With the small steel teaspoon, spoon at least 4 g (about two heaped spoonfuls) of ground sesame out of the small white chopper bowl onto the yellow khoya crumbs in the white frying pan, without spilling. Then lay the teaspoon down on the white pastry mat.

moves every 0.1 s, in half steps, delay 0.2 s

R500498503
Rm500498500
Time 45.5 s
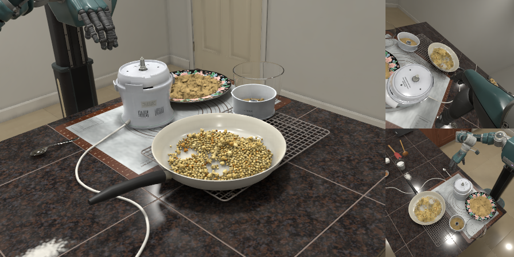C528 R435576519500600500569500428096t515488623i521606624m504606625r487607622l472604602e348570521

Ri498500500m500481499r500489501l500498501
R501500504i496500500m500456485r500458494l502476507
Ri495500500m502445462r502437467l506446496
Rm502459456r503449447l507439468
Ri498500500m502482469r502476457l505461455
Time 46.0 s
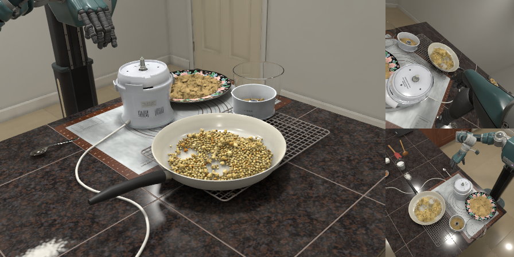C528 R435576519500600500569500428080t515488623i517606624m504561609r488563614l474577609e348570521

Rl501488464
Rm500499494l500500486
Ri500499500m500500495r500501495l500501494
R500500503500504500500t500506501i500494501
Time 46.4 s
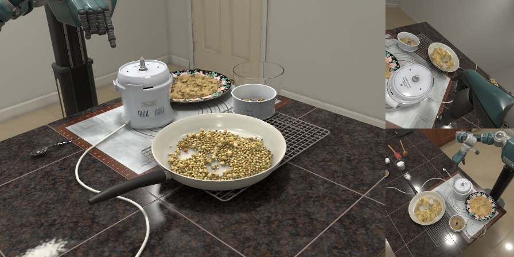C528 R435576519500600500569500428071t515488623i516605624m506543577r490539571l478538563e348570521

R498500501503510500500t500511501i500489501
R496504498506520501500t500512501i500486498e497492500
R492508493510532500500t500511499i499486492e489476499
R487514490514546502500t500511494i500486485e488464497
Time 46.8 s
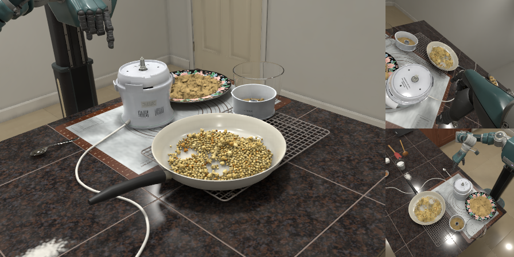C528 R435576519500600502564502423055t515498624i516593625m506544574r490540567l478539560e349570520

R483516488517558502500t500513485i501488485e488460497
R483518485520568503500t500511484i501490491e495458496
R482522483521572501500t501509488i501492497e492450499
R479522483521574501500t501510495i500496500e493450498
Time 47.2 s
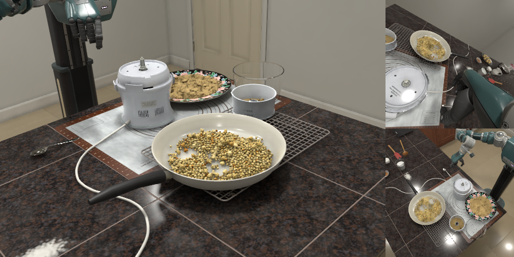C528 R432580516502599514529513405031t516514612i516576608m506544574r490540567l478539560e348561520

R478522484518576504500t500503500i500497499r500500499l501500499
R478524484516576505500t500511497i502487495m500500498r500500497l501501498
R481524485513576507500t500502499i500499500m501500500r500501500l501500500
R481524485512576509500m500500501r500500501
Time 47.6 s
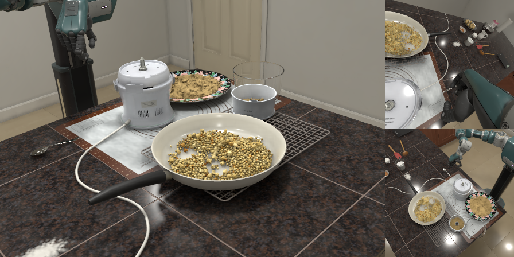C528 R428585512511596524475527407019t516522607i517568607m506544574r490540565l479539559e349556519

R480526487510576510500t501498501r500500501l500500501e501422504
R481530489509576511500e503390510
R481536489506578511500e513408510
R483546491505578514500e525442506
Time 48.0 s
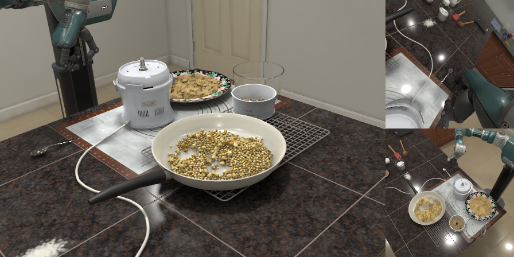C528 R423591508519595523424529442018t517524607i517570608m506544575r490540566l479539560e351543520

R486556491505576514500e530478500
R488560491502576516500e531506494
R489564496501576517500e535522490
R490566497500574520500
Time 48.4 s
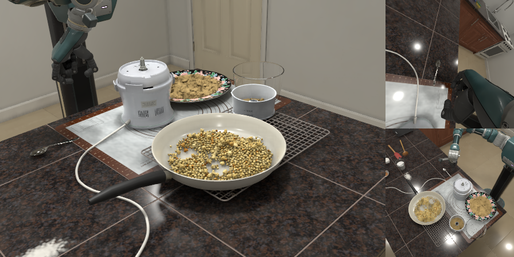C528 R421602506520597515404523486018t517524607i517570608m506544575r490540566l479539560e357536520

R490564497500574520500
R492562496497572520500
R492562496496570521500
R493554498495562519500
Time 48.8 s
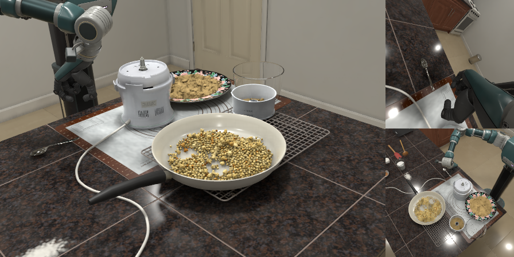C528 R418617504511599504410508544018t517524607i517570608m506544575r490540566l479539560e364542518

R496544498497552515500
R497530500499536511500
R497520500499522508500
R498510501498512504500
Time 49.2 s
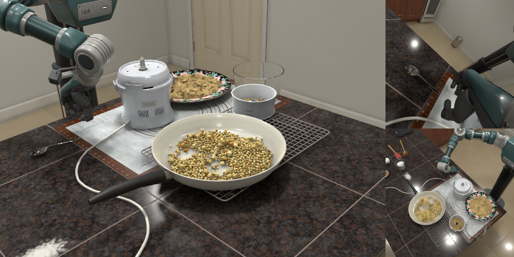C528 R417626502502600501428501570018t517524607i517570608m506544575r490540566l479539560e368548517

hold
hold
hold
hold
hold
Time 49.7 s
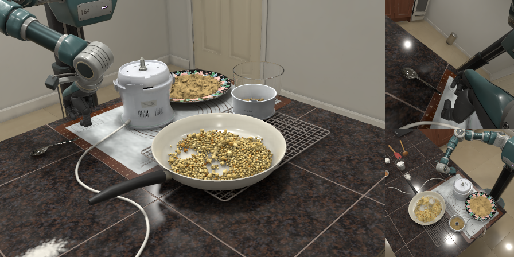C528 R417627502500600500432500573018t517524607i517570608m506544575r490540566l479539560e368549517

R499496506
hold
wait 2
R496504501
R489510496
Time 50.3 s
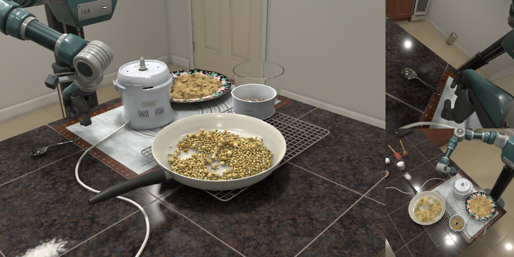C528 R417627503500600500432500573018t517524607i517570608m506544575r490540566l479539560e368549517

R480520487
R473526481500498500500
R467532480
R468532482500498500500e499512498
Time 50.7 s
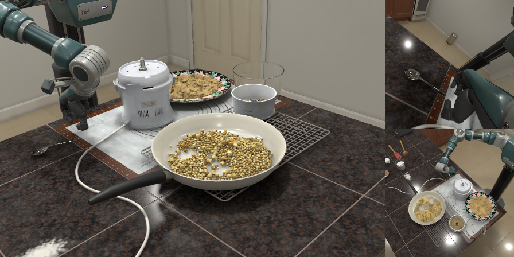C528 R412632499500600500431500573018t517524607i517570608m506544575r490540566l479539560e367551517

R479528489
R492522496
R498518501
R500516503
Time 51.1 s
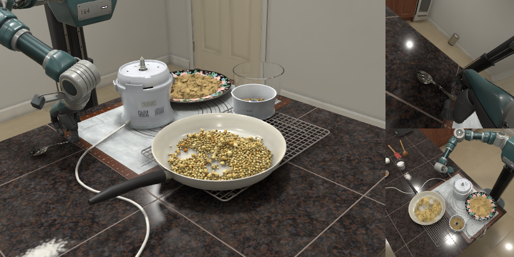C528 R409637496500600501431500572018t517524607i517570608m506544575r490540566l479539560e366553517

R500510503
R500506503
hold
hold
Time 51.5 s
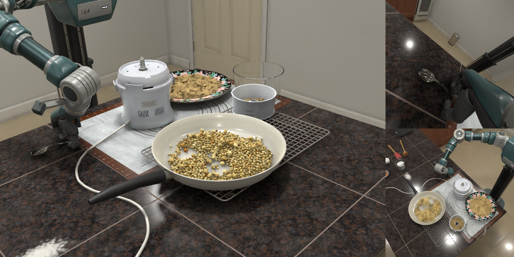C528 R409640496500600500431500572018t517524607i517570608m506544575r490540566l479539560e367554517

hold
R501500504
R501504504
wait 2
Rt500503500i500497500
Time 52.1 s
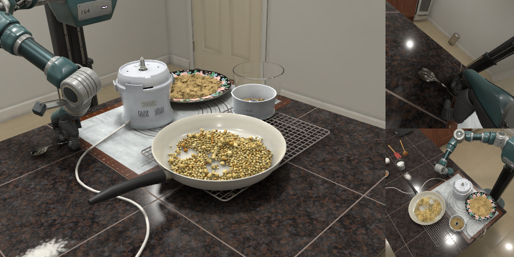C528 R409640496500600500431500572018t517524607i517570607m506544575r490540566l479539560e367555517

Rt500505500i500495500
hold
Ri500495500
Ri500495500
Rt500502500
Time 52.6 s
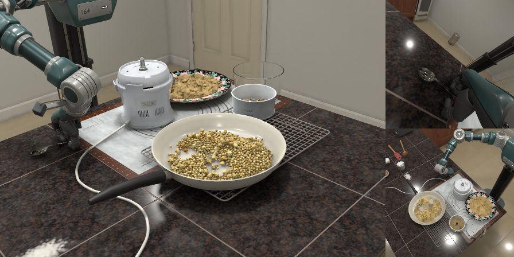C528 R409640496500600500431500572012t517528606i517566607m506544575r490540566l479539560e367555517

Rt500502500i500495500
Rt500503500i500496500
Rt500503500i500496500
Rt500504500i500496500
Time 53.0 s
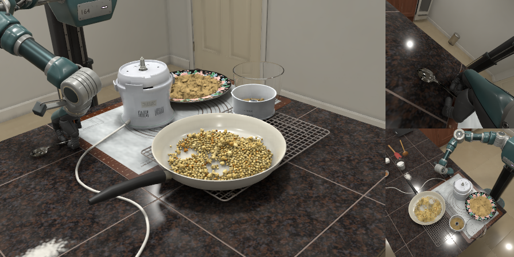C528 R409640496500600500431500572006t517531606i518561607m506544574r490540566l479539560e367555517

Ri500496500
Rt500503500i500496500
Rt500503500i500496500
Rt500503500i500496500
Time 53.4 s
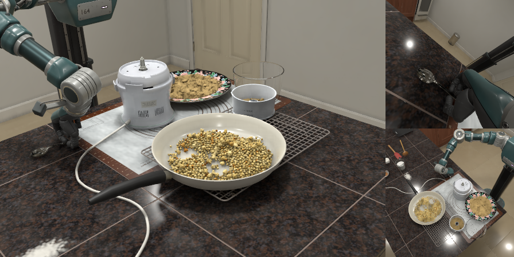C528 R409640496500600500431500572001t517534606i518557607m506544574r490540566l479539560e367555517

Rt500501500i500498500
Rt501502498i501497498m500500499r500500499l500500499
Rt501507496i501493496m500500497r500500497l500500497
Rt502510494i502490494l501500497
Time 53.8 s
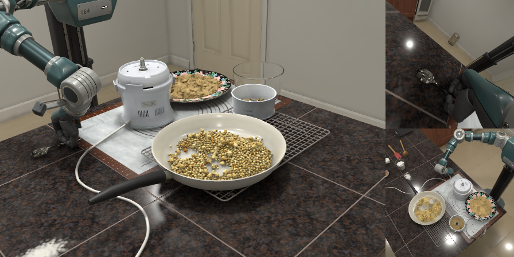C528 R409640496500600500431500572000t517536606i519555607m506543574r490540566l479539559e367555517

Rm500500497r500500497
Rt501510495i501492496m500500497r500500497l501501498
Ri501493497m500500497l501500498
R500496503m500500497r500500497l500500498
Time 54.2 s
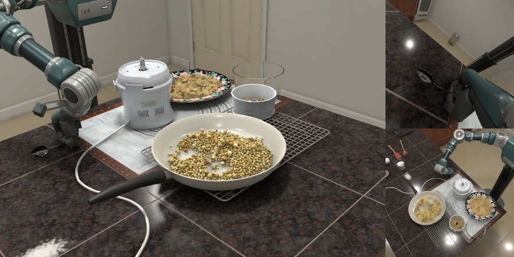C528 R409641496500600500431500572000t518539604i520551605m506543570r490540562l479539556e367555517

Rt502509496i499492497m500500497r500500497l500500498
R500496503m500500497l500500498
hold
Rt503510495i501490494m500500497r500501498l500501498
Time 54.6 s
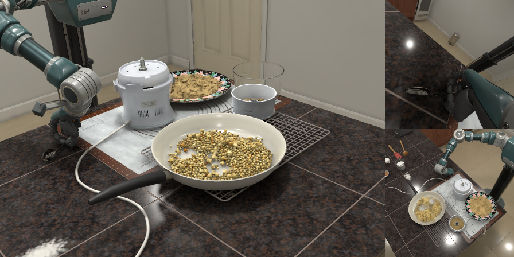C528 R409640496500600500431500572000t517539605i520551607m506543566r490540559l479540553e367555517

hold
R500498503t503509496i502492495m500501498
R498494501t502507497i501494496r500501499l500501499
R497488500t502506498i501495498m500501499
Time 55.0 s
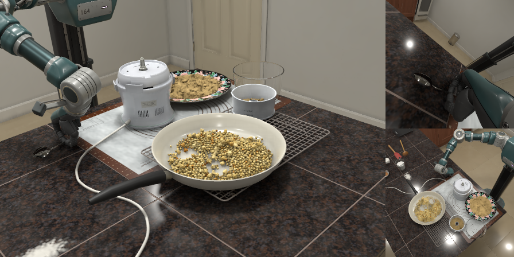C528 R409640496500600500431500572000t517539605i519551607m506544563r490541557l478541552e367555517

R496480498t502505498i501496498r500501499
R492472496t502504498i501497498r499502499
R491468495t502504498
R491466495t502503498i500497498m500500501r500501500
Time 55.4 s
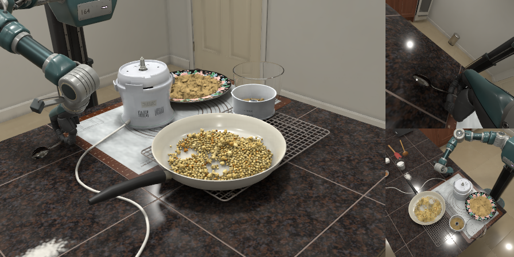C528 R408637495500600500431500572000t517539606i520551608m506545562r490542556l478542551e365553517

R491464495t502503499m500500502r500500501l501500501
R491464495t501503499i500497499r500500502
R491464495t501503499m500500502r500499502l501499502
R491464495i501498499m500500502
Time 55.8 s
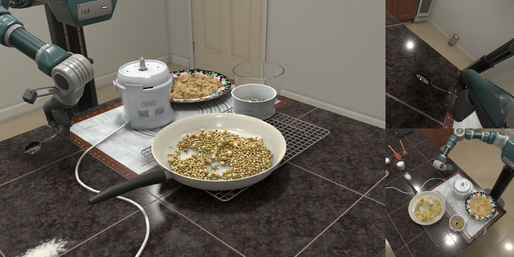C528 R405629493500600500431500572000t518538606i519552608m506545564r490543557l479542552e363550517

R491466495r500499501
R492470496m500500502r500500501l500500501
R495476496i500497498
R497484500
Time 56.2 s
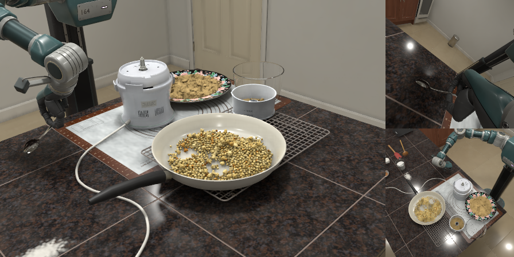C528 R404623492500600500431500572000t518538606i520552608m506545566r490542559l479541553e360547518

R498492501
Rt500502499
hold
hold
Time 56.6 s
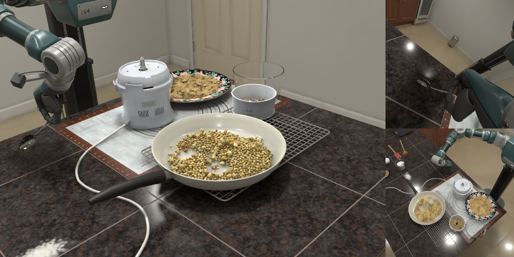C528 R403621491500600500431500572000t518538606i519552608m506544567r490542559l478541554e360547518

R505492504499500498500t501506498i501495497m500499501r500500501l500500501
R515482503499500496500t502510495i502491494m500499500r499500500
R530466502500500493500t502512493i503488492m500500498r500500499l500500499
R543450500499500488500r500501497l500501498
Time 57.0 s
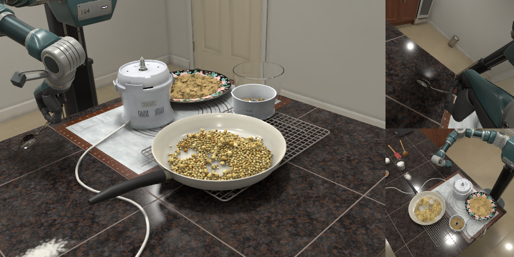C528 R405618491502600500431501572000t518539606i519552608m506544567r490542560l478541554e360546518

R560434499501500484500m500501497e525474503
R572422498501500482500r500501498l500501498e535472503
R582414498499502478500m500501498e541470504
R586414500499502476500
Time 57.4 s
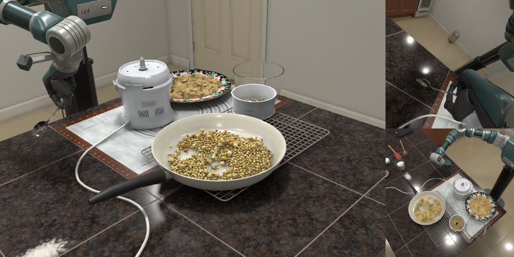C528 R419604490514599500432509573000t518540606i519551608m506545564r490543557l478542552e365541518

R589424507501502474500
R593438517499500473500
R601454526500500470500
R607466534500502467500
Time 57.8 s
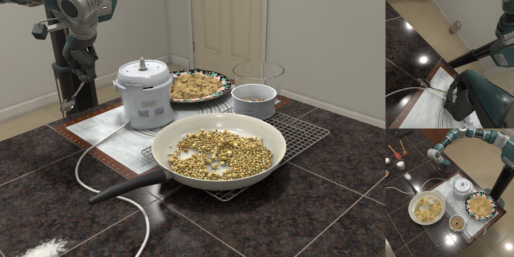C528 R436590491530595500435520573000t518540606i519551607m506545563r490543556l478542551e373536519

R611482543499502466500
R615492551499502463500
R617498554499502463500e530512502
R618502556499502463500e531514504
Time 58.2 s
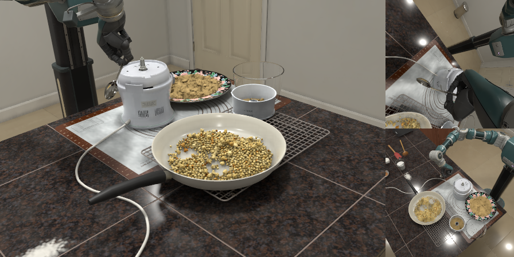C528 R464585501555584500444537574000t518540606i519551607m506545563r490543556l478542551e381537520

R617504557499502463500e535516503
R615504558499502463500e536520505
R608506558499502466500e539522505
R600508562500502467500e539524505
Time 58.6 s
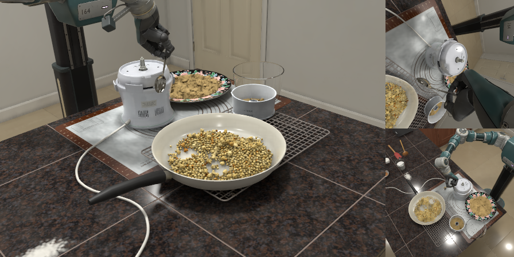C528 R489586512574567499456550574000t518540606i519551607m506545563r490543556l478542551e388539521

R591510566499502473500
R585512568499502476500
R578514569499500478500
R571514569500500480500t501511495i503488492r500500499
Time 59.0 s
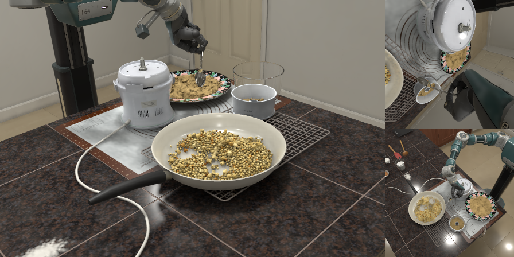C528 R507587524585553498466557575000t518540606i519551607m506545563r490543556l478542551e396543523

R566514570499502483500
R562514568498502484500
R552512558497500487500
R543508546500500490500
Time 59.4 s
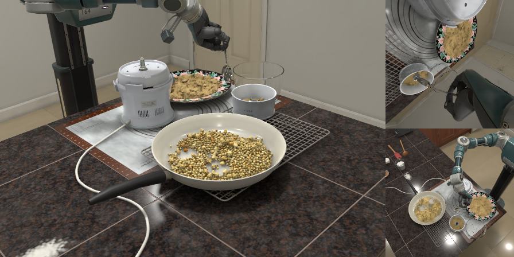C528 R522590538591542497474561575000t518539606i519551607m506545563r490543556l478542551e405547526

R528504529501500492500
R517504519
hold
hold
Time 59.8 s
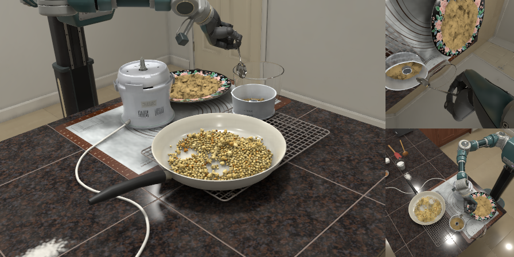C528 R529591544593537497477562575000t518539606i519551607m506545563r490543556l478542551e409549528

hold
hold
hold
R498504504
R497512502503500500500
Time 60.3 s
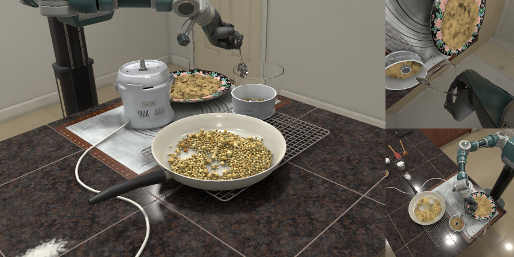C528 R529591544593537497477562575000t518539606i519551607m506545563r490543556l478542551e409549528

R493522500507500500500
R490532497510500500500
R492540496507500500500
R496542498504500499500
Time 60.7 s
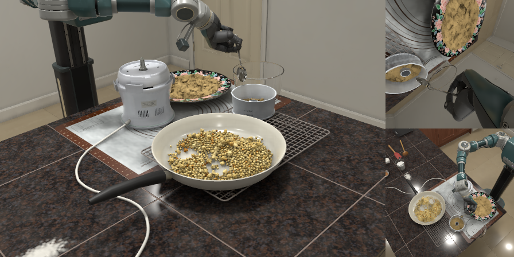C528 R527596544593537499477558578000t518539606i519551607m506545563r490543556l478542551e408553527

R498544501503500500500
R498546501
R500542500
R501538502496500498500
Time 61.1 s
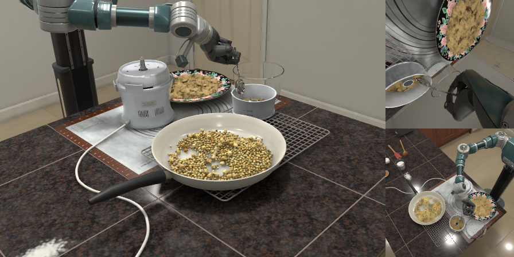C528 R527606543593537500477557579000t518539606i519551607m506545563r490543556l478542551e408560527

R500532503490500497500
R500528503486500498500
R499520498482500499500
R500516497482500499500
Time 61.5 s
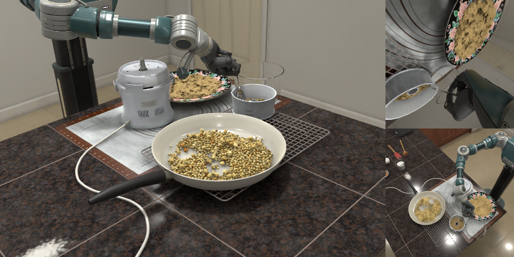C528 R527612543594535498478561576000t518539606i519551607m506545563r490543556l478542551e408563527

R501512494482500499500
R502510493483500498500
R501504489489500499500
R501500482497500500500
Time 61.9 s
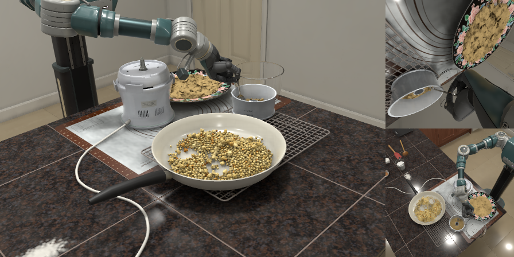C528 R528615540594533494479572566000t518539606i519551607m506545563r490543556l478542551e409560528

R502492473511500501500
R503488468520500503500
R504486469520500503500
R503488478
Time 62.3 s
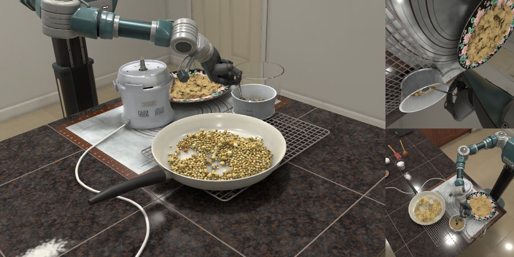C528 R528614534594535497478566572000t518539606i519551607m506545563r490543556l478542551e409563528

R501492494494500499500
R499494508480500497500
R498494517472500496500e494466495
R497496520469500496500e495460496
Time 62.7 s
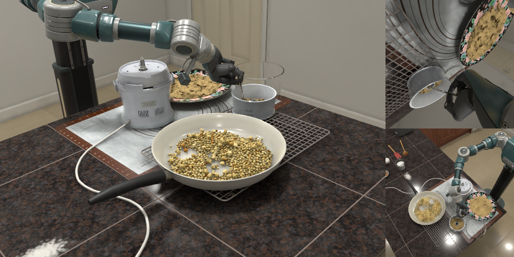C528 R529612532594534496478568570000t518539606i519551607m506545563r490543556l478542551e410563528

R497498520469500496500e502458499
R499502521468502497500
R499500521468502497500
R498498524468500497500
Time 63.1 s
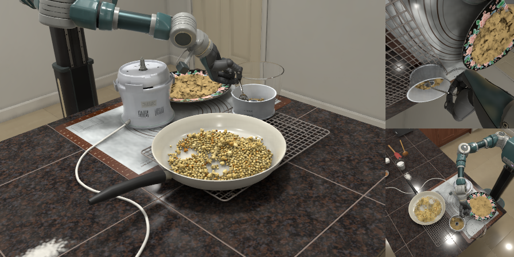C528 R528612535595530488481583553000t518539606i519551607m506545563r490543556l478542551e410553528

R497500522468500497500
R497500520466500498500e530444530
R497496520466500498500e528454529
R496492521466500498500i503488491e521474521
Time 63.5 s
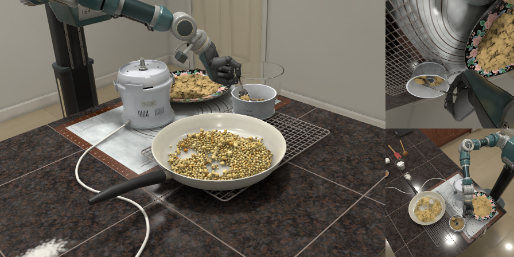C528 R528612539595524482483593531000t518539606i519551607m506545563r490543556l478542551e415539533

R497486520465502497500e512498509
R498482517466502496500e504514499
R500470510476500495500e499512496
R499460506488500497500e491506492
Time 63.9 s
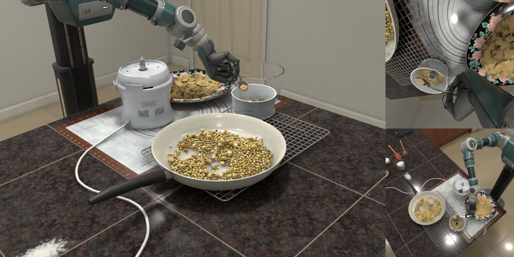C528 R527609542596516476485599507000t518539606i519551607m506545563r490543556l478542551e417537535

R500464503494500499500e488504491
R500476503e496506495
R500488503e498504497
Re499502498
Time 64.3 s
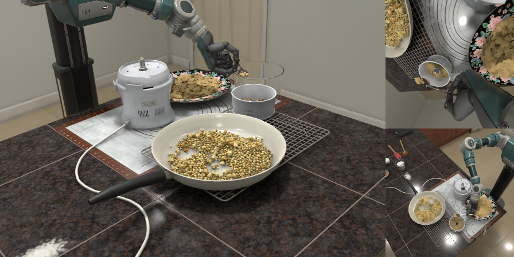C528 R527602542596514476486599502000t518539606i519551607m506545563r490543556l478542551e415538533

hold
hold
hold
hold
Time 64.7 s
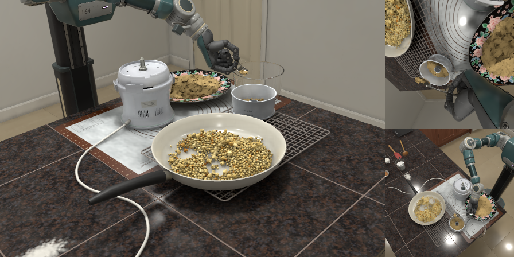C528 R527602542596514476486599502000t518539606i519551607m506545563r490543556l478542551e415538533

hold
R502498496500506500500
R502496486500512500500
R504492469500520500500
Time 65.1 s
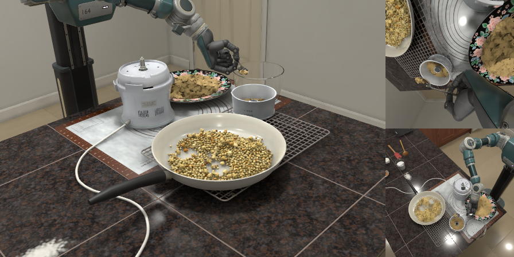C528 R527602542596514474486599502000t518539606i519551607m506545563r490543556l478542551e415538533

R506488452503530500500
R506484432504542499500
R508484418504550499500
R509482410504552499500
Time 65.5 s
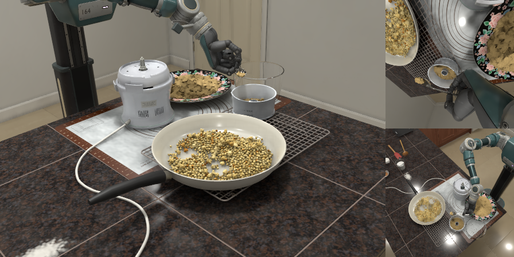C528 R528599528586514451488599508000t518539606i519551607m506545563r490543556l478542551e417538535

R508482408506552498500e535510526
R503482409511550494500
R501484413516546488500
R498488418527540479500
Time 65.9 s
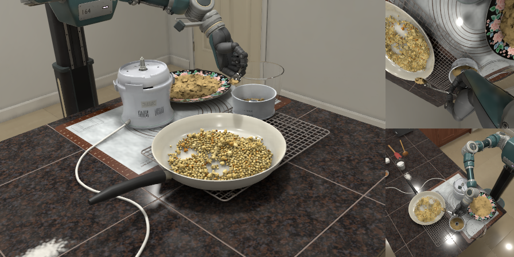C528 R529596510566516427494599516000t518539606i519551607m506545563r490543556l478542551e423540539

R493490425534534472500
R485492428539530462500
R482496433542526456500
R476498433545524453500
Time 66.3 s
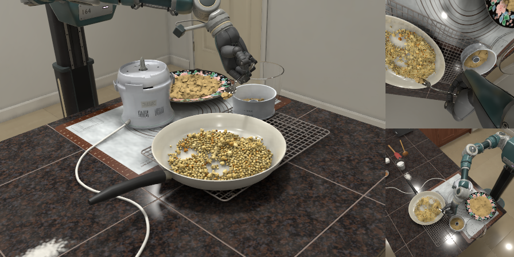C528 R528594493549524416520591538000t518539606i519551607m506545563r490543556l478542551e422546537

R474498437545522453500
R470498448545516450500
R467496460543508447500
R463494468540504444500
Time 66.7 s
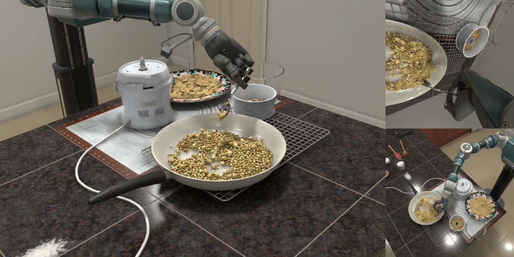C528 R523595479547536419554561558000t518539606i519551607m506545563r490543556l478542551e411553529

R461494472540502444500
R461500475540500444500
R461506475536500445500
R467506480529500455500
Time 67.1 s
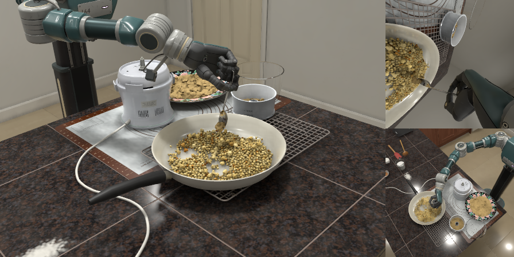C528 R514595472562538431572509569000t518539606i519551607m506545563r490543556l478542551e395567522

R477502493520496467500
R496490518505484484500
R511482544490470500500
R525470569479456511500
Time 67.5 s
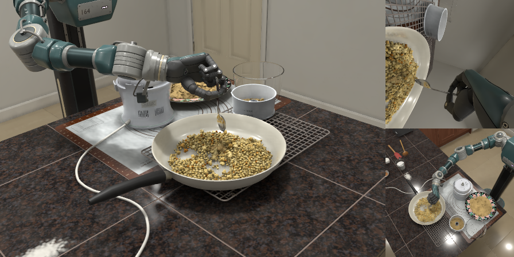C528 R511595470571533438568487572000t518539606i519551607m506545563r490543556l478542551e390582524

R531468587472444516500
R530470595469440519500
R527472598469440519500
R523478599469440516500
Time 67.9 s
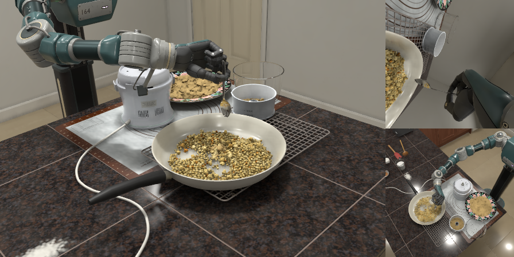C528 R517589487587531462538508592000t518539606i519551607m506545563r490543556l478542551e397576525

R520484601468440514500
R515496605466440508500
R510504608465440504500
R504514608466440498500
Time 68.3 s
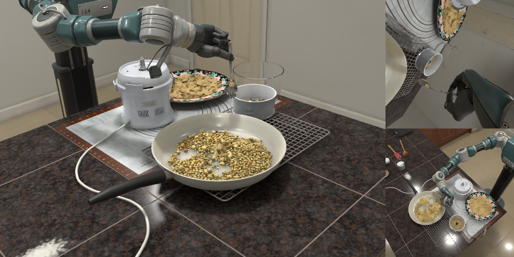C528 R522587512594535498489535593000t518539606i519551607m506545563r490543556l478542551e408568528

R501516603466442496500
R499518591472448496500
R499516574475458497500
R499512551483470498500
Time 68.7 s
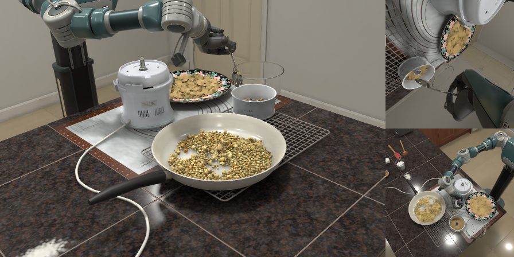C528 R522590533590535527457555572000t518539606i519551607m506545563r490543556l478542551e413567531

R496506531489482499500
R498502517
R499500508500496500500
hold
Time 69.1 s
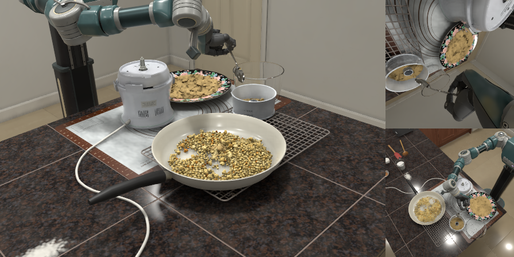C528 R521592538587536535450560562000t518539606i519551607m506545563r490543556l478542551e415566532

R500498503500500500500
hold
hold
hold
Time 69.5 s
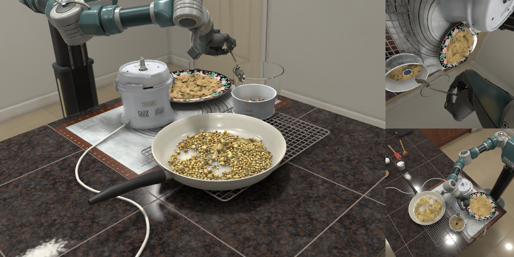C528 R521592538586536535449560562000t518539606i519551607m506545563r490543556l478542551e415566532

R501500504
R501502504
R501508504501500502500
R500518503504502505500
R500528503505502506500
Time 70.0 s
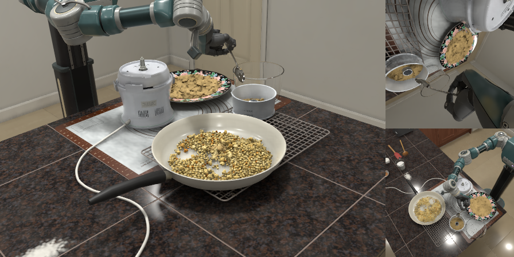C528 R521592538586536535449560562000t518539606i519551607m506545563r490543556l478542551e416567533

R500536503504502505500
R499542506
R499544506
R498546507
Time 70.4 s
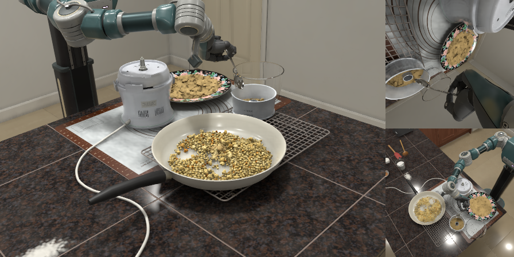C528 R521599538585538535448556564000t518539606i519551607m506545563r490543556l478542551e417570534

R498544504497500500500
R498542504493498498500
R497534502490496493500
R496530501484494489500
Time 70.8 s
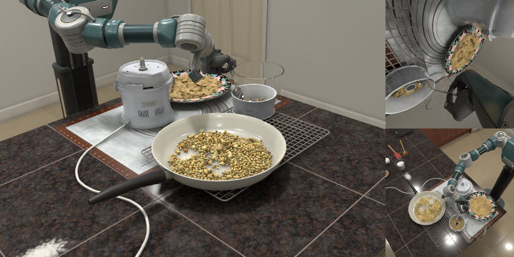C528 R521608538585538535448557564000t518539606i519551607m506545563r490543556l478542551e417574535

R495524496483492488500
R498518494483490491500
R498516491486488491500
R500512490486486491500
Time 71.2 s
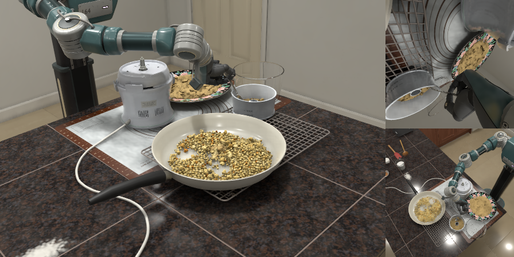C528 R521614537586535536450567555000t518539606i519551607m506545563r490543556l478542551e414577534

R500508487488484491500
R502504486490484493500
R500502487490484493500
R498500491488482491500
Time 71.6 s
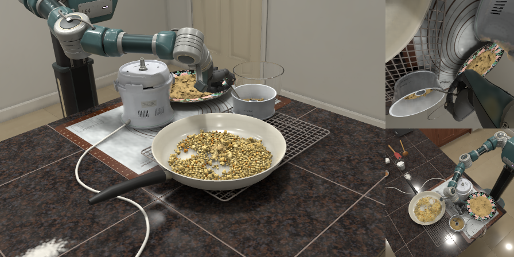C528 R521617535584533542449575543000t518539606i519551607m506545563r490543556l478542551e417576535

R495500494486482488500
R493502498483484485500
R490502497484486482500
R489500499481486479500
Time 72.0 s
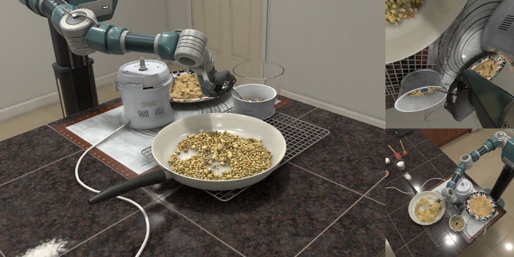C528 R520617532581532550450582529000t518539606i519551607m506545563r490543556l478542551e417575536

R491500502480490477500
R495498506481496479500
R497494510483502481500
R499488511484506482500
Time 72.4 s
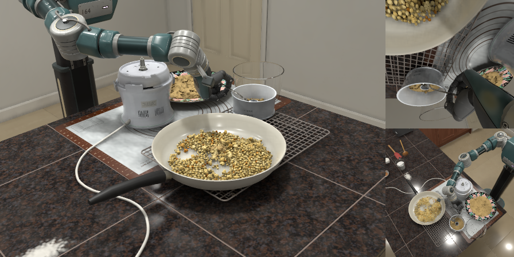C528 R519618532581526553462591514000t518539606i519551607m506545563r490543556l478542551e409578531

R500482513485510484500
R502472516487514487500
R503466518489516489500
R503464518489514489500
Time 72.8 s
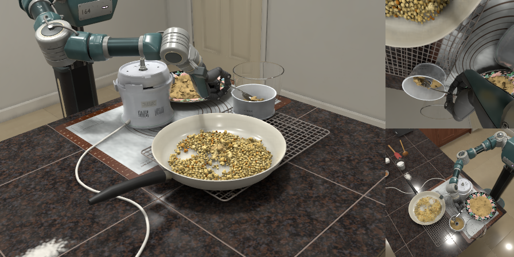C528 R519615533586521546474596505000t518539606i519551607m506545563r490543556l478542551e401579527

R504464515487514490500
R503466513486512488500
R500470510486508488500
R499478508490506490500
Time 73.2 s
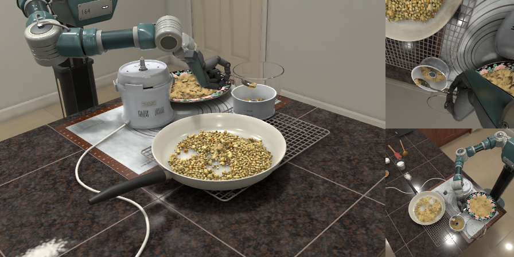C528 R520607536592517535482598499000t518539606i519551607m506545563r490543556l478542551e397577525

R499486506
R501496504
hold
hold
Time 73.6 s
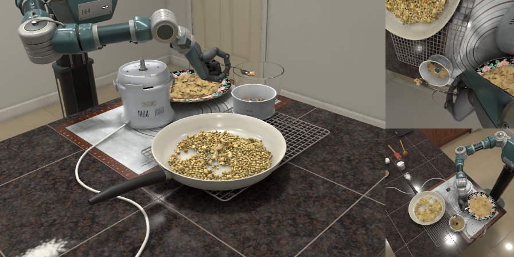C528 R520603537594514530488599493000t518539606i519551607m506545563r490543556l478542551e395576524

hold
hold
hold
R500500503
hold
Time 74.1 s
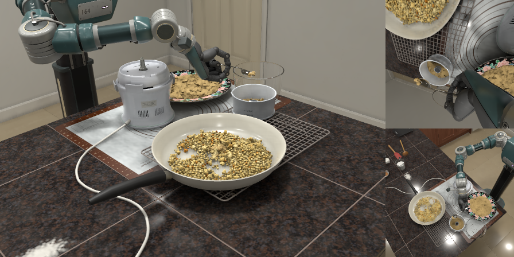C528 R520603537594514530488599493000t518539606i519551607m506545563r490543556l478542551e395576524

hold
R498500504
hold
Re502494499
R501498504e504476495
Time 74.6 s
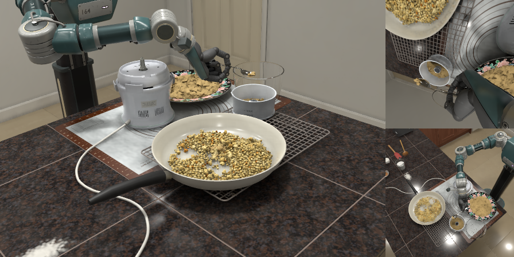C528 R520604537594514530488599494000t518539606i519551607m506545563r490543556l478542551e395576524

Re503454490
Re503446490
R500498503e505450494
Re508452497
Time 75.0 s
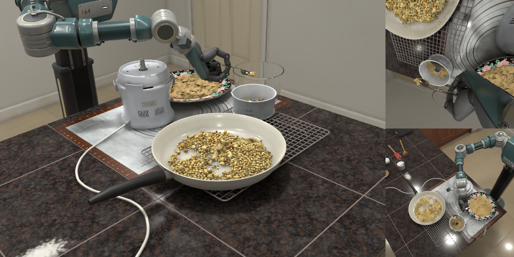C528 R520603537594514530488599493000t518539606i519551607m506545563r490543556l478542551e395568522

R501500504e509452498
R501498504e508458501
Re506478501
hold
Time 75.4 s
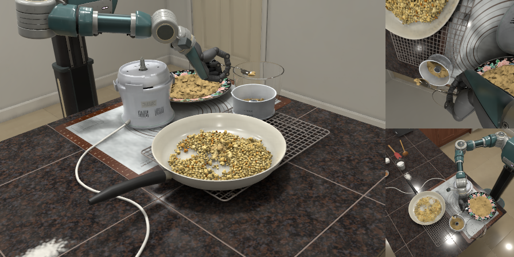C528 R520604537594514530488599493000t518539606i519551607m506545563r490543556l478542551e396558522

hold
hold
hold
R502498506503504500500
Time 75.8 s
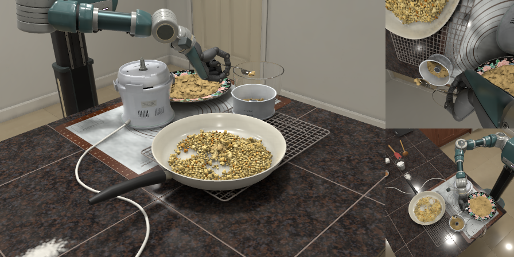C528 R520603537594514530488599493000t518539606i519551607m506545563r490543556l478542551e396557522

R507494510510508503500
R515490513516512505500
R521486517523518507500
R523482517529522508500
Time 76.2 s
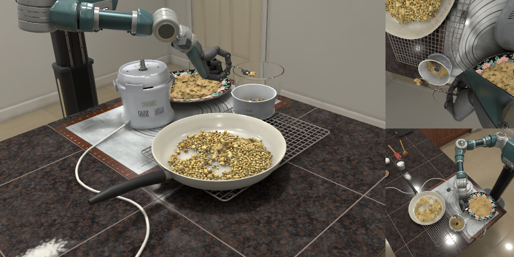C528 R522602537596514526486599501000t518539606i519551607m506545563r490543556l478542551e398556522

R527480515530522507500
R527482512530522507500
R527484512530522510500
R527482509530522510500
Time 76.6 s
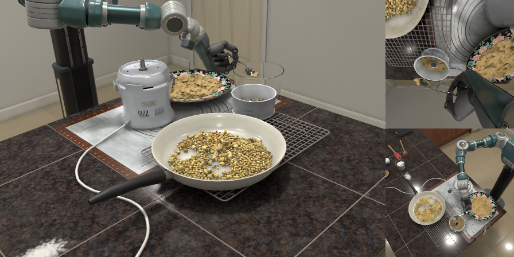C528 R528599540598515512482594527000t518539606i519551607m506545563r490543556l478542551e403555525

R529482508530522507500
R526484505530522507500
R527486502532524508500
R527484499532524508500
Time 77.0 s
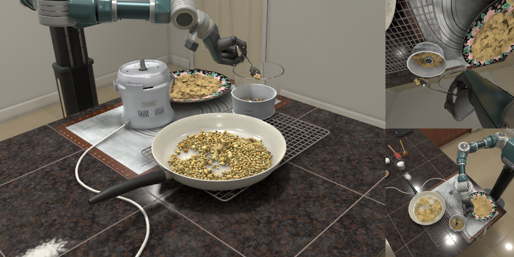C528 R533596540598519502482586548000t518539606i519551607m506545563r490543556l478542551e409555528

R529486498529522508500
R528488496529522508500
R526488495529522508500
R525490491530522507500
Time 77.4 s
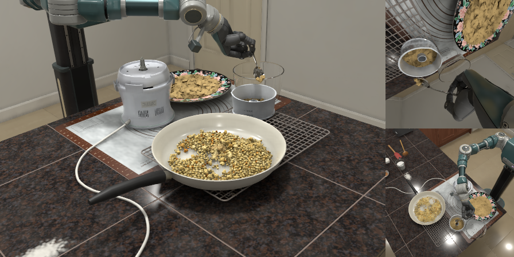C528 R539593539596526490487572568000t518539606i519551607m506545563r490543556l478542551e416555531

R525492491530522507500
R523500490526520508500
R518506491522518506500
R511520494516512505500
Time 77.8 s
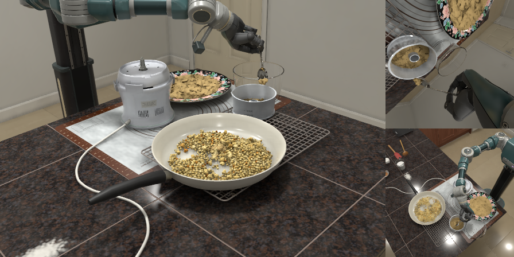C528 R544592536592535482495555584000t518539606i519551607m506545563r490543556l478542551e422556536

R505530496511508501500
R500538497506504501500
R500542500504500499500
R498544501
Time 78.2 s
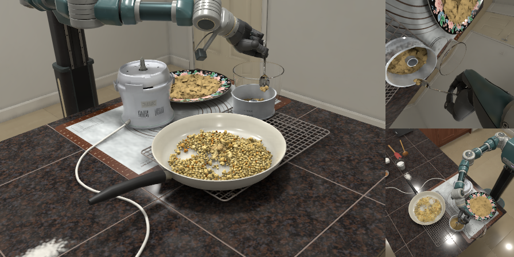C528 R546599534590539480500546589000t518539606i519551607m506545563r490543556l478542551e424561538

R498544501503500500500
R499534496506502498500
R497526492510500497500
R495520486512500499500
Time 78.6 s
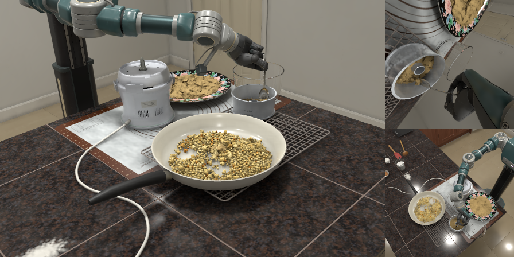C528 R546607533590539481500543590000t518539606i519551607m506545563r490543556l478542551e425567540

R495516486512500499500
R495512491502500499500
R494508495490500500500
R492504496482500503500
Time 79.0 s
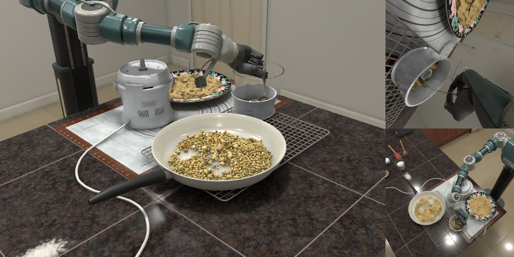C528 R546611530591539484501537593000t517539606i519551607m506545563r490543556l478542551e426571542

R492504496481500505500
R493508500478500504500
R491510505475500504500
R491508505475500504500
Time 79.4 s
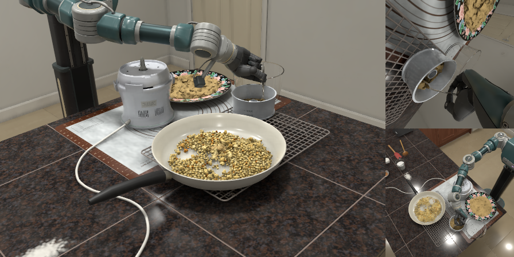C528 R544613528590538478499551586000t517539606i519551607m506545563r490543556l478542551e424569539

R492506506478500504500
R493502508480500503500
R496494508482500503500
R497488510487500503500
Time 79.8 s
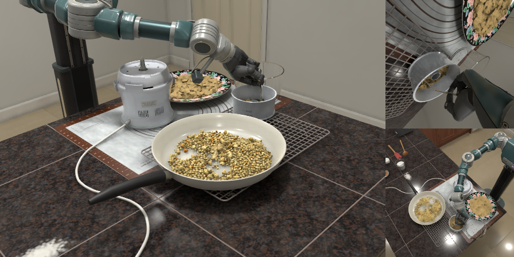C528 R543614529589536472498564577000t517539606i519551607m506545563r490543556l478542551e422565537

R500484513488500501500
R499484511487500503500
R499482511487500503500
R499482511487500503500
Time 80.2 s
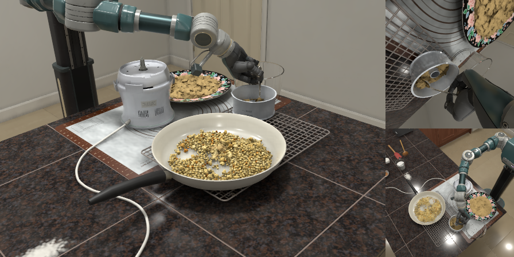C528 R542611530588535469497570571000t517539606i519551607m506545563r490543556l478542551e422559536

R499484511487500503500
R497486515482500503500
R497486520480500503500
R498486524475500504500e519448521
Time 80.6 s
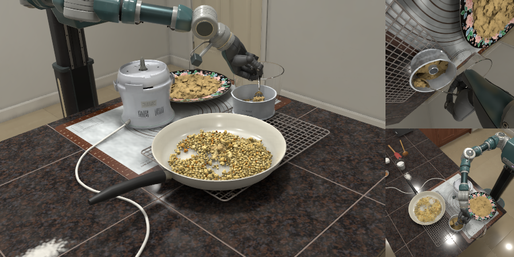C528 R542608532588532465496579562000t517539606i519551607m506545563r490543556l478542551e423553537

R497490525472500506500e521446527
R494490528468500507500e522452529
R492492529465500507500e520460530
R492494526462500506500e520472530
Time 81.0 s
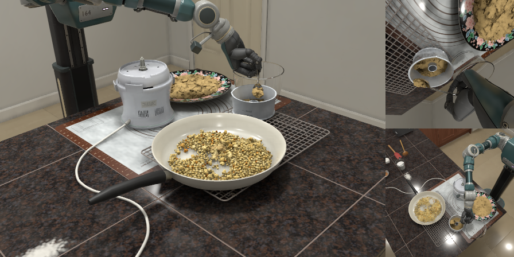C528 R541605536587527458493590544000t517539606i519551607m506545563r490543556l478542551e426542542

R493494523462500506500e521484527
R495494519464502505500e518492524
R494492515466502506500e515498519
R494494512475500504500e511504511
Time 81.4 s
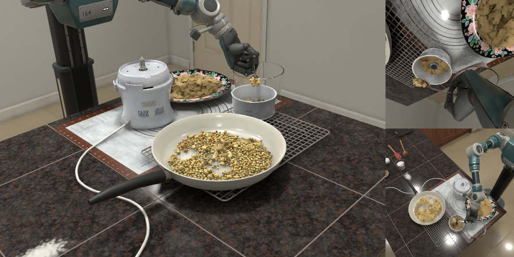C528 R540604539586520452489597521000t517539606i519551607m506545563r490543556l478542551e430536547

R495494506484500502500e509508505
R498498504491500502500e504508502
hold
R500498503
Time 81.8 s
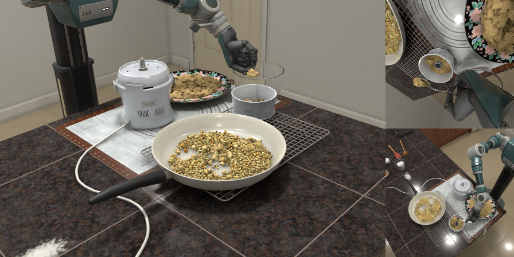C528 R539603541585515450487599508000t517539606i519551607m506545563r490543556l478542551e431537549

hold
hold
hold
hold
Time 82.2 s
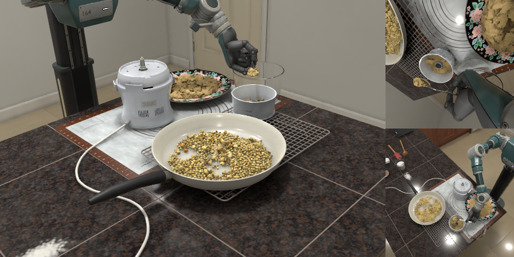C528 R540603541585515450487599508000t517539606i519551607m506545563r490543556l478542551e431537549

hold
hold
R496496495499504498500
R495492484500506500500e494514489
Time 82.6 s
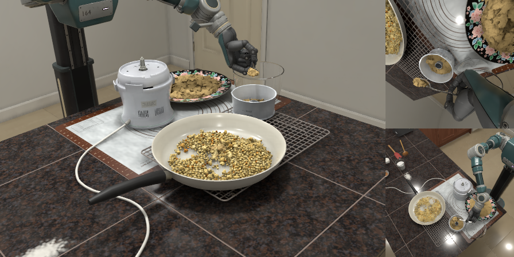C528 R540603541585515450487599508000t517539606i519551607m506545563r490543556l478542551e431537549

R493486468502512499500e489528479
R489482450503520498500e486534475
R485474431503526498500e491522482
R484468419504530499500
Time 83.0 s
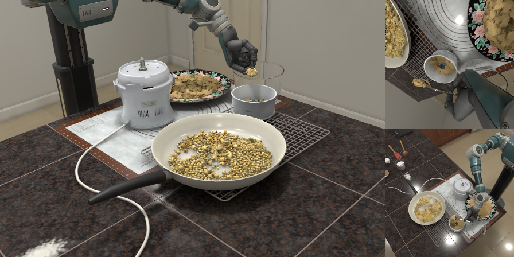C528 R538600532579515441489599511000t517539606i519551607m506545563r490543556l478542551e429541545

R483466415504532499500
R484468414503532498500
R483470415506532495500
R482474418513530490500
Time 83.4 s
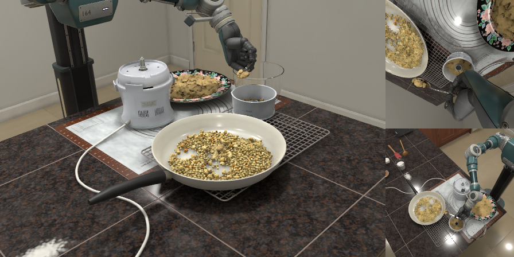C528 R534594515566516427493599515000t517539606i519551607m506545563r490543556l478542551e428541544

R482482423521526484500
R479492430527524476500
R478500436536520468500
R477506440542518460500
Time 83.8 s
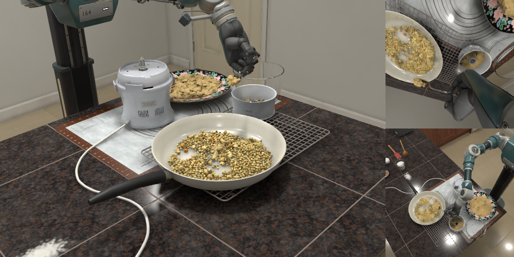C528 R530590498553521418508595530000t517539606i519551607m506545563r490543556l478542551e426544541

R471514439544516456500t503511495
R469516440546516455500
R466512446547512453500
R466506453546508452500
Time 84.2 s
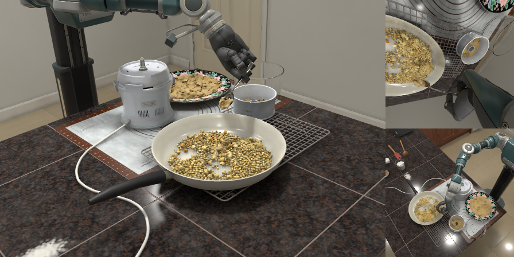C528 R525594484550533420540573555000t518539606i519551607m506545563r490543556l478542551e414551531

R465500461545504450500
R463496468545502448500
R461498469544500446500
R461502469544500446500
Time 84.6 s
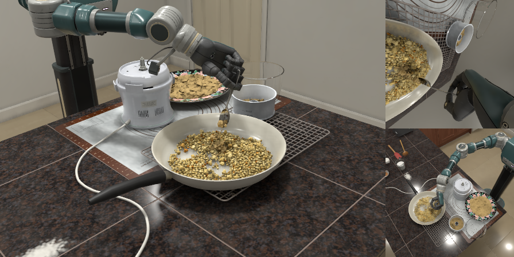C528 R518595475561539431561532572000t518539607i519551607m506545563r490543556l478542551e400564524

R465508474541500451500
R472508484532498460500
R493498508516494478500
R518482537501488494500
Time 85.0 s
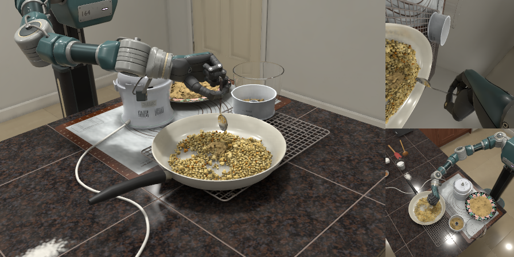C528 R511596469574535442565487575000t518539607i519551607m506545563r490543556l478542551e393580524

R548466579485478509500
R568460612475468519500
R575462631470464523500
R574468632470464523500
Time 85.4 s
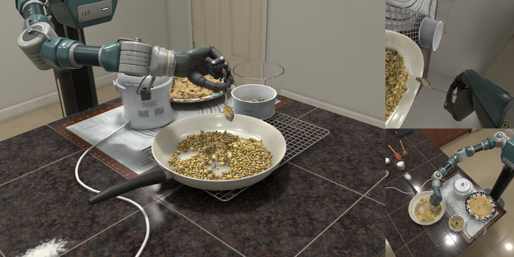C528 R520591483580534451553495585000t518539607i519551607m506545563r490543556l478542551e397577525

R569480629470466520500
R566490628471466518500
R561504629471468515500
R558510625473470514500e565470538
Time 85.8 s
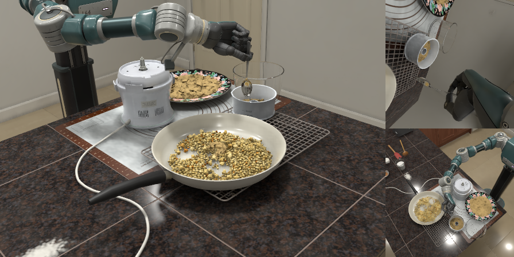C528 R536587514586537466526525593000t518539607i519551607m506545563r490543556l478542551e410568529

R550514611476474511500
R539512591479480509500
R526512563485486507500
R515506539490490503500
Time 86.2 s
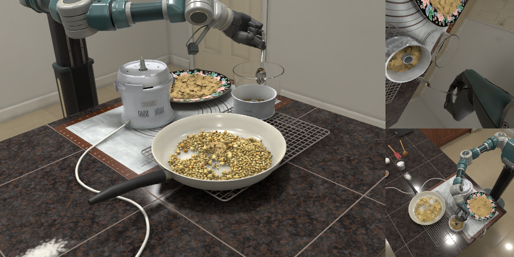C528 R546590535589538474508542590000t518539607i519551607m506545563r490543556l478542551e421563536

R506502521
hold
hold
hold
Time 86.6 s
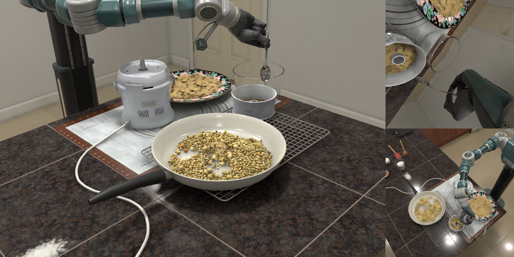C528 R548591538589538476505545589000t518539607i519551607m506545563r490543556l478542551e424562538

R500504503502498499500
R497512502
R497524502502494499500
R494534502502492499500
R495542504503492498500
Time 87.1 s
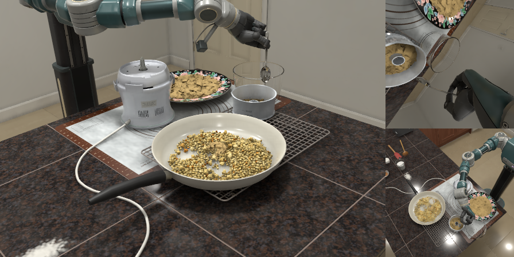C528 R548593538590538478503544590000t518539607i519551607m506545563r490543556l478542551e424564538

R495544504505492496500
R494544502503490498500
R494542499503490498500
R496534498507494500500
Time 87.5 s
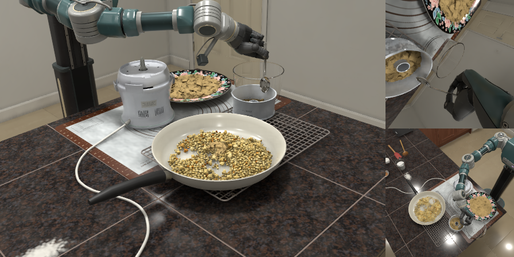C528 R547601539592537484499541591000t518539607i519551607m506545563r490543556l478542551e424571540

R498528494510498500500
R498520491512500499500t502512493i503489492
R497516490510502497500
R497508487504504499500
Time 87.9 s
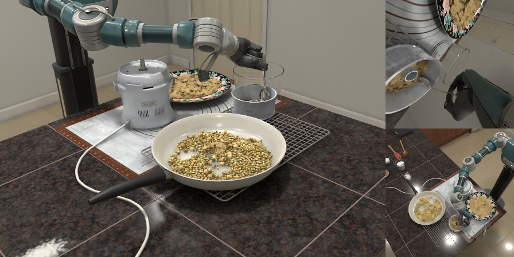C528 R547608537592537490496536593000t518539607i519551607m506545563r490543556l478542551e426575543

R496504485500506500500
R497500482498508501500
R497500480496510501500
R498502481494510502500
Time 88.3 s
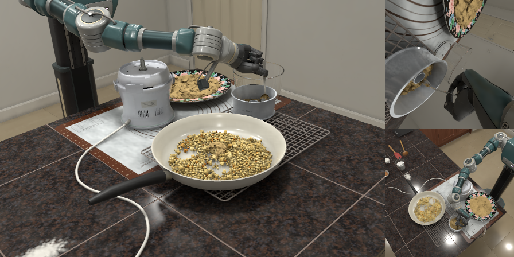C528 R546610534592537489499533594000t518539606i519551607m506545563r490543556l478542551e427576543

R496502485491510502500
R494504489487510503500
R494508492482510503500
R494514495479510506500
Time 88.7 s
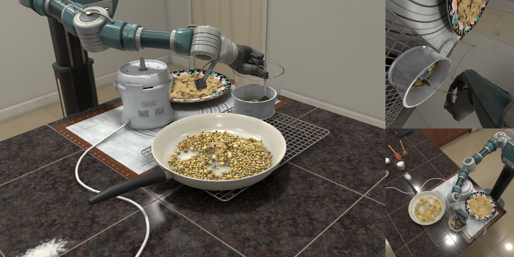C528 R546610529591537479506539592000t518539606i519551607m506545563r490543556l478542551e424575541

R493516498478510507500
R493520500476508508500
R493524500476506508500
R494514502478506507500
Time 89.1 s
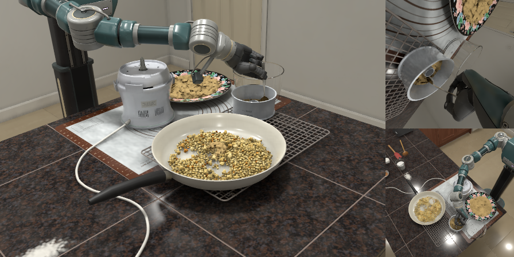C528 R545612528587536467510553584000t518539606i519551606m506545563r490543556l478542551e422572538

R492504509479504506500
R493494510484502505500
R497490510488502504500
R499484508490500503500
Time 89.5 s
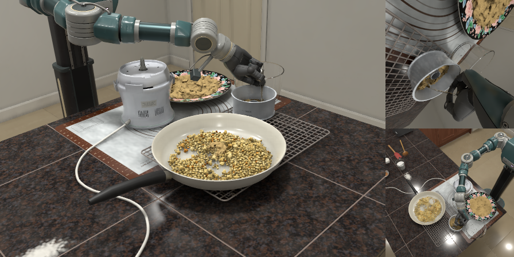C528 R543614528585534460509565576000t518539606i519551606m506545563r490543556l478542551e421568536

R500486510490498503500
R499484508488498504500
R499484511488498504500
R499482511488498504500
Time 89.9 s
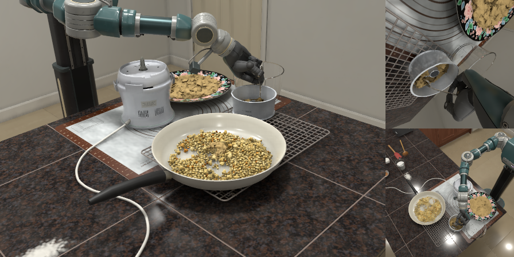C528 R543611529584533458508570571000t518539606i519551606m506545563r490543556l478542551e422564536

R498484514486498505500
R498484517482498506500
R499486521479498506500i502490494
R498488524476498508500
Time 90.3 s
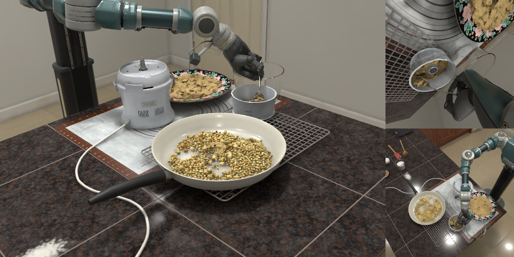C528 R543608530584532456505577564000t518539606i519551606m506545563r490543556l478542551e423558537

R497490525473498508500
R498490527469496509500
R495492529466496511500
R495492526463498511500
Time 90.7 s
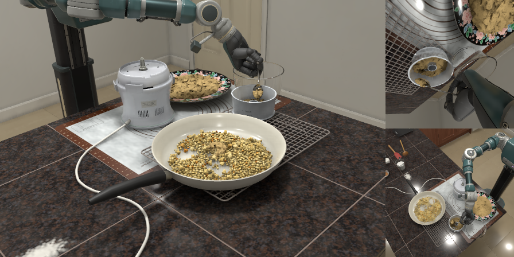C528 R543605535583527451499589546000t518539606i520551607m506545563r490543556l478542551e426551540

R495494524465500510500
R496494521466500508500
R495494516469500509500e520496523
R496494511475500507500e513510513
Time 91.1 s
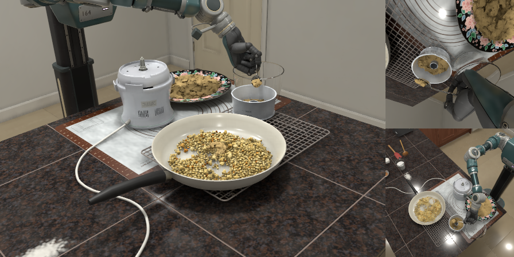C528 R542604539582520447492597525000t518539606i520551607m506545563r490543556l478542551e430545545

R495498506484500505500e506516505
hold
hold
R500498503
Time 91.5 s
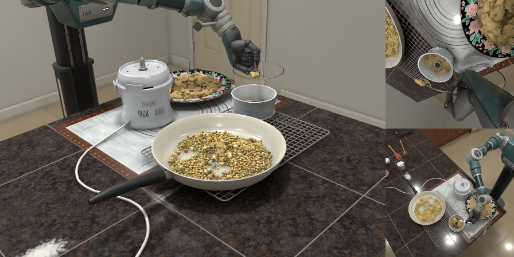C528 R541603540582515444488599509000t518539606i520551607m506545563r490543556l478542551e432547547

hold
hold
hold
hold
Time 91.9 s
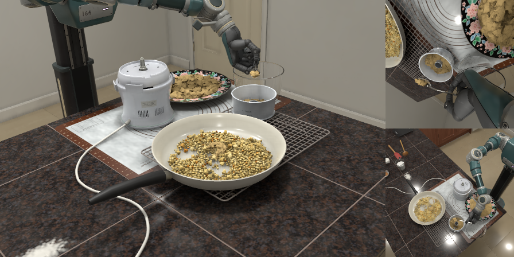C528 R541603541582515444488599509000t518539606i520551607m506545563r490543556l478542551e432547547

hold
hold
R496496495500502500500
R495492484500506500500e498516494
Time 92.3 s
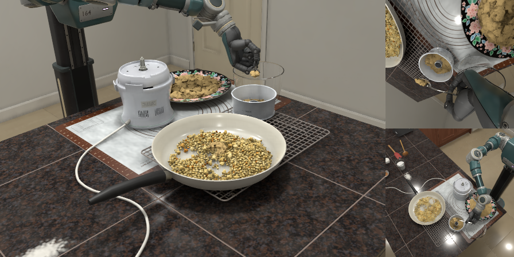C528 R541603540582515444488599509000t518539606i520551607m506545563r490543556l478542551e432547547

R492484466500512500500e491520489
R487480450502516499500
R486470433503520498500
R484466419503524498500
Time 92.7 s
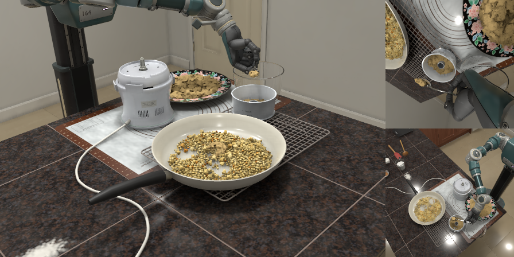C528 R540601535578515439489599511000t518539606i520551607m506545563r490543556l478542551e430549545

R481464416503524498500
R480466415505526496500
R481470416511524494500
R482476423516522488500
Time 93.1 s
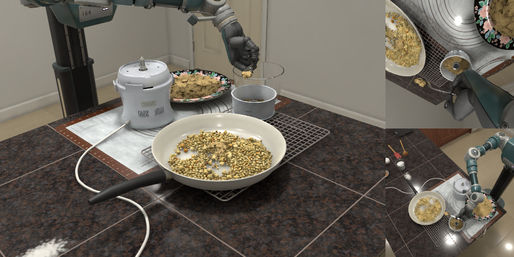C528 R536594517567516428493599515000t518539606i520551607m506545563r490543556l478542551e428547543

R481484429524520482500
R480492435531518474500
R477502437540516467500
R475510441545514460500
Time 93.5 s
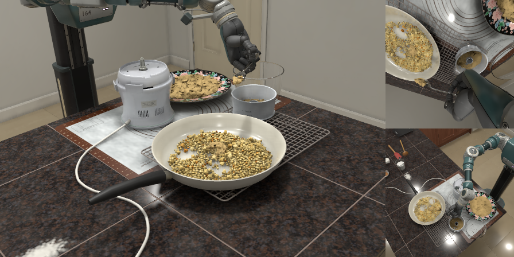C528 R532590500557521420506595529000t518539606i520551607m506545563r490543556l478542551e424549538

R471516442547512459500
R468516442548510458500
R467512447549508455500
R467506454547506453500
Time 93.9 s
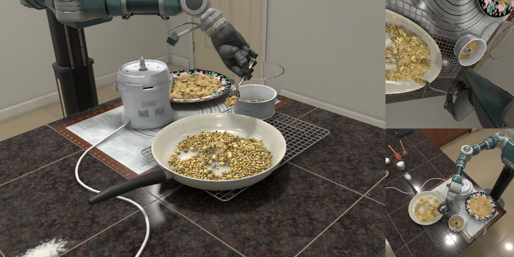C528 R526593486557533425538571560000t518539606i520551607m506545563r490543556l478542551e413557530

R466500463546502452500
R466496466548500451500
R464500467549500449500
R464504470548500451500
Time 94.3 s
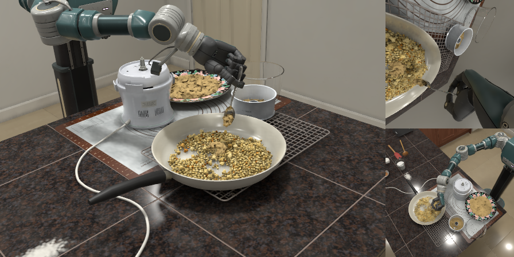C528 R521594478566537434556535575000t518539606i520551607m506545563r490543556l478542551e401570525

R469506476540500457500
R479504486530498467500
R500492513511490484500
R521478547493482500500
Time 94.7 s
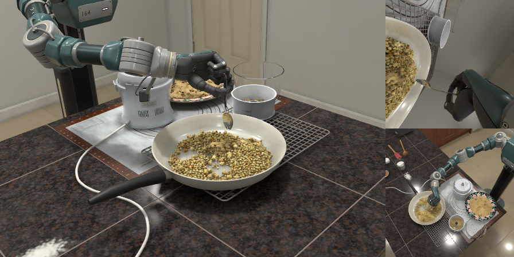C528 R514596471578533447559486579000t518539606i520551607m506545563r490543556l478542551e398582527

R544464587474468515500
R558460615463458524500
R564464630457452526500
R559478633455452524500
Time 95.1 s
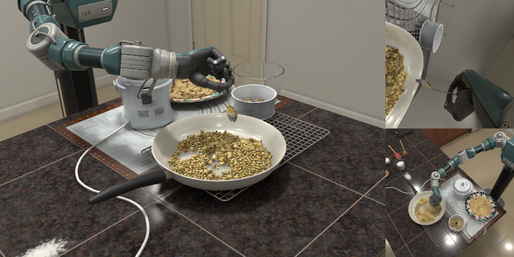C528 R520591483585532458545498589000t518539606i520551607m506545563r490543556l478542551e403577527

R553494635456454518500
R548506632457456516500
R540514618461462512500
R531516600469468509500e538480524
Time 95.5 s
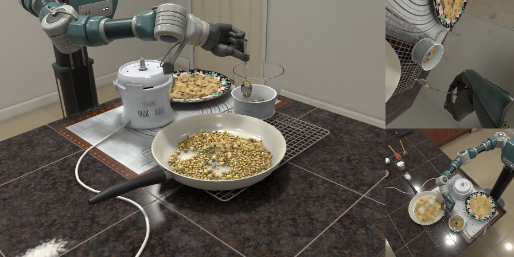C528 R533588511591534477511533594000t518539606i520551607m506545563r490543556l478542551e414569531

R518514569479478506500
R510508543487486503500
R504504522
R502500509498498501500
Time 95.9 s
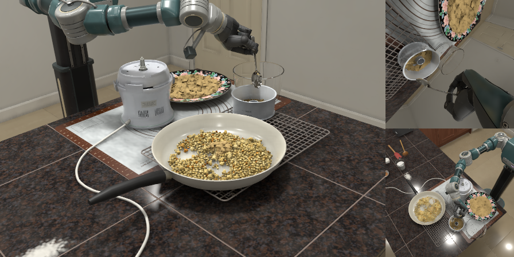C528 R539591530593536489490553584000t518539606i520551607m506545563r490543556l478542551e419566534

hold
hold
hold
hold
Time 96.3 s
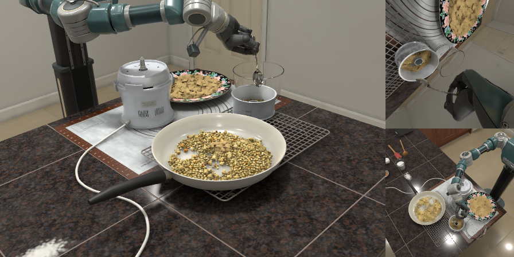C528 R539591530593536489489553584000t518539606i520551607m506545563r490543556l478542551e419566535

hold
hold
R499498506
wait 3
R498506501
R498514501500502503500
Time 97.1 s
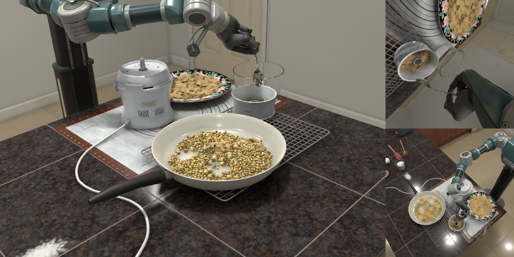C528 R539591531593536489489553584000t518539606i520551607m506545563r490543556l478542551e419566535

R498526501
R500534503501504504500
R498542501
R500544503
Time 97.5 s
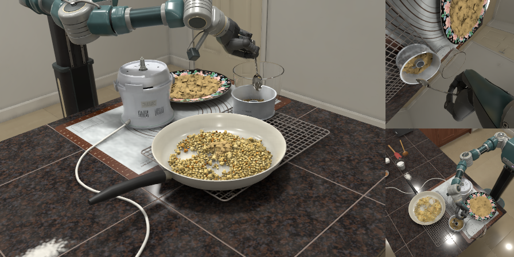C528 R539597530591539488489552585000t518539606i520551607m506545563r490543556l478542551e420568535

R498546501501500502500
R498544501
R500540503498500501500
R500532503496500501500
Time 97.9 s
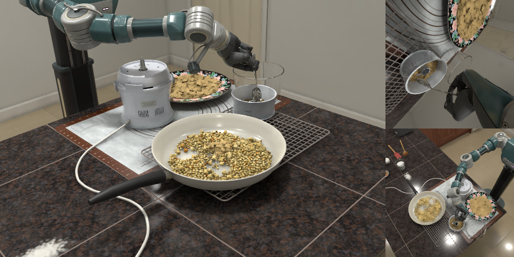C528 R539606530591540488489551585000t518539606i520551607m506545563r490543556l478542551e420572537

R498528504494500499500
R498524504493500500500
R497516500490500500500
R499508496487500500500
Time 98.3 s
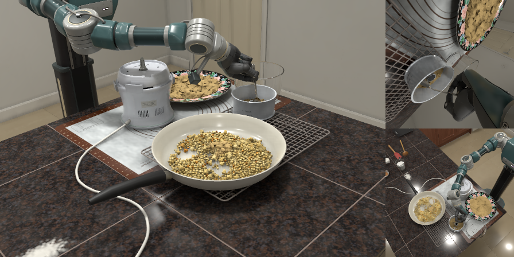C528 R539612529591539487489554583000t518539606i520551607m506545563r490543556l478542551e420575537

R499504496486500501500
R500500500486500501500
R499496506486500501500
R497492510486500501500
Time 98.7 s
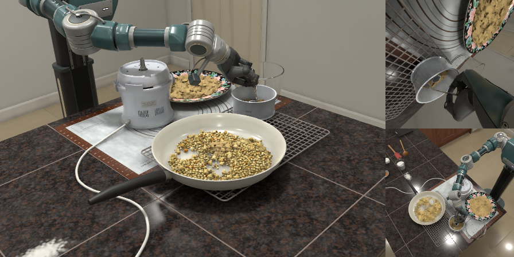C528 R539614528591538483489562577000t518539606i520551607m506545563r490543556l478542551e420575537

R498488514483500501500
R499490516480500500500
R501490517478500501500
R501490517478500501500
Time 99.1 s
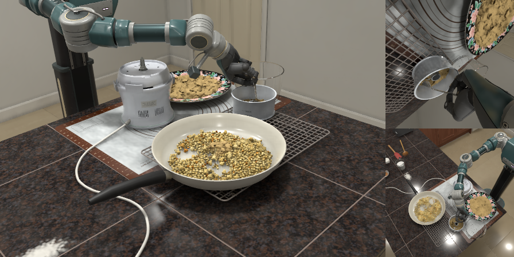C528 R539612530591535478489571569000t518539606i520551607m506545563r490543556l478542551e418572535

R499490518476500501500
R499492518473500501500
R500494520473500501500
R499494521471500502500
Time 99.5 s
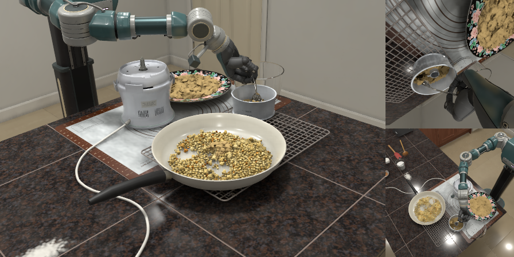C528 R539610532591532472488582556000t518539606i520551607m506545563r490543556l478542551e418567534

R498492524468500502500
R497488525467500500500
R497486525466502501500
R495484524465502504500
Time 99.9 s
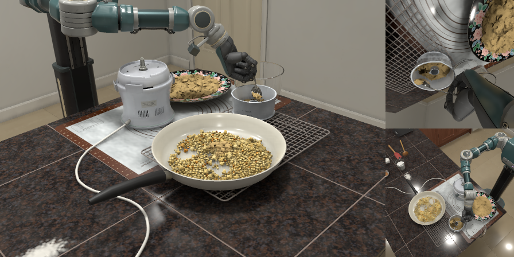C528 R539608536591525466488593536000t518539606i520551607m506545563r490543556l478542551e419562534

R497480522467500503500
R496480518470500500500
R497484510477500500500
R499488508486500501500
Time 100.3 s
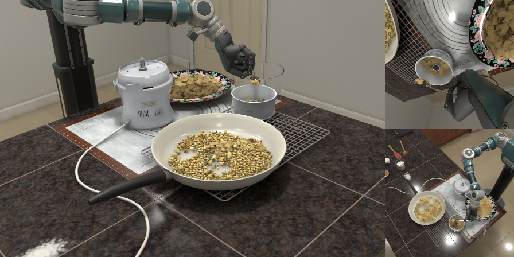C528 R538604540590517461487598513000t518539606i520551607m506545563r490543556l478542551e422556536

R499494506493500500500
hold
hold
hold
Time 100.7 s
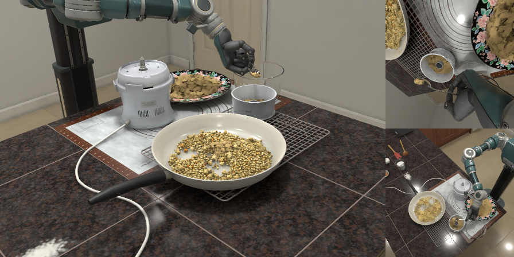C528 R538603541590514460487599506000t518539606i520551607m506545563r490543556l478542551e423555537

hold
hold
R498500501
hold
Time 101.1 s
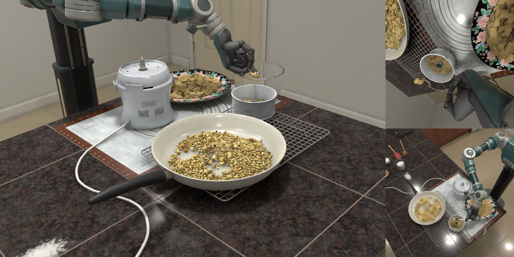C528 R538603541590514460487599506000t518539606i520551607m506545563r490543556l478542551e423555537

hold
hold
R499496496500504500500
R496494485500508500500
R494490469500514500500
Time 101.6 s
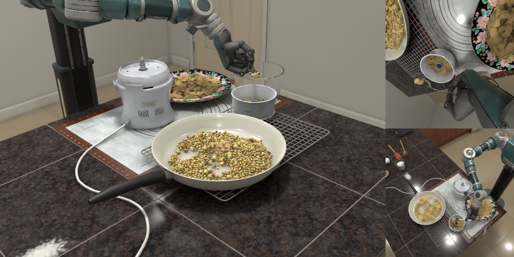C528 R537603539590515458487599507000t518539606i520551607m506545563r490543556l478542551e423555537

R491486452503522500500
R487480434504530499500
R486478423504534499500
R484478417506536498500
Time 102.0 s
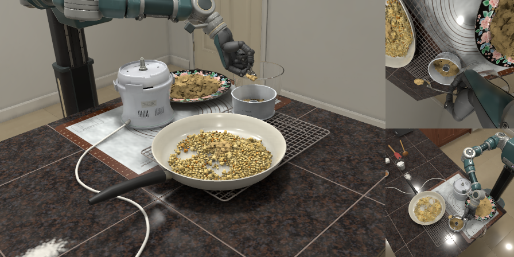C528 R536600529583515446489599510000t518539606i520551607m506545563r490543556l478542551e422554537

R484478417508534497500
R484480419514532492500
R484482424523530487500
R482486428533528480500
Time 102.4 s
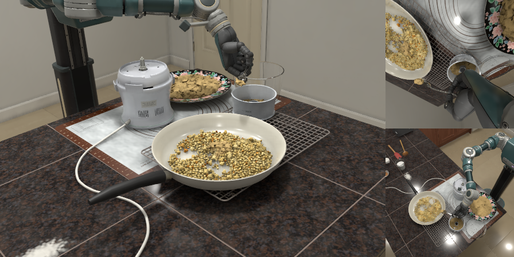C528 R532596510568517429495598520000t518539606i520551607m506545563r490543556l478542551e422554536

R479490433541524471500
R474494434547520466500
R473496435551518461500
R471500436554516459500
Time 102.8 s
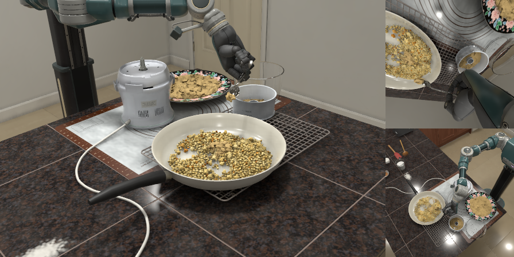C528 R527594493558530424522584550000t518539606i520551607m506545563r490543556l478542551e416557532

R469500440554512459500
R467496450553508457500
R467494460550504454500
R468496464550502454500
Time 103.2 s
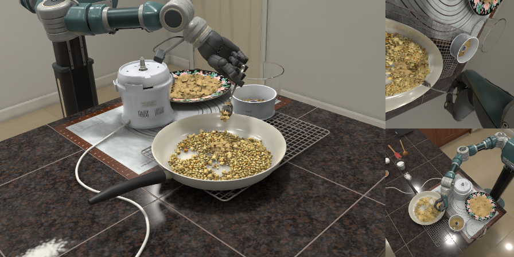C528 R521595481563540434548547574000t518539606i520551607m506545563r490543556l478542551e406565526

R466500466552500453500
R467506467551500451500
R467510470546500455500
R479504486531498468500
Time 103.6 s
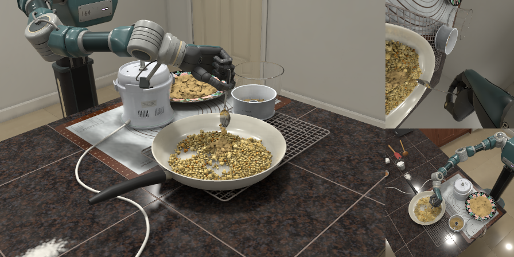C528 R515595474575540447556505583000t518539606i520551607m506545563r490543556l478542551e399578526

R495492509513494485500
R516476553491480502500
R530466595473466514500
R538460625463456521500
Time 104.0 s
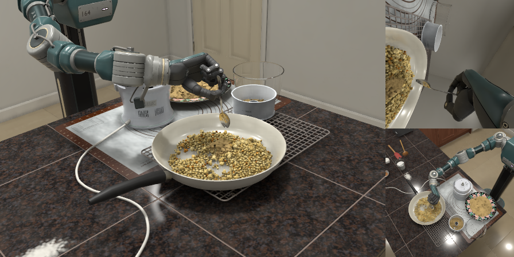C528 R514595476583535457550487586000t518539606i520551607m506545563r490543556l478542551e400581527

R538466638459454522500
R537476643457452520500
R532488644456454518500
R527502643457454513500
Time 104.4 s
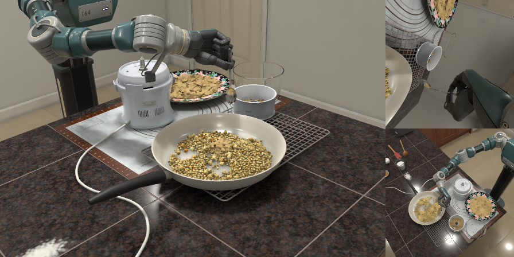C528 R522588504589537474520520596000t518539606i520551607m506545563r490543556l478542551e403575526

R520512641459456509500
R515518625464462505500
R511518600470470503500
R507514568481480502500
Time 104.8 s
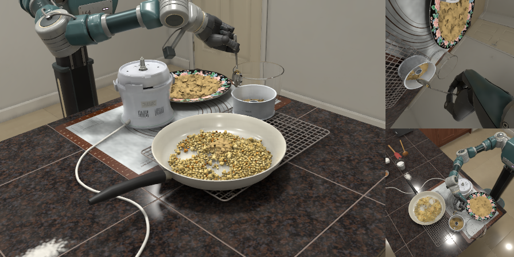C528 R527590535592538492487551585000t518539606i520551607m506545563r490543556l478542551e407572528

R503508543488486501500
R501504522
hold
hold
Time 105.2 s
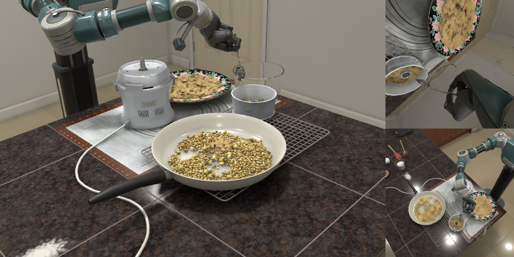C528 R528592543592539497479557580000t518539606i520551607m506545563r490543556l478542551e410572529

hold
R500504503
R500512503
R500526503
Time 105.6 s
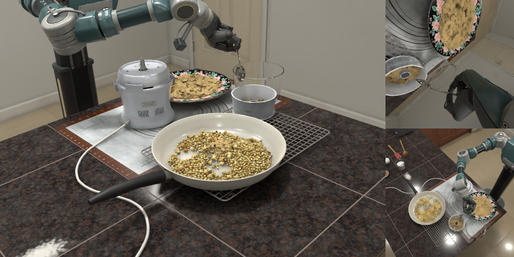C528 R528593543592539497479557580000t518539606i520551607m506545563r490543556l478542551e410572529

R500536503501500502500
R500544503
R500544503
R498546504501502502500
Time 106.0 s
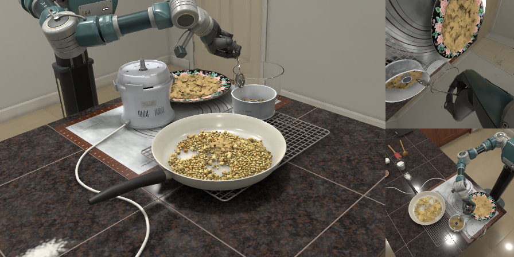C528 R528600543592539497479556580000t518539606i520551607m506545563r490543556l478542551e409576530

R500542503
R498540501498500501500
R498532501494500499500
R498528501492500499500
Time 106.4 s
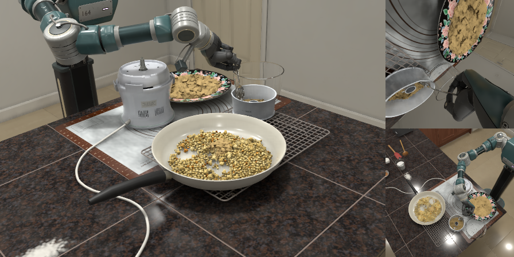C528 R528609542592540497479556580000t518539606i520551607m506545563r490543556l478542551e409580531

R499524498489498499500
R496518495486494498500
R494514492483488498500
R491508492483480498500
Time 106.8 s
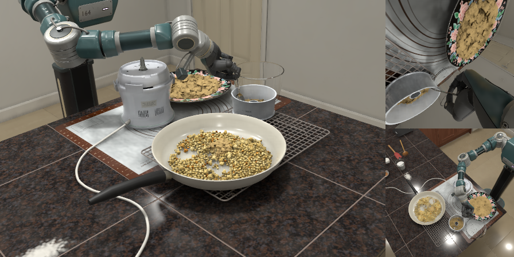C528 R527614541592539495478562576000t518539606i520551607m506545563r490543556l478542551e408582531

R487504490489474499500
R486502488494470499500
R485502487497468500500
R486500485496466498500
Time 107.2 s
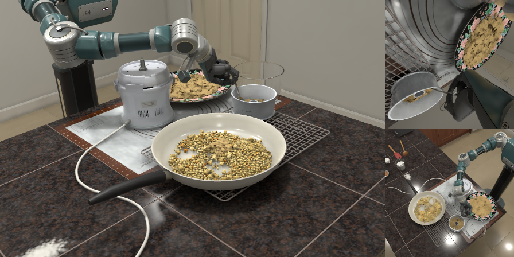C528 R524616539592537511465568564000t518539606i520551607m506545563r490543556l478542551e409581531

R488500484496466498500
R489500483497468500500
R495500484497470500500
R499500483496476498500
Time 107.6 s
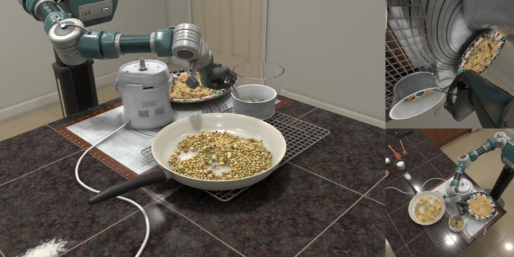C528 R522616536588537530453570554000t518539606i520551607m506545563r490543556l478542551e413579534

R502500486495482496500
R498502491490486490500
R493502498483486485500
R490504500479488483500
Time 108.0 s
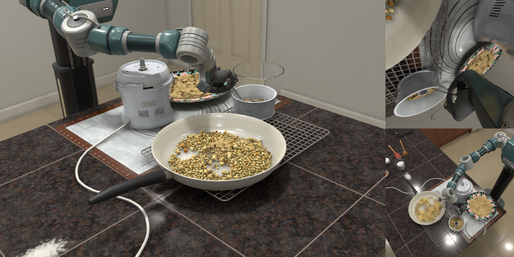C528 R522616533584535541448573543000t518539606i520551607m506545563r490543556l478542551e419576537

R491502502478488481500
R490504503477488480500
R491502505477490480500
R494498505478496481500
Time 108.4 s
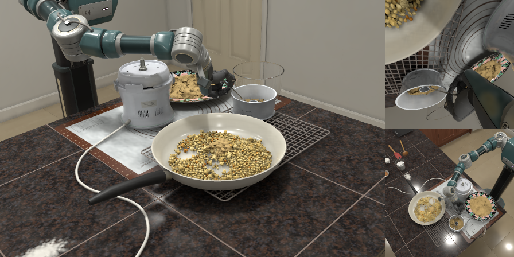C528 R520617532585530544457587524000t518539606i520551607m506545563r490543556l478542551e412579533

R496494508481502482500
R499492511482506483500
R500486513483508485500
R504478515485512487500
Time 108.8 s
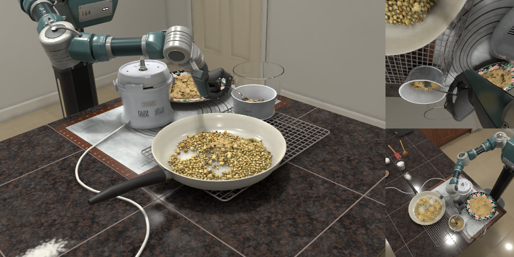C528 R519616533589525539469594512000t518539606i520551607m506545563r490543556l478542551e404582529

R503472518486514488500
R505466516486514488500
R504464515486514488500
R504464515486512488500
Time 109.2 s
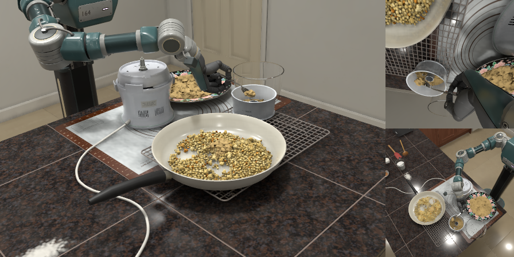C528 R521610536594520528478597505000t518539606i520551607m506545563r490543556l478542551e399581526

R501466512486510488500
R502474509488508491500
R500482507494506495500
hold
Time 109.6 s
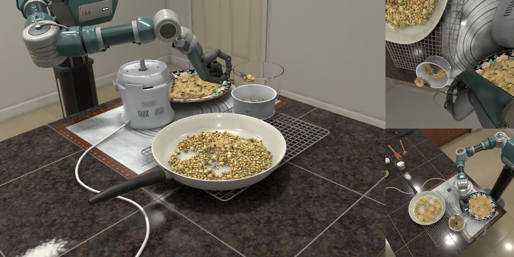C528 R521603537597515520486599497000t518539606i520551607m506545563r490543556l478542551e396578525

Rt503513493i502490494
hold
hold
hold
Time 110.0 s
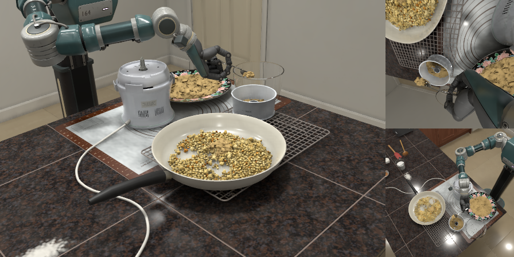C528 R521603537597514519486599497000t518539606i519551607m506545563r490543556l478542551e396578525

hold
hold
hold
hold
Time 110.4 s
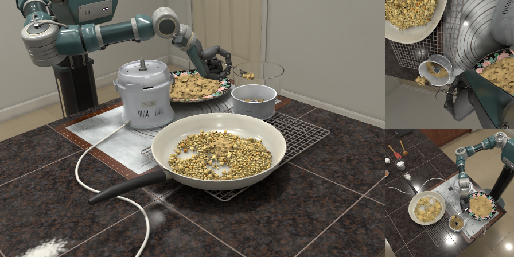C528 R521603537597514519486599497000t518540606i519551607m506545563r490543556l478542551e396578525

hold
hold
R500498503497500500500
hold
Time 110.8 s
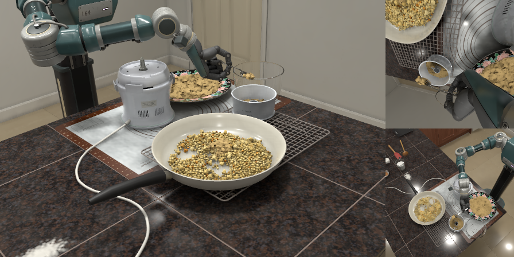C528 R521603537597514519486599497000t518540606i519551607m506545563r490543556l478542551e396578525

hold
R501498502500504500500
R502496496501510502500
R505492486501520502500
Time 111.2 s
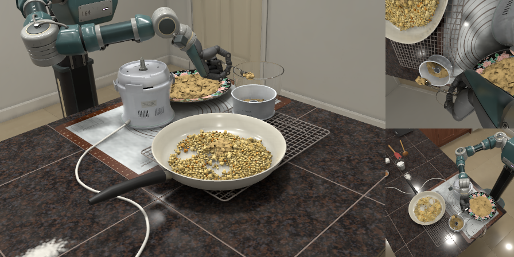C528 R521603536597514517486599497000t518540606i519551607m506545563r490543556l478542551e396578525

R507488480503530500500
R508486471503542500500
R511484461503548500500
R513482455503552500500
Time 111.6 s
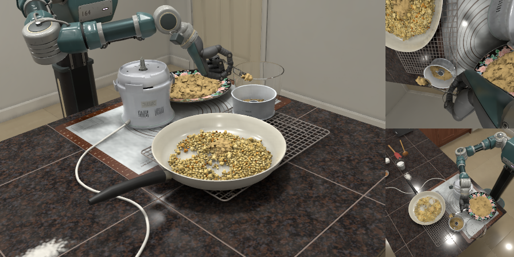C528 R523600530599515493485599503000t518540606i519551607m506545563r490543556l478542551e398576525

R515482451503554500500
R515482448503554500500
R515482443504554499500
R512482440509552498500
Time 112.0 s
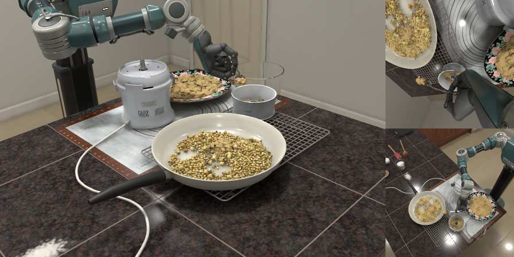C528 R525597519591516462487599509000t518540606i519551607m506545563r490543556l478542551e406574528

R509484440514548495500
R507488440521544489500
R504492439531542484500
R498494438540538477500
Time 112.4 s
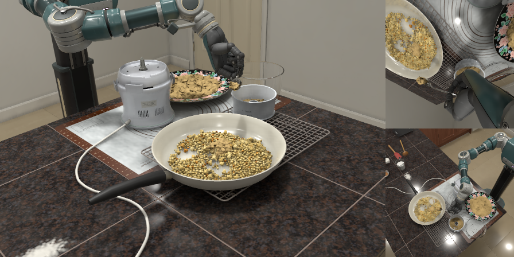C528 R527594502571519432499597526000t518540606i519551607m506545563r490543556l478542551e414571532

R494496439545534470500
R487500434548534468500
R484502434549532465500
R479500440549526462500
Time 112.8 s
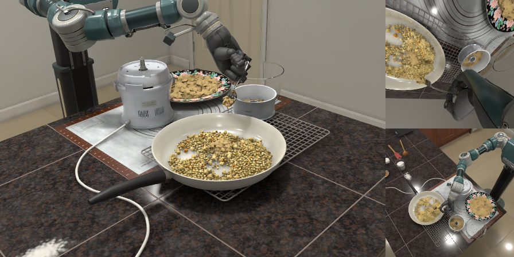C528 R526594490558529424524583550000t518540606i519551607m506545563r490543556l478542551e416571533

R474498447548518461500
R470496458547510456500
R467496467547504453500
R465498471546500452500
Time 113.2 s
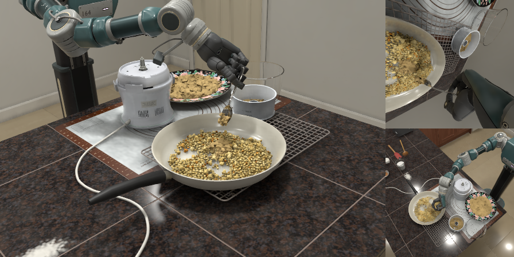C528 R521595478558540429552549570000t518540606i519551607m506545563r490543556l478542551e410576531

R464500470545500450500
R467506470542500453500
R472510476537500459500
R483504488522500473500
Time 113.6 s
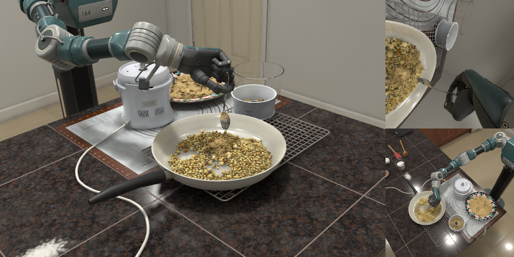C528 R513596470573539444562498579000t518540606i519551607m506545563r490543556l478542551e403585530

R492498499510500487500
R498494504504500495500t502512493i503489493
R498496504
hold
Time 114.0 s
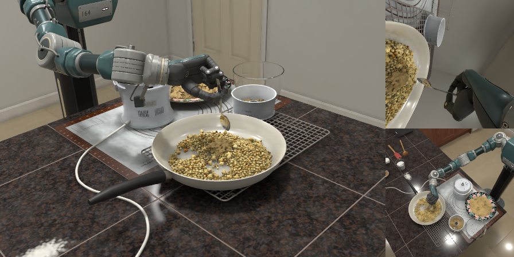C528 R512596469577537447561486578000t518540606i519551607m506545563r490543556l478542551e403588531

hold
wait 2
R499496506
hold
hold
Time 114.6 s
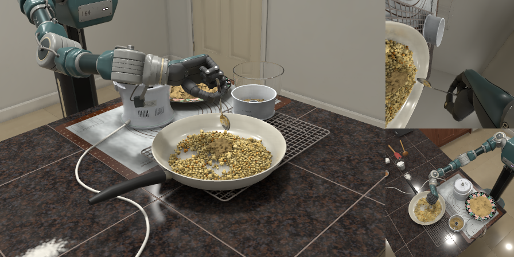C528 R512596469577537447561486578000t518540606i519551607m506545563r490543556l478542551e403588531

hold
R486496505504504505500t501509495i502491494
R469494506511508511500t501507496i502493495
R438492505520514523500t501506497i501494496
R415490505527520532500t501505497i501495497
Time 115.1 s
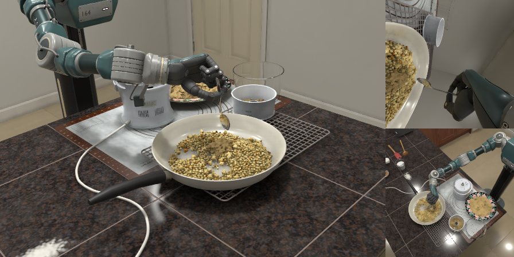C528 R510596469575540446563486577000t518539606i519551607m506545563r490543556l478542551e399589529

R394490506533526540500t501505498
R382488507540530545500t501504498i501496498
R376488507542532548500
R378488505545532549500
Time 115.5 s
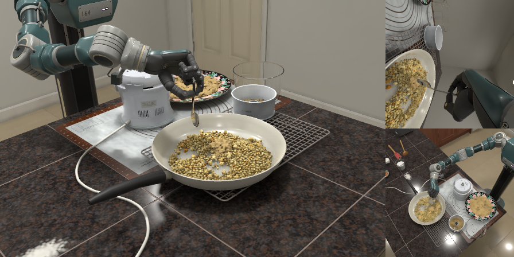C528 R490595469553566447577489563000t518539606i519551607m506545563r490543556l478542551e381584523

R382494510545530546500r500500501l501500500
R386498519544530544500t501504498m500499501
R396506535543528540500l501499501
R404514549544526534500
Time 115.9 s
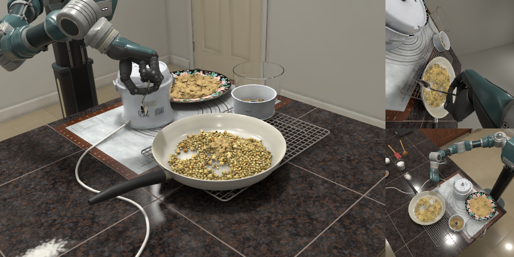C528 R463595471516592464591501542000t518538606i520551608m506545563r490543556l478542551e371575519

R416524565545524529500m500500501r500500501
R424532576544524524500
R431538588544524522500i500497498
R435542593543524520500
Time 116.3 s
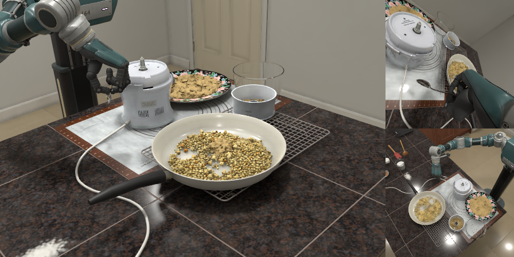C528 R443599482488599493596513526000t518538607i520551608m506544564r490543557l479541552e360576519

R439542595542522518500
R444542591541522514500
R453546577535518513500
R465552557527514509500
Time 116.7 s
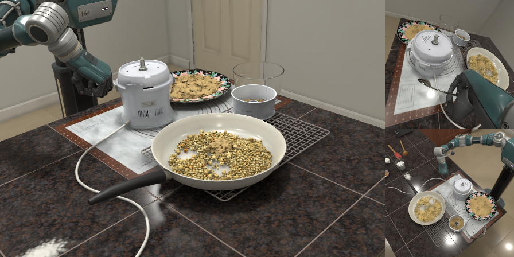C528 R428608501476594524597521514000t518538606i519552608m506544564r490543557l479541552e346580523

R482556532518508507500e479524516
R491560512510504503500
R500562500
R501562494
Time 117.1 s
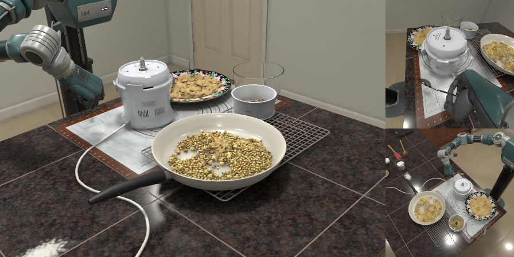C528 R421619511473587542596525509000t518538606i519552608m506544564r490543557l479541552e340584527

R500554493
R499544496
R500532500
R500522500
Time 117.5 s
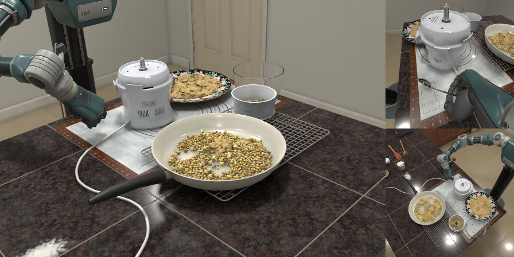C528 R421633510473586543596525510000t518538606i519552608m506544564r490543557l479541552e341588528

R500516500
R500512503
R500508503
R500504503
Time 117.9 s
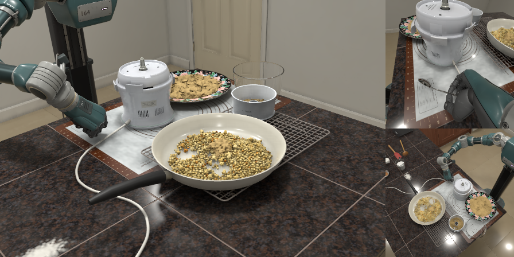C528 R421637509473586543596525510000t518538606i519552608m506544564r490543557l479541552e341589528

R500502503
hold
hold
hold
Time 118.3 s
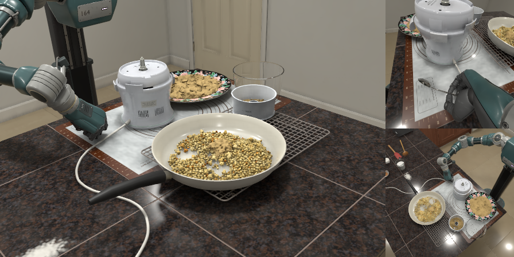C528 R421638509473586543596525510000t518538606i519552608m506544564r490543557l479541552e341589528

hold
hold
R501498502
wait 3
Rt500502500i500498499
Rt499500500i500499500
Rt500499500i500501500
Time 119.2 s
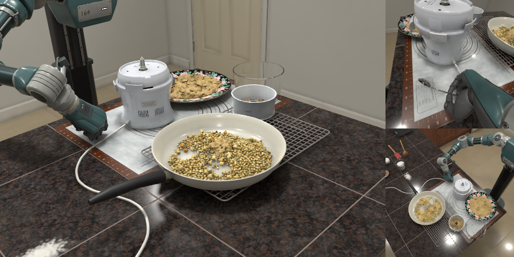C528 R421638509474586543596525510000t518538607i519552608m506544564r490543557l479541552e342589528

Rt501498500i500502500
Rt501498499i500503499
Rt500497500
Rt500492500i499510499m500499504r500498503l500499502
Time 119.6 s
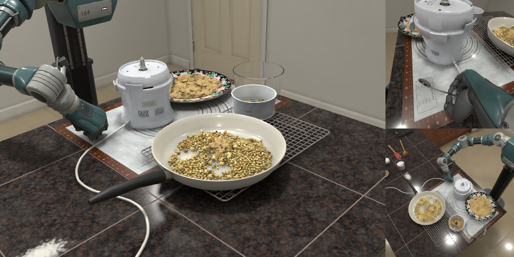C528 R421638509474586543596525510000t518536607i519554608m506544564r490543557l479541552e342589528

Rt499489500i498514500m500500506r500498504l500499504
Rm500500506r500500504l500499503
Rt499496499i499506500m500500505r500500504
Rm500499504l500500502
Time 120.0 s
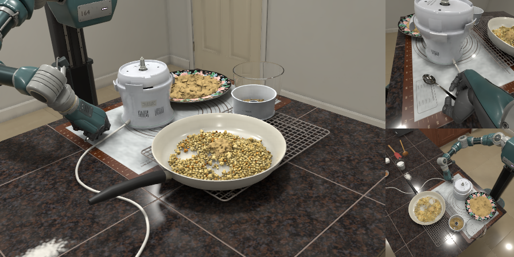C528 R421638509474586543596525510015t518526607i517567608m506544570r490541561l478540555e342589528

hold
Rr500500502
R501492502l500500502
R500482503
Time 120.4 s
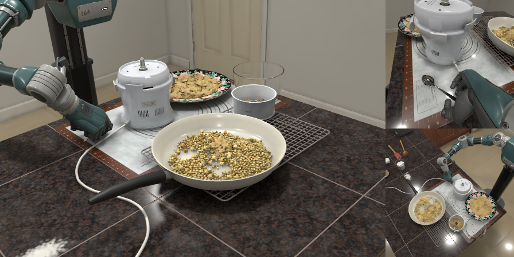C528 R421638509474586543596525510015t517525606i517569607m506543574r490541564l478540557e342589528

R501468504r500499501
R501450504l501500501
R501428502l501499501
R500414503
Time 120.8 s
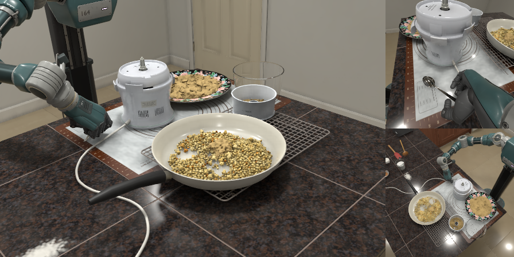C528 R421634509473586543596525510015t517525606i517569607m506543574r490541566l478540559e341587527

R500408503
R501422504
R500446503
R500470503
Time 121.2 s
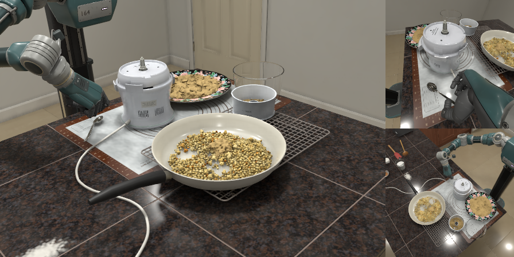C528 R421614509474587542596525509015t517525606i517569607m506543574r490540566l479539560e341582525

hold
hold
R501500504
hold
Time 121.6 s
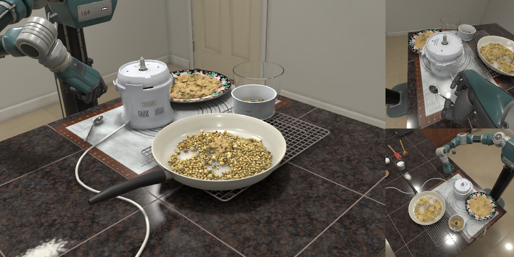C528 R421611509474586543596525510015t517525606i517569607m506543574r490540566l479539560e342581525

hold
hold
hold
hold
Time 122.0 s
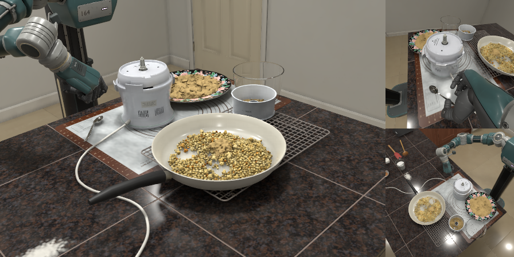C528 R421611509474586543596525510015t517525606i517569607m506543574r490540566l479539560e342581525

hold
hold
hold
hold
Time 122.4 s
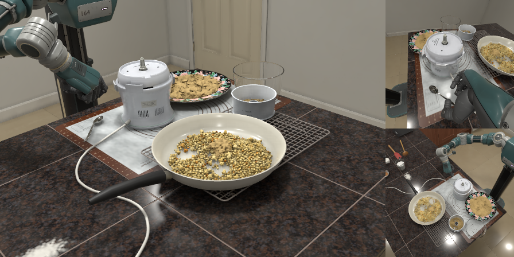C528 R421611509474586543596525510015t517525606i517569607m506543574r490540566l479539560e342581525

done
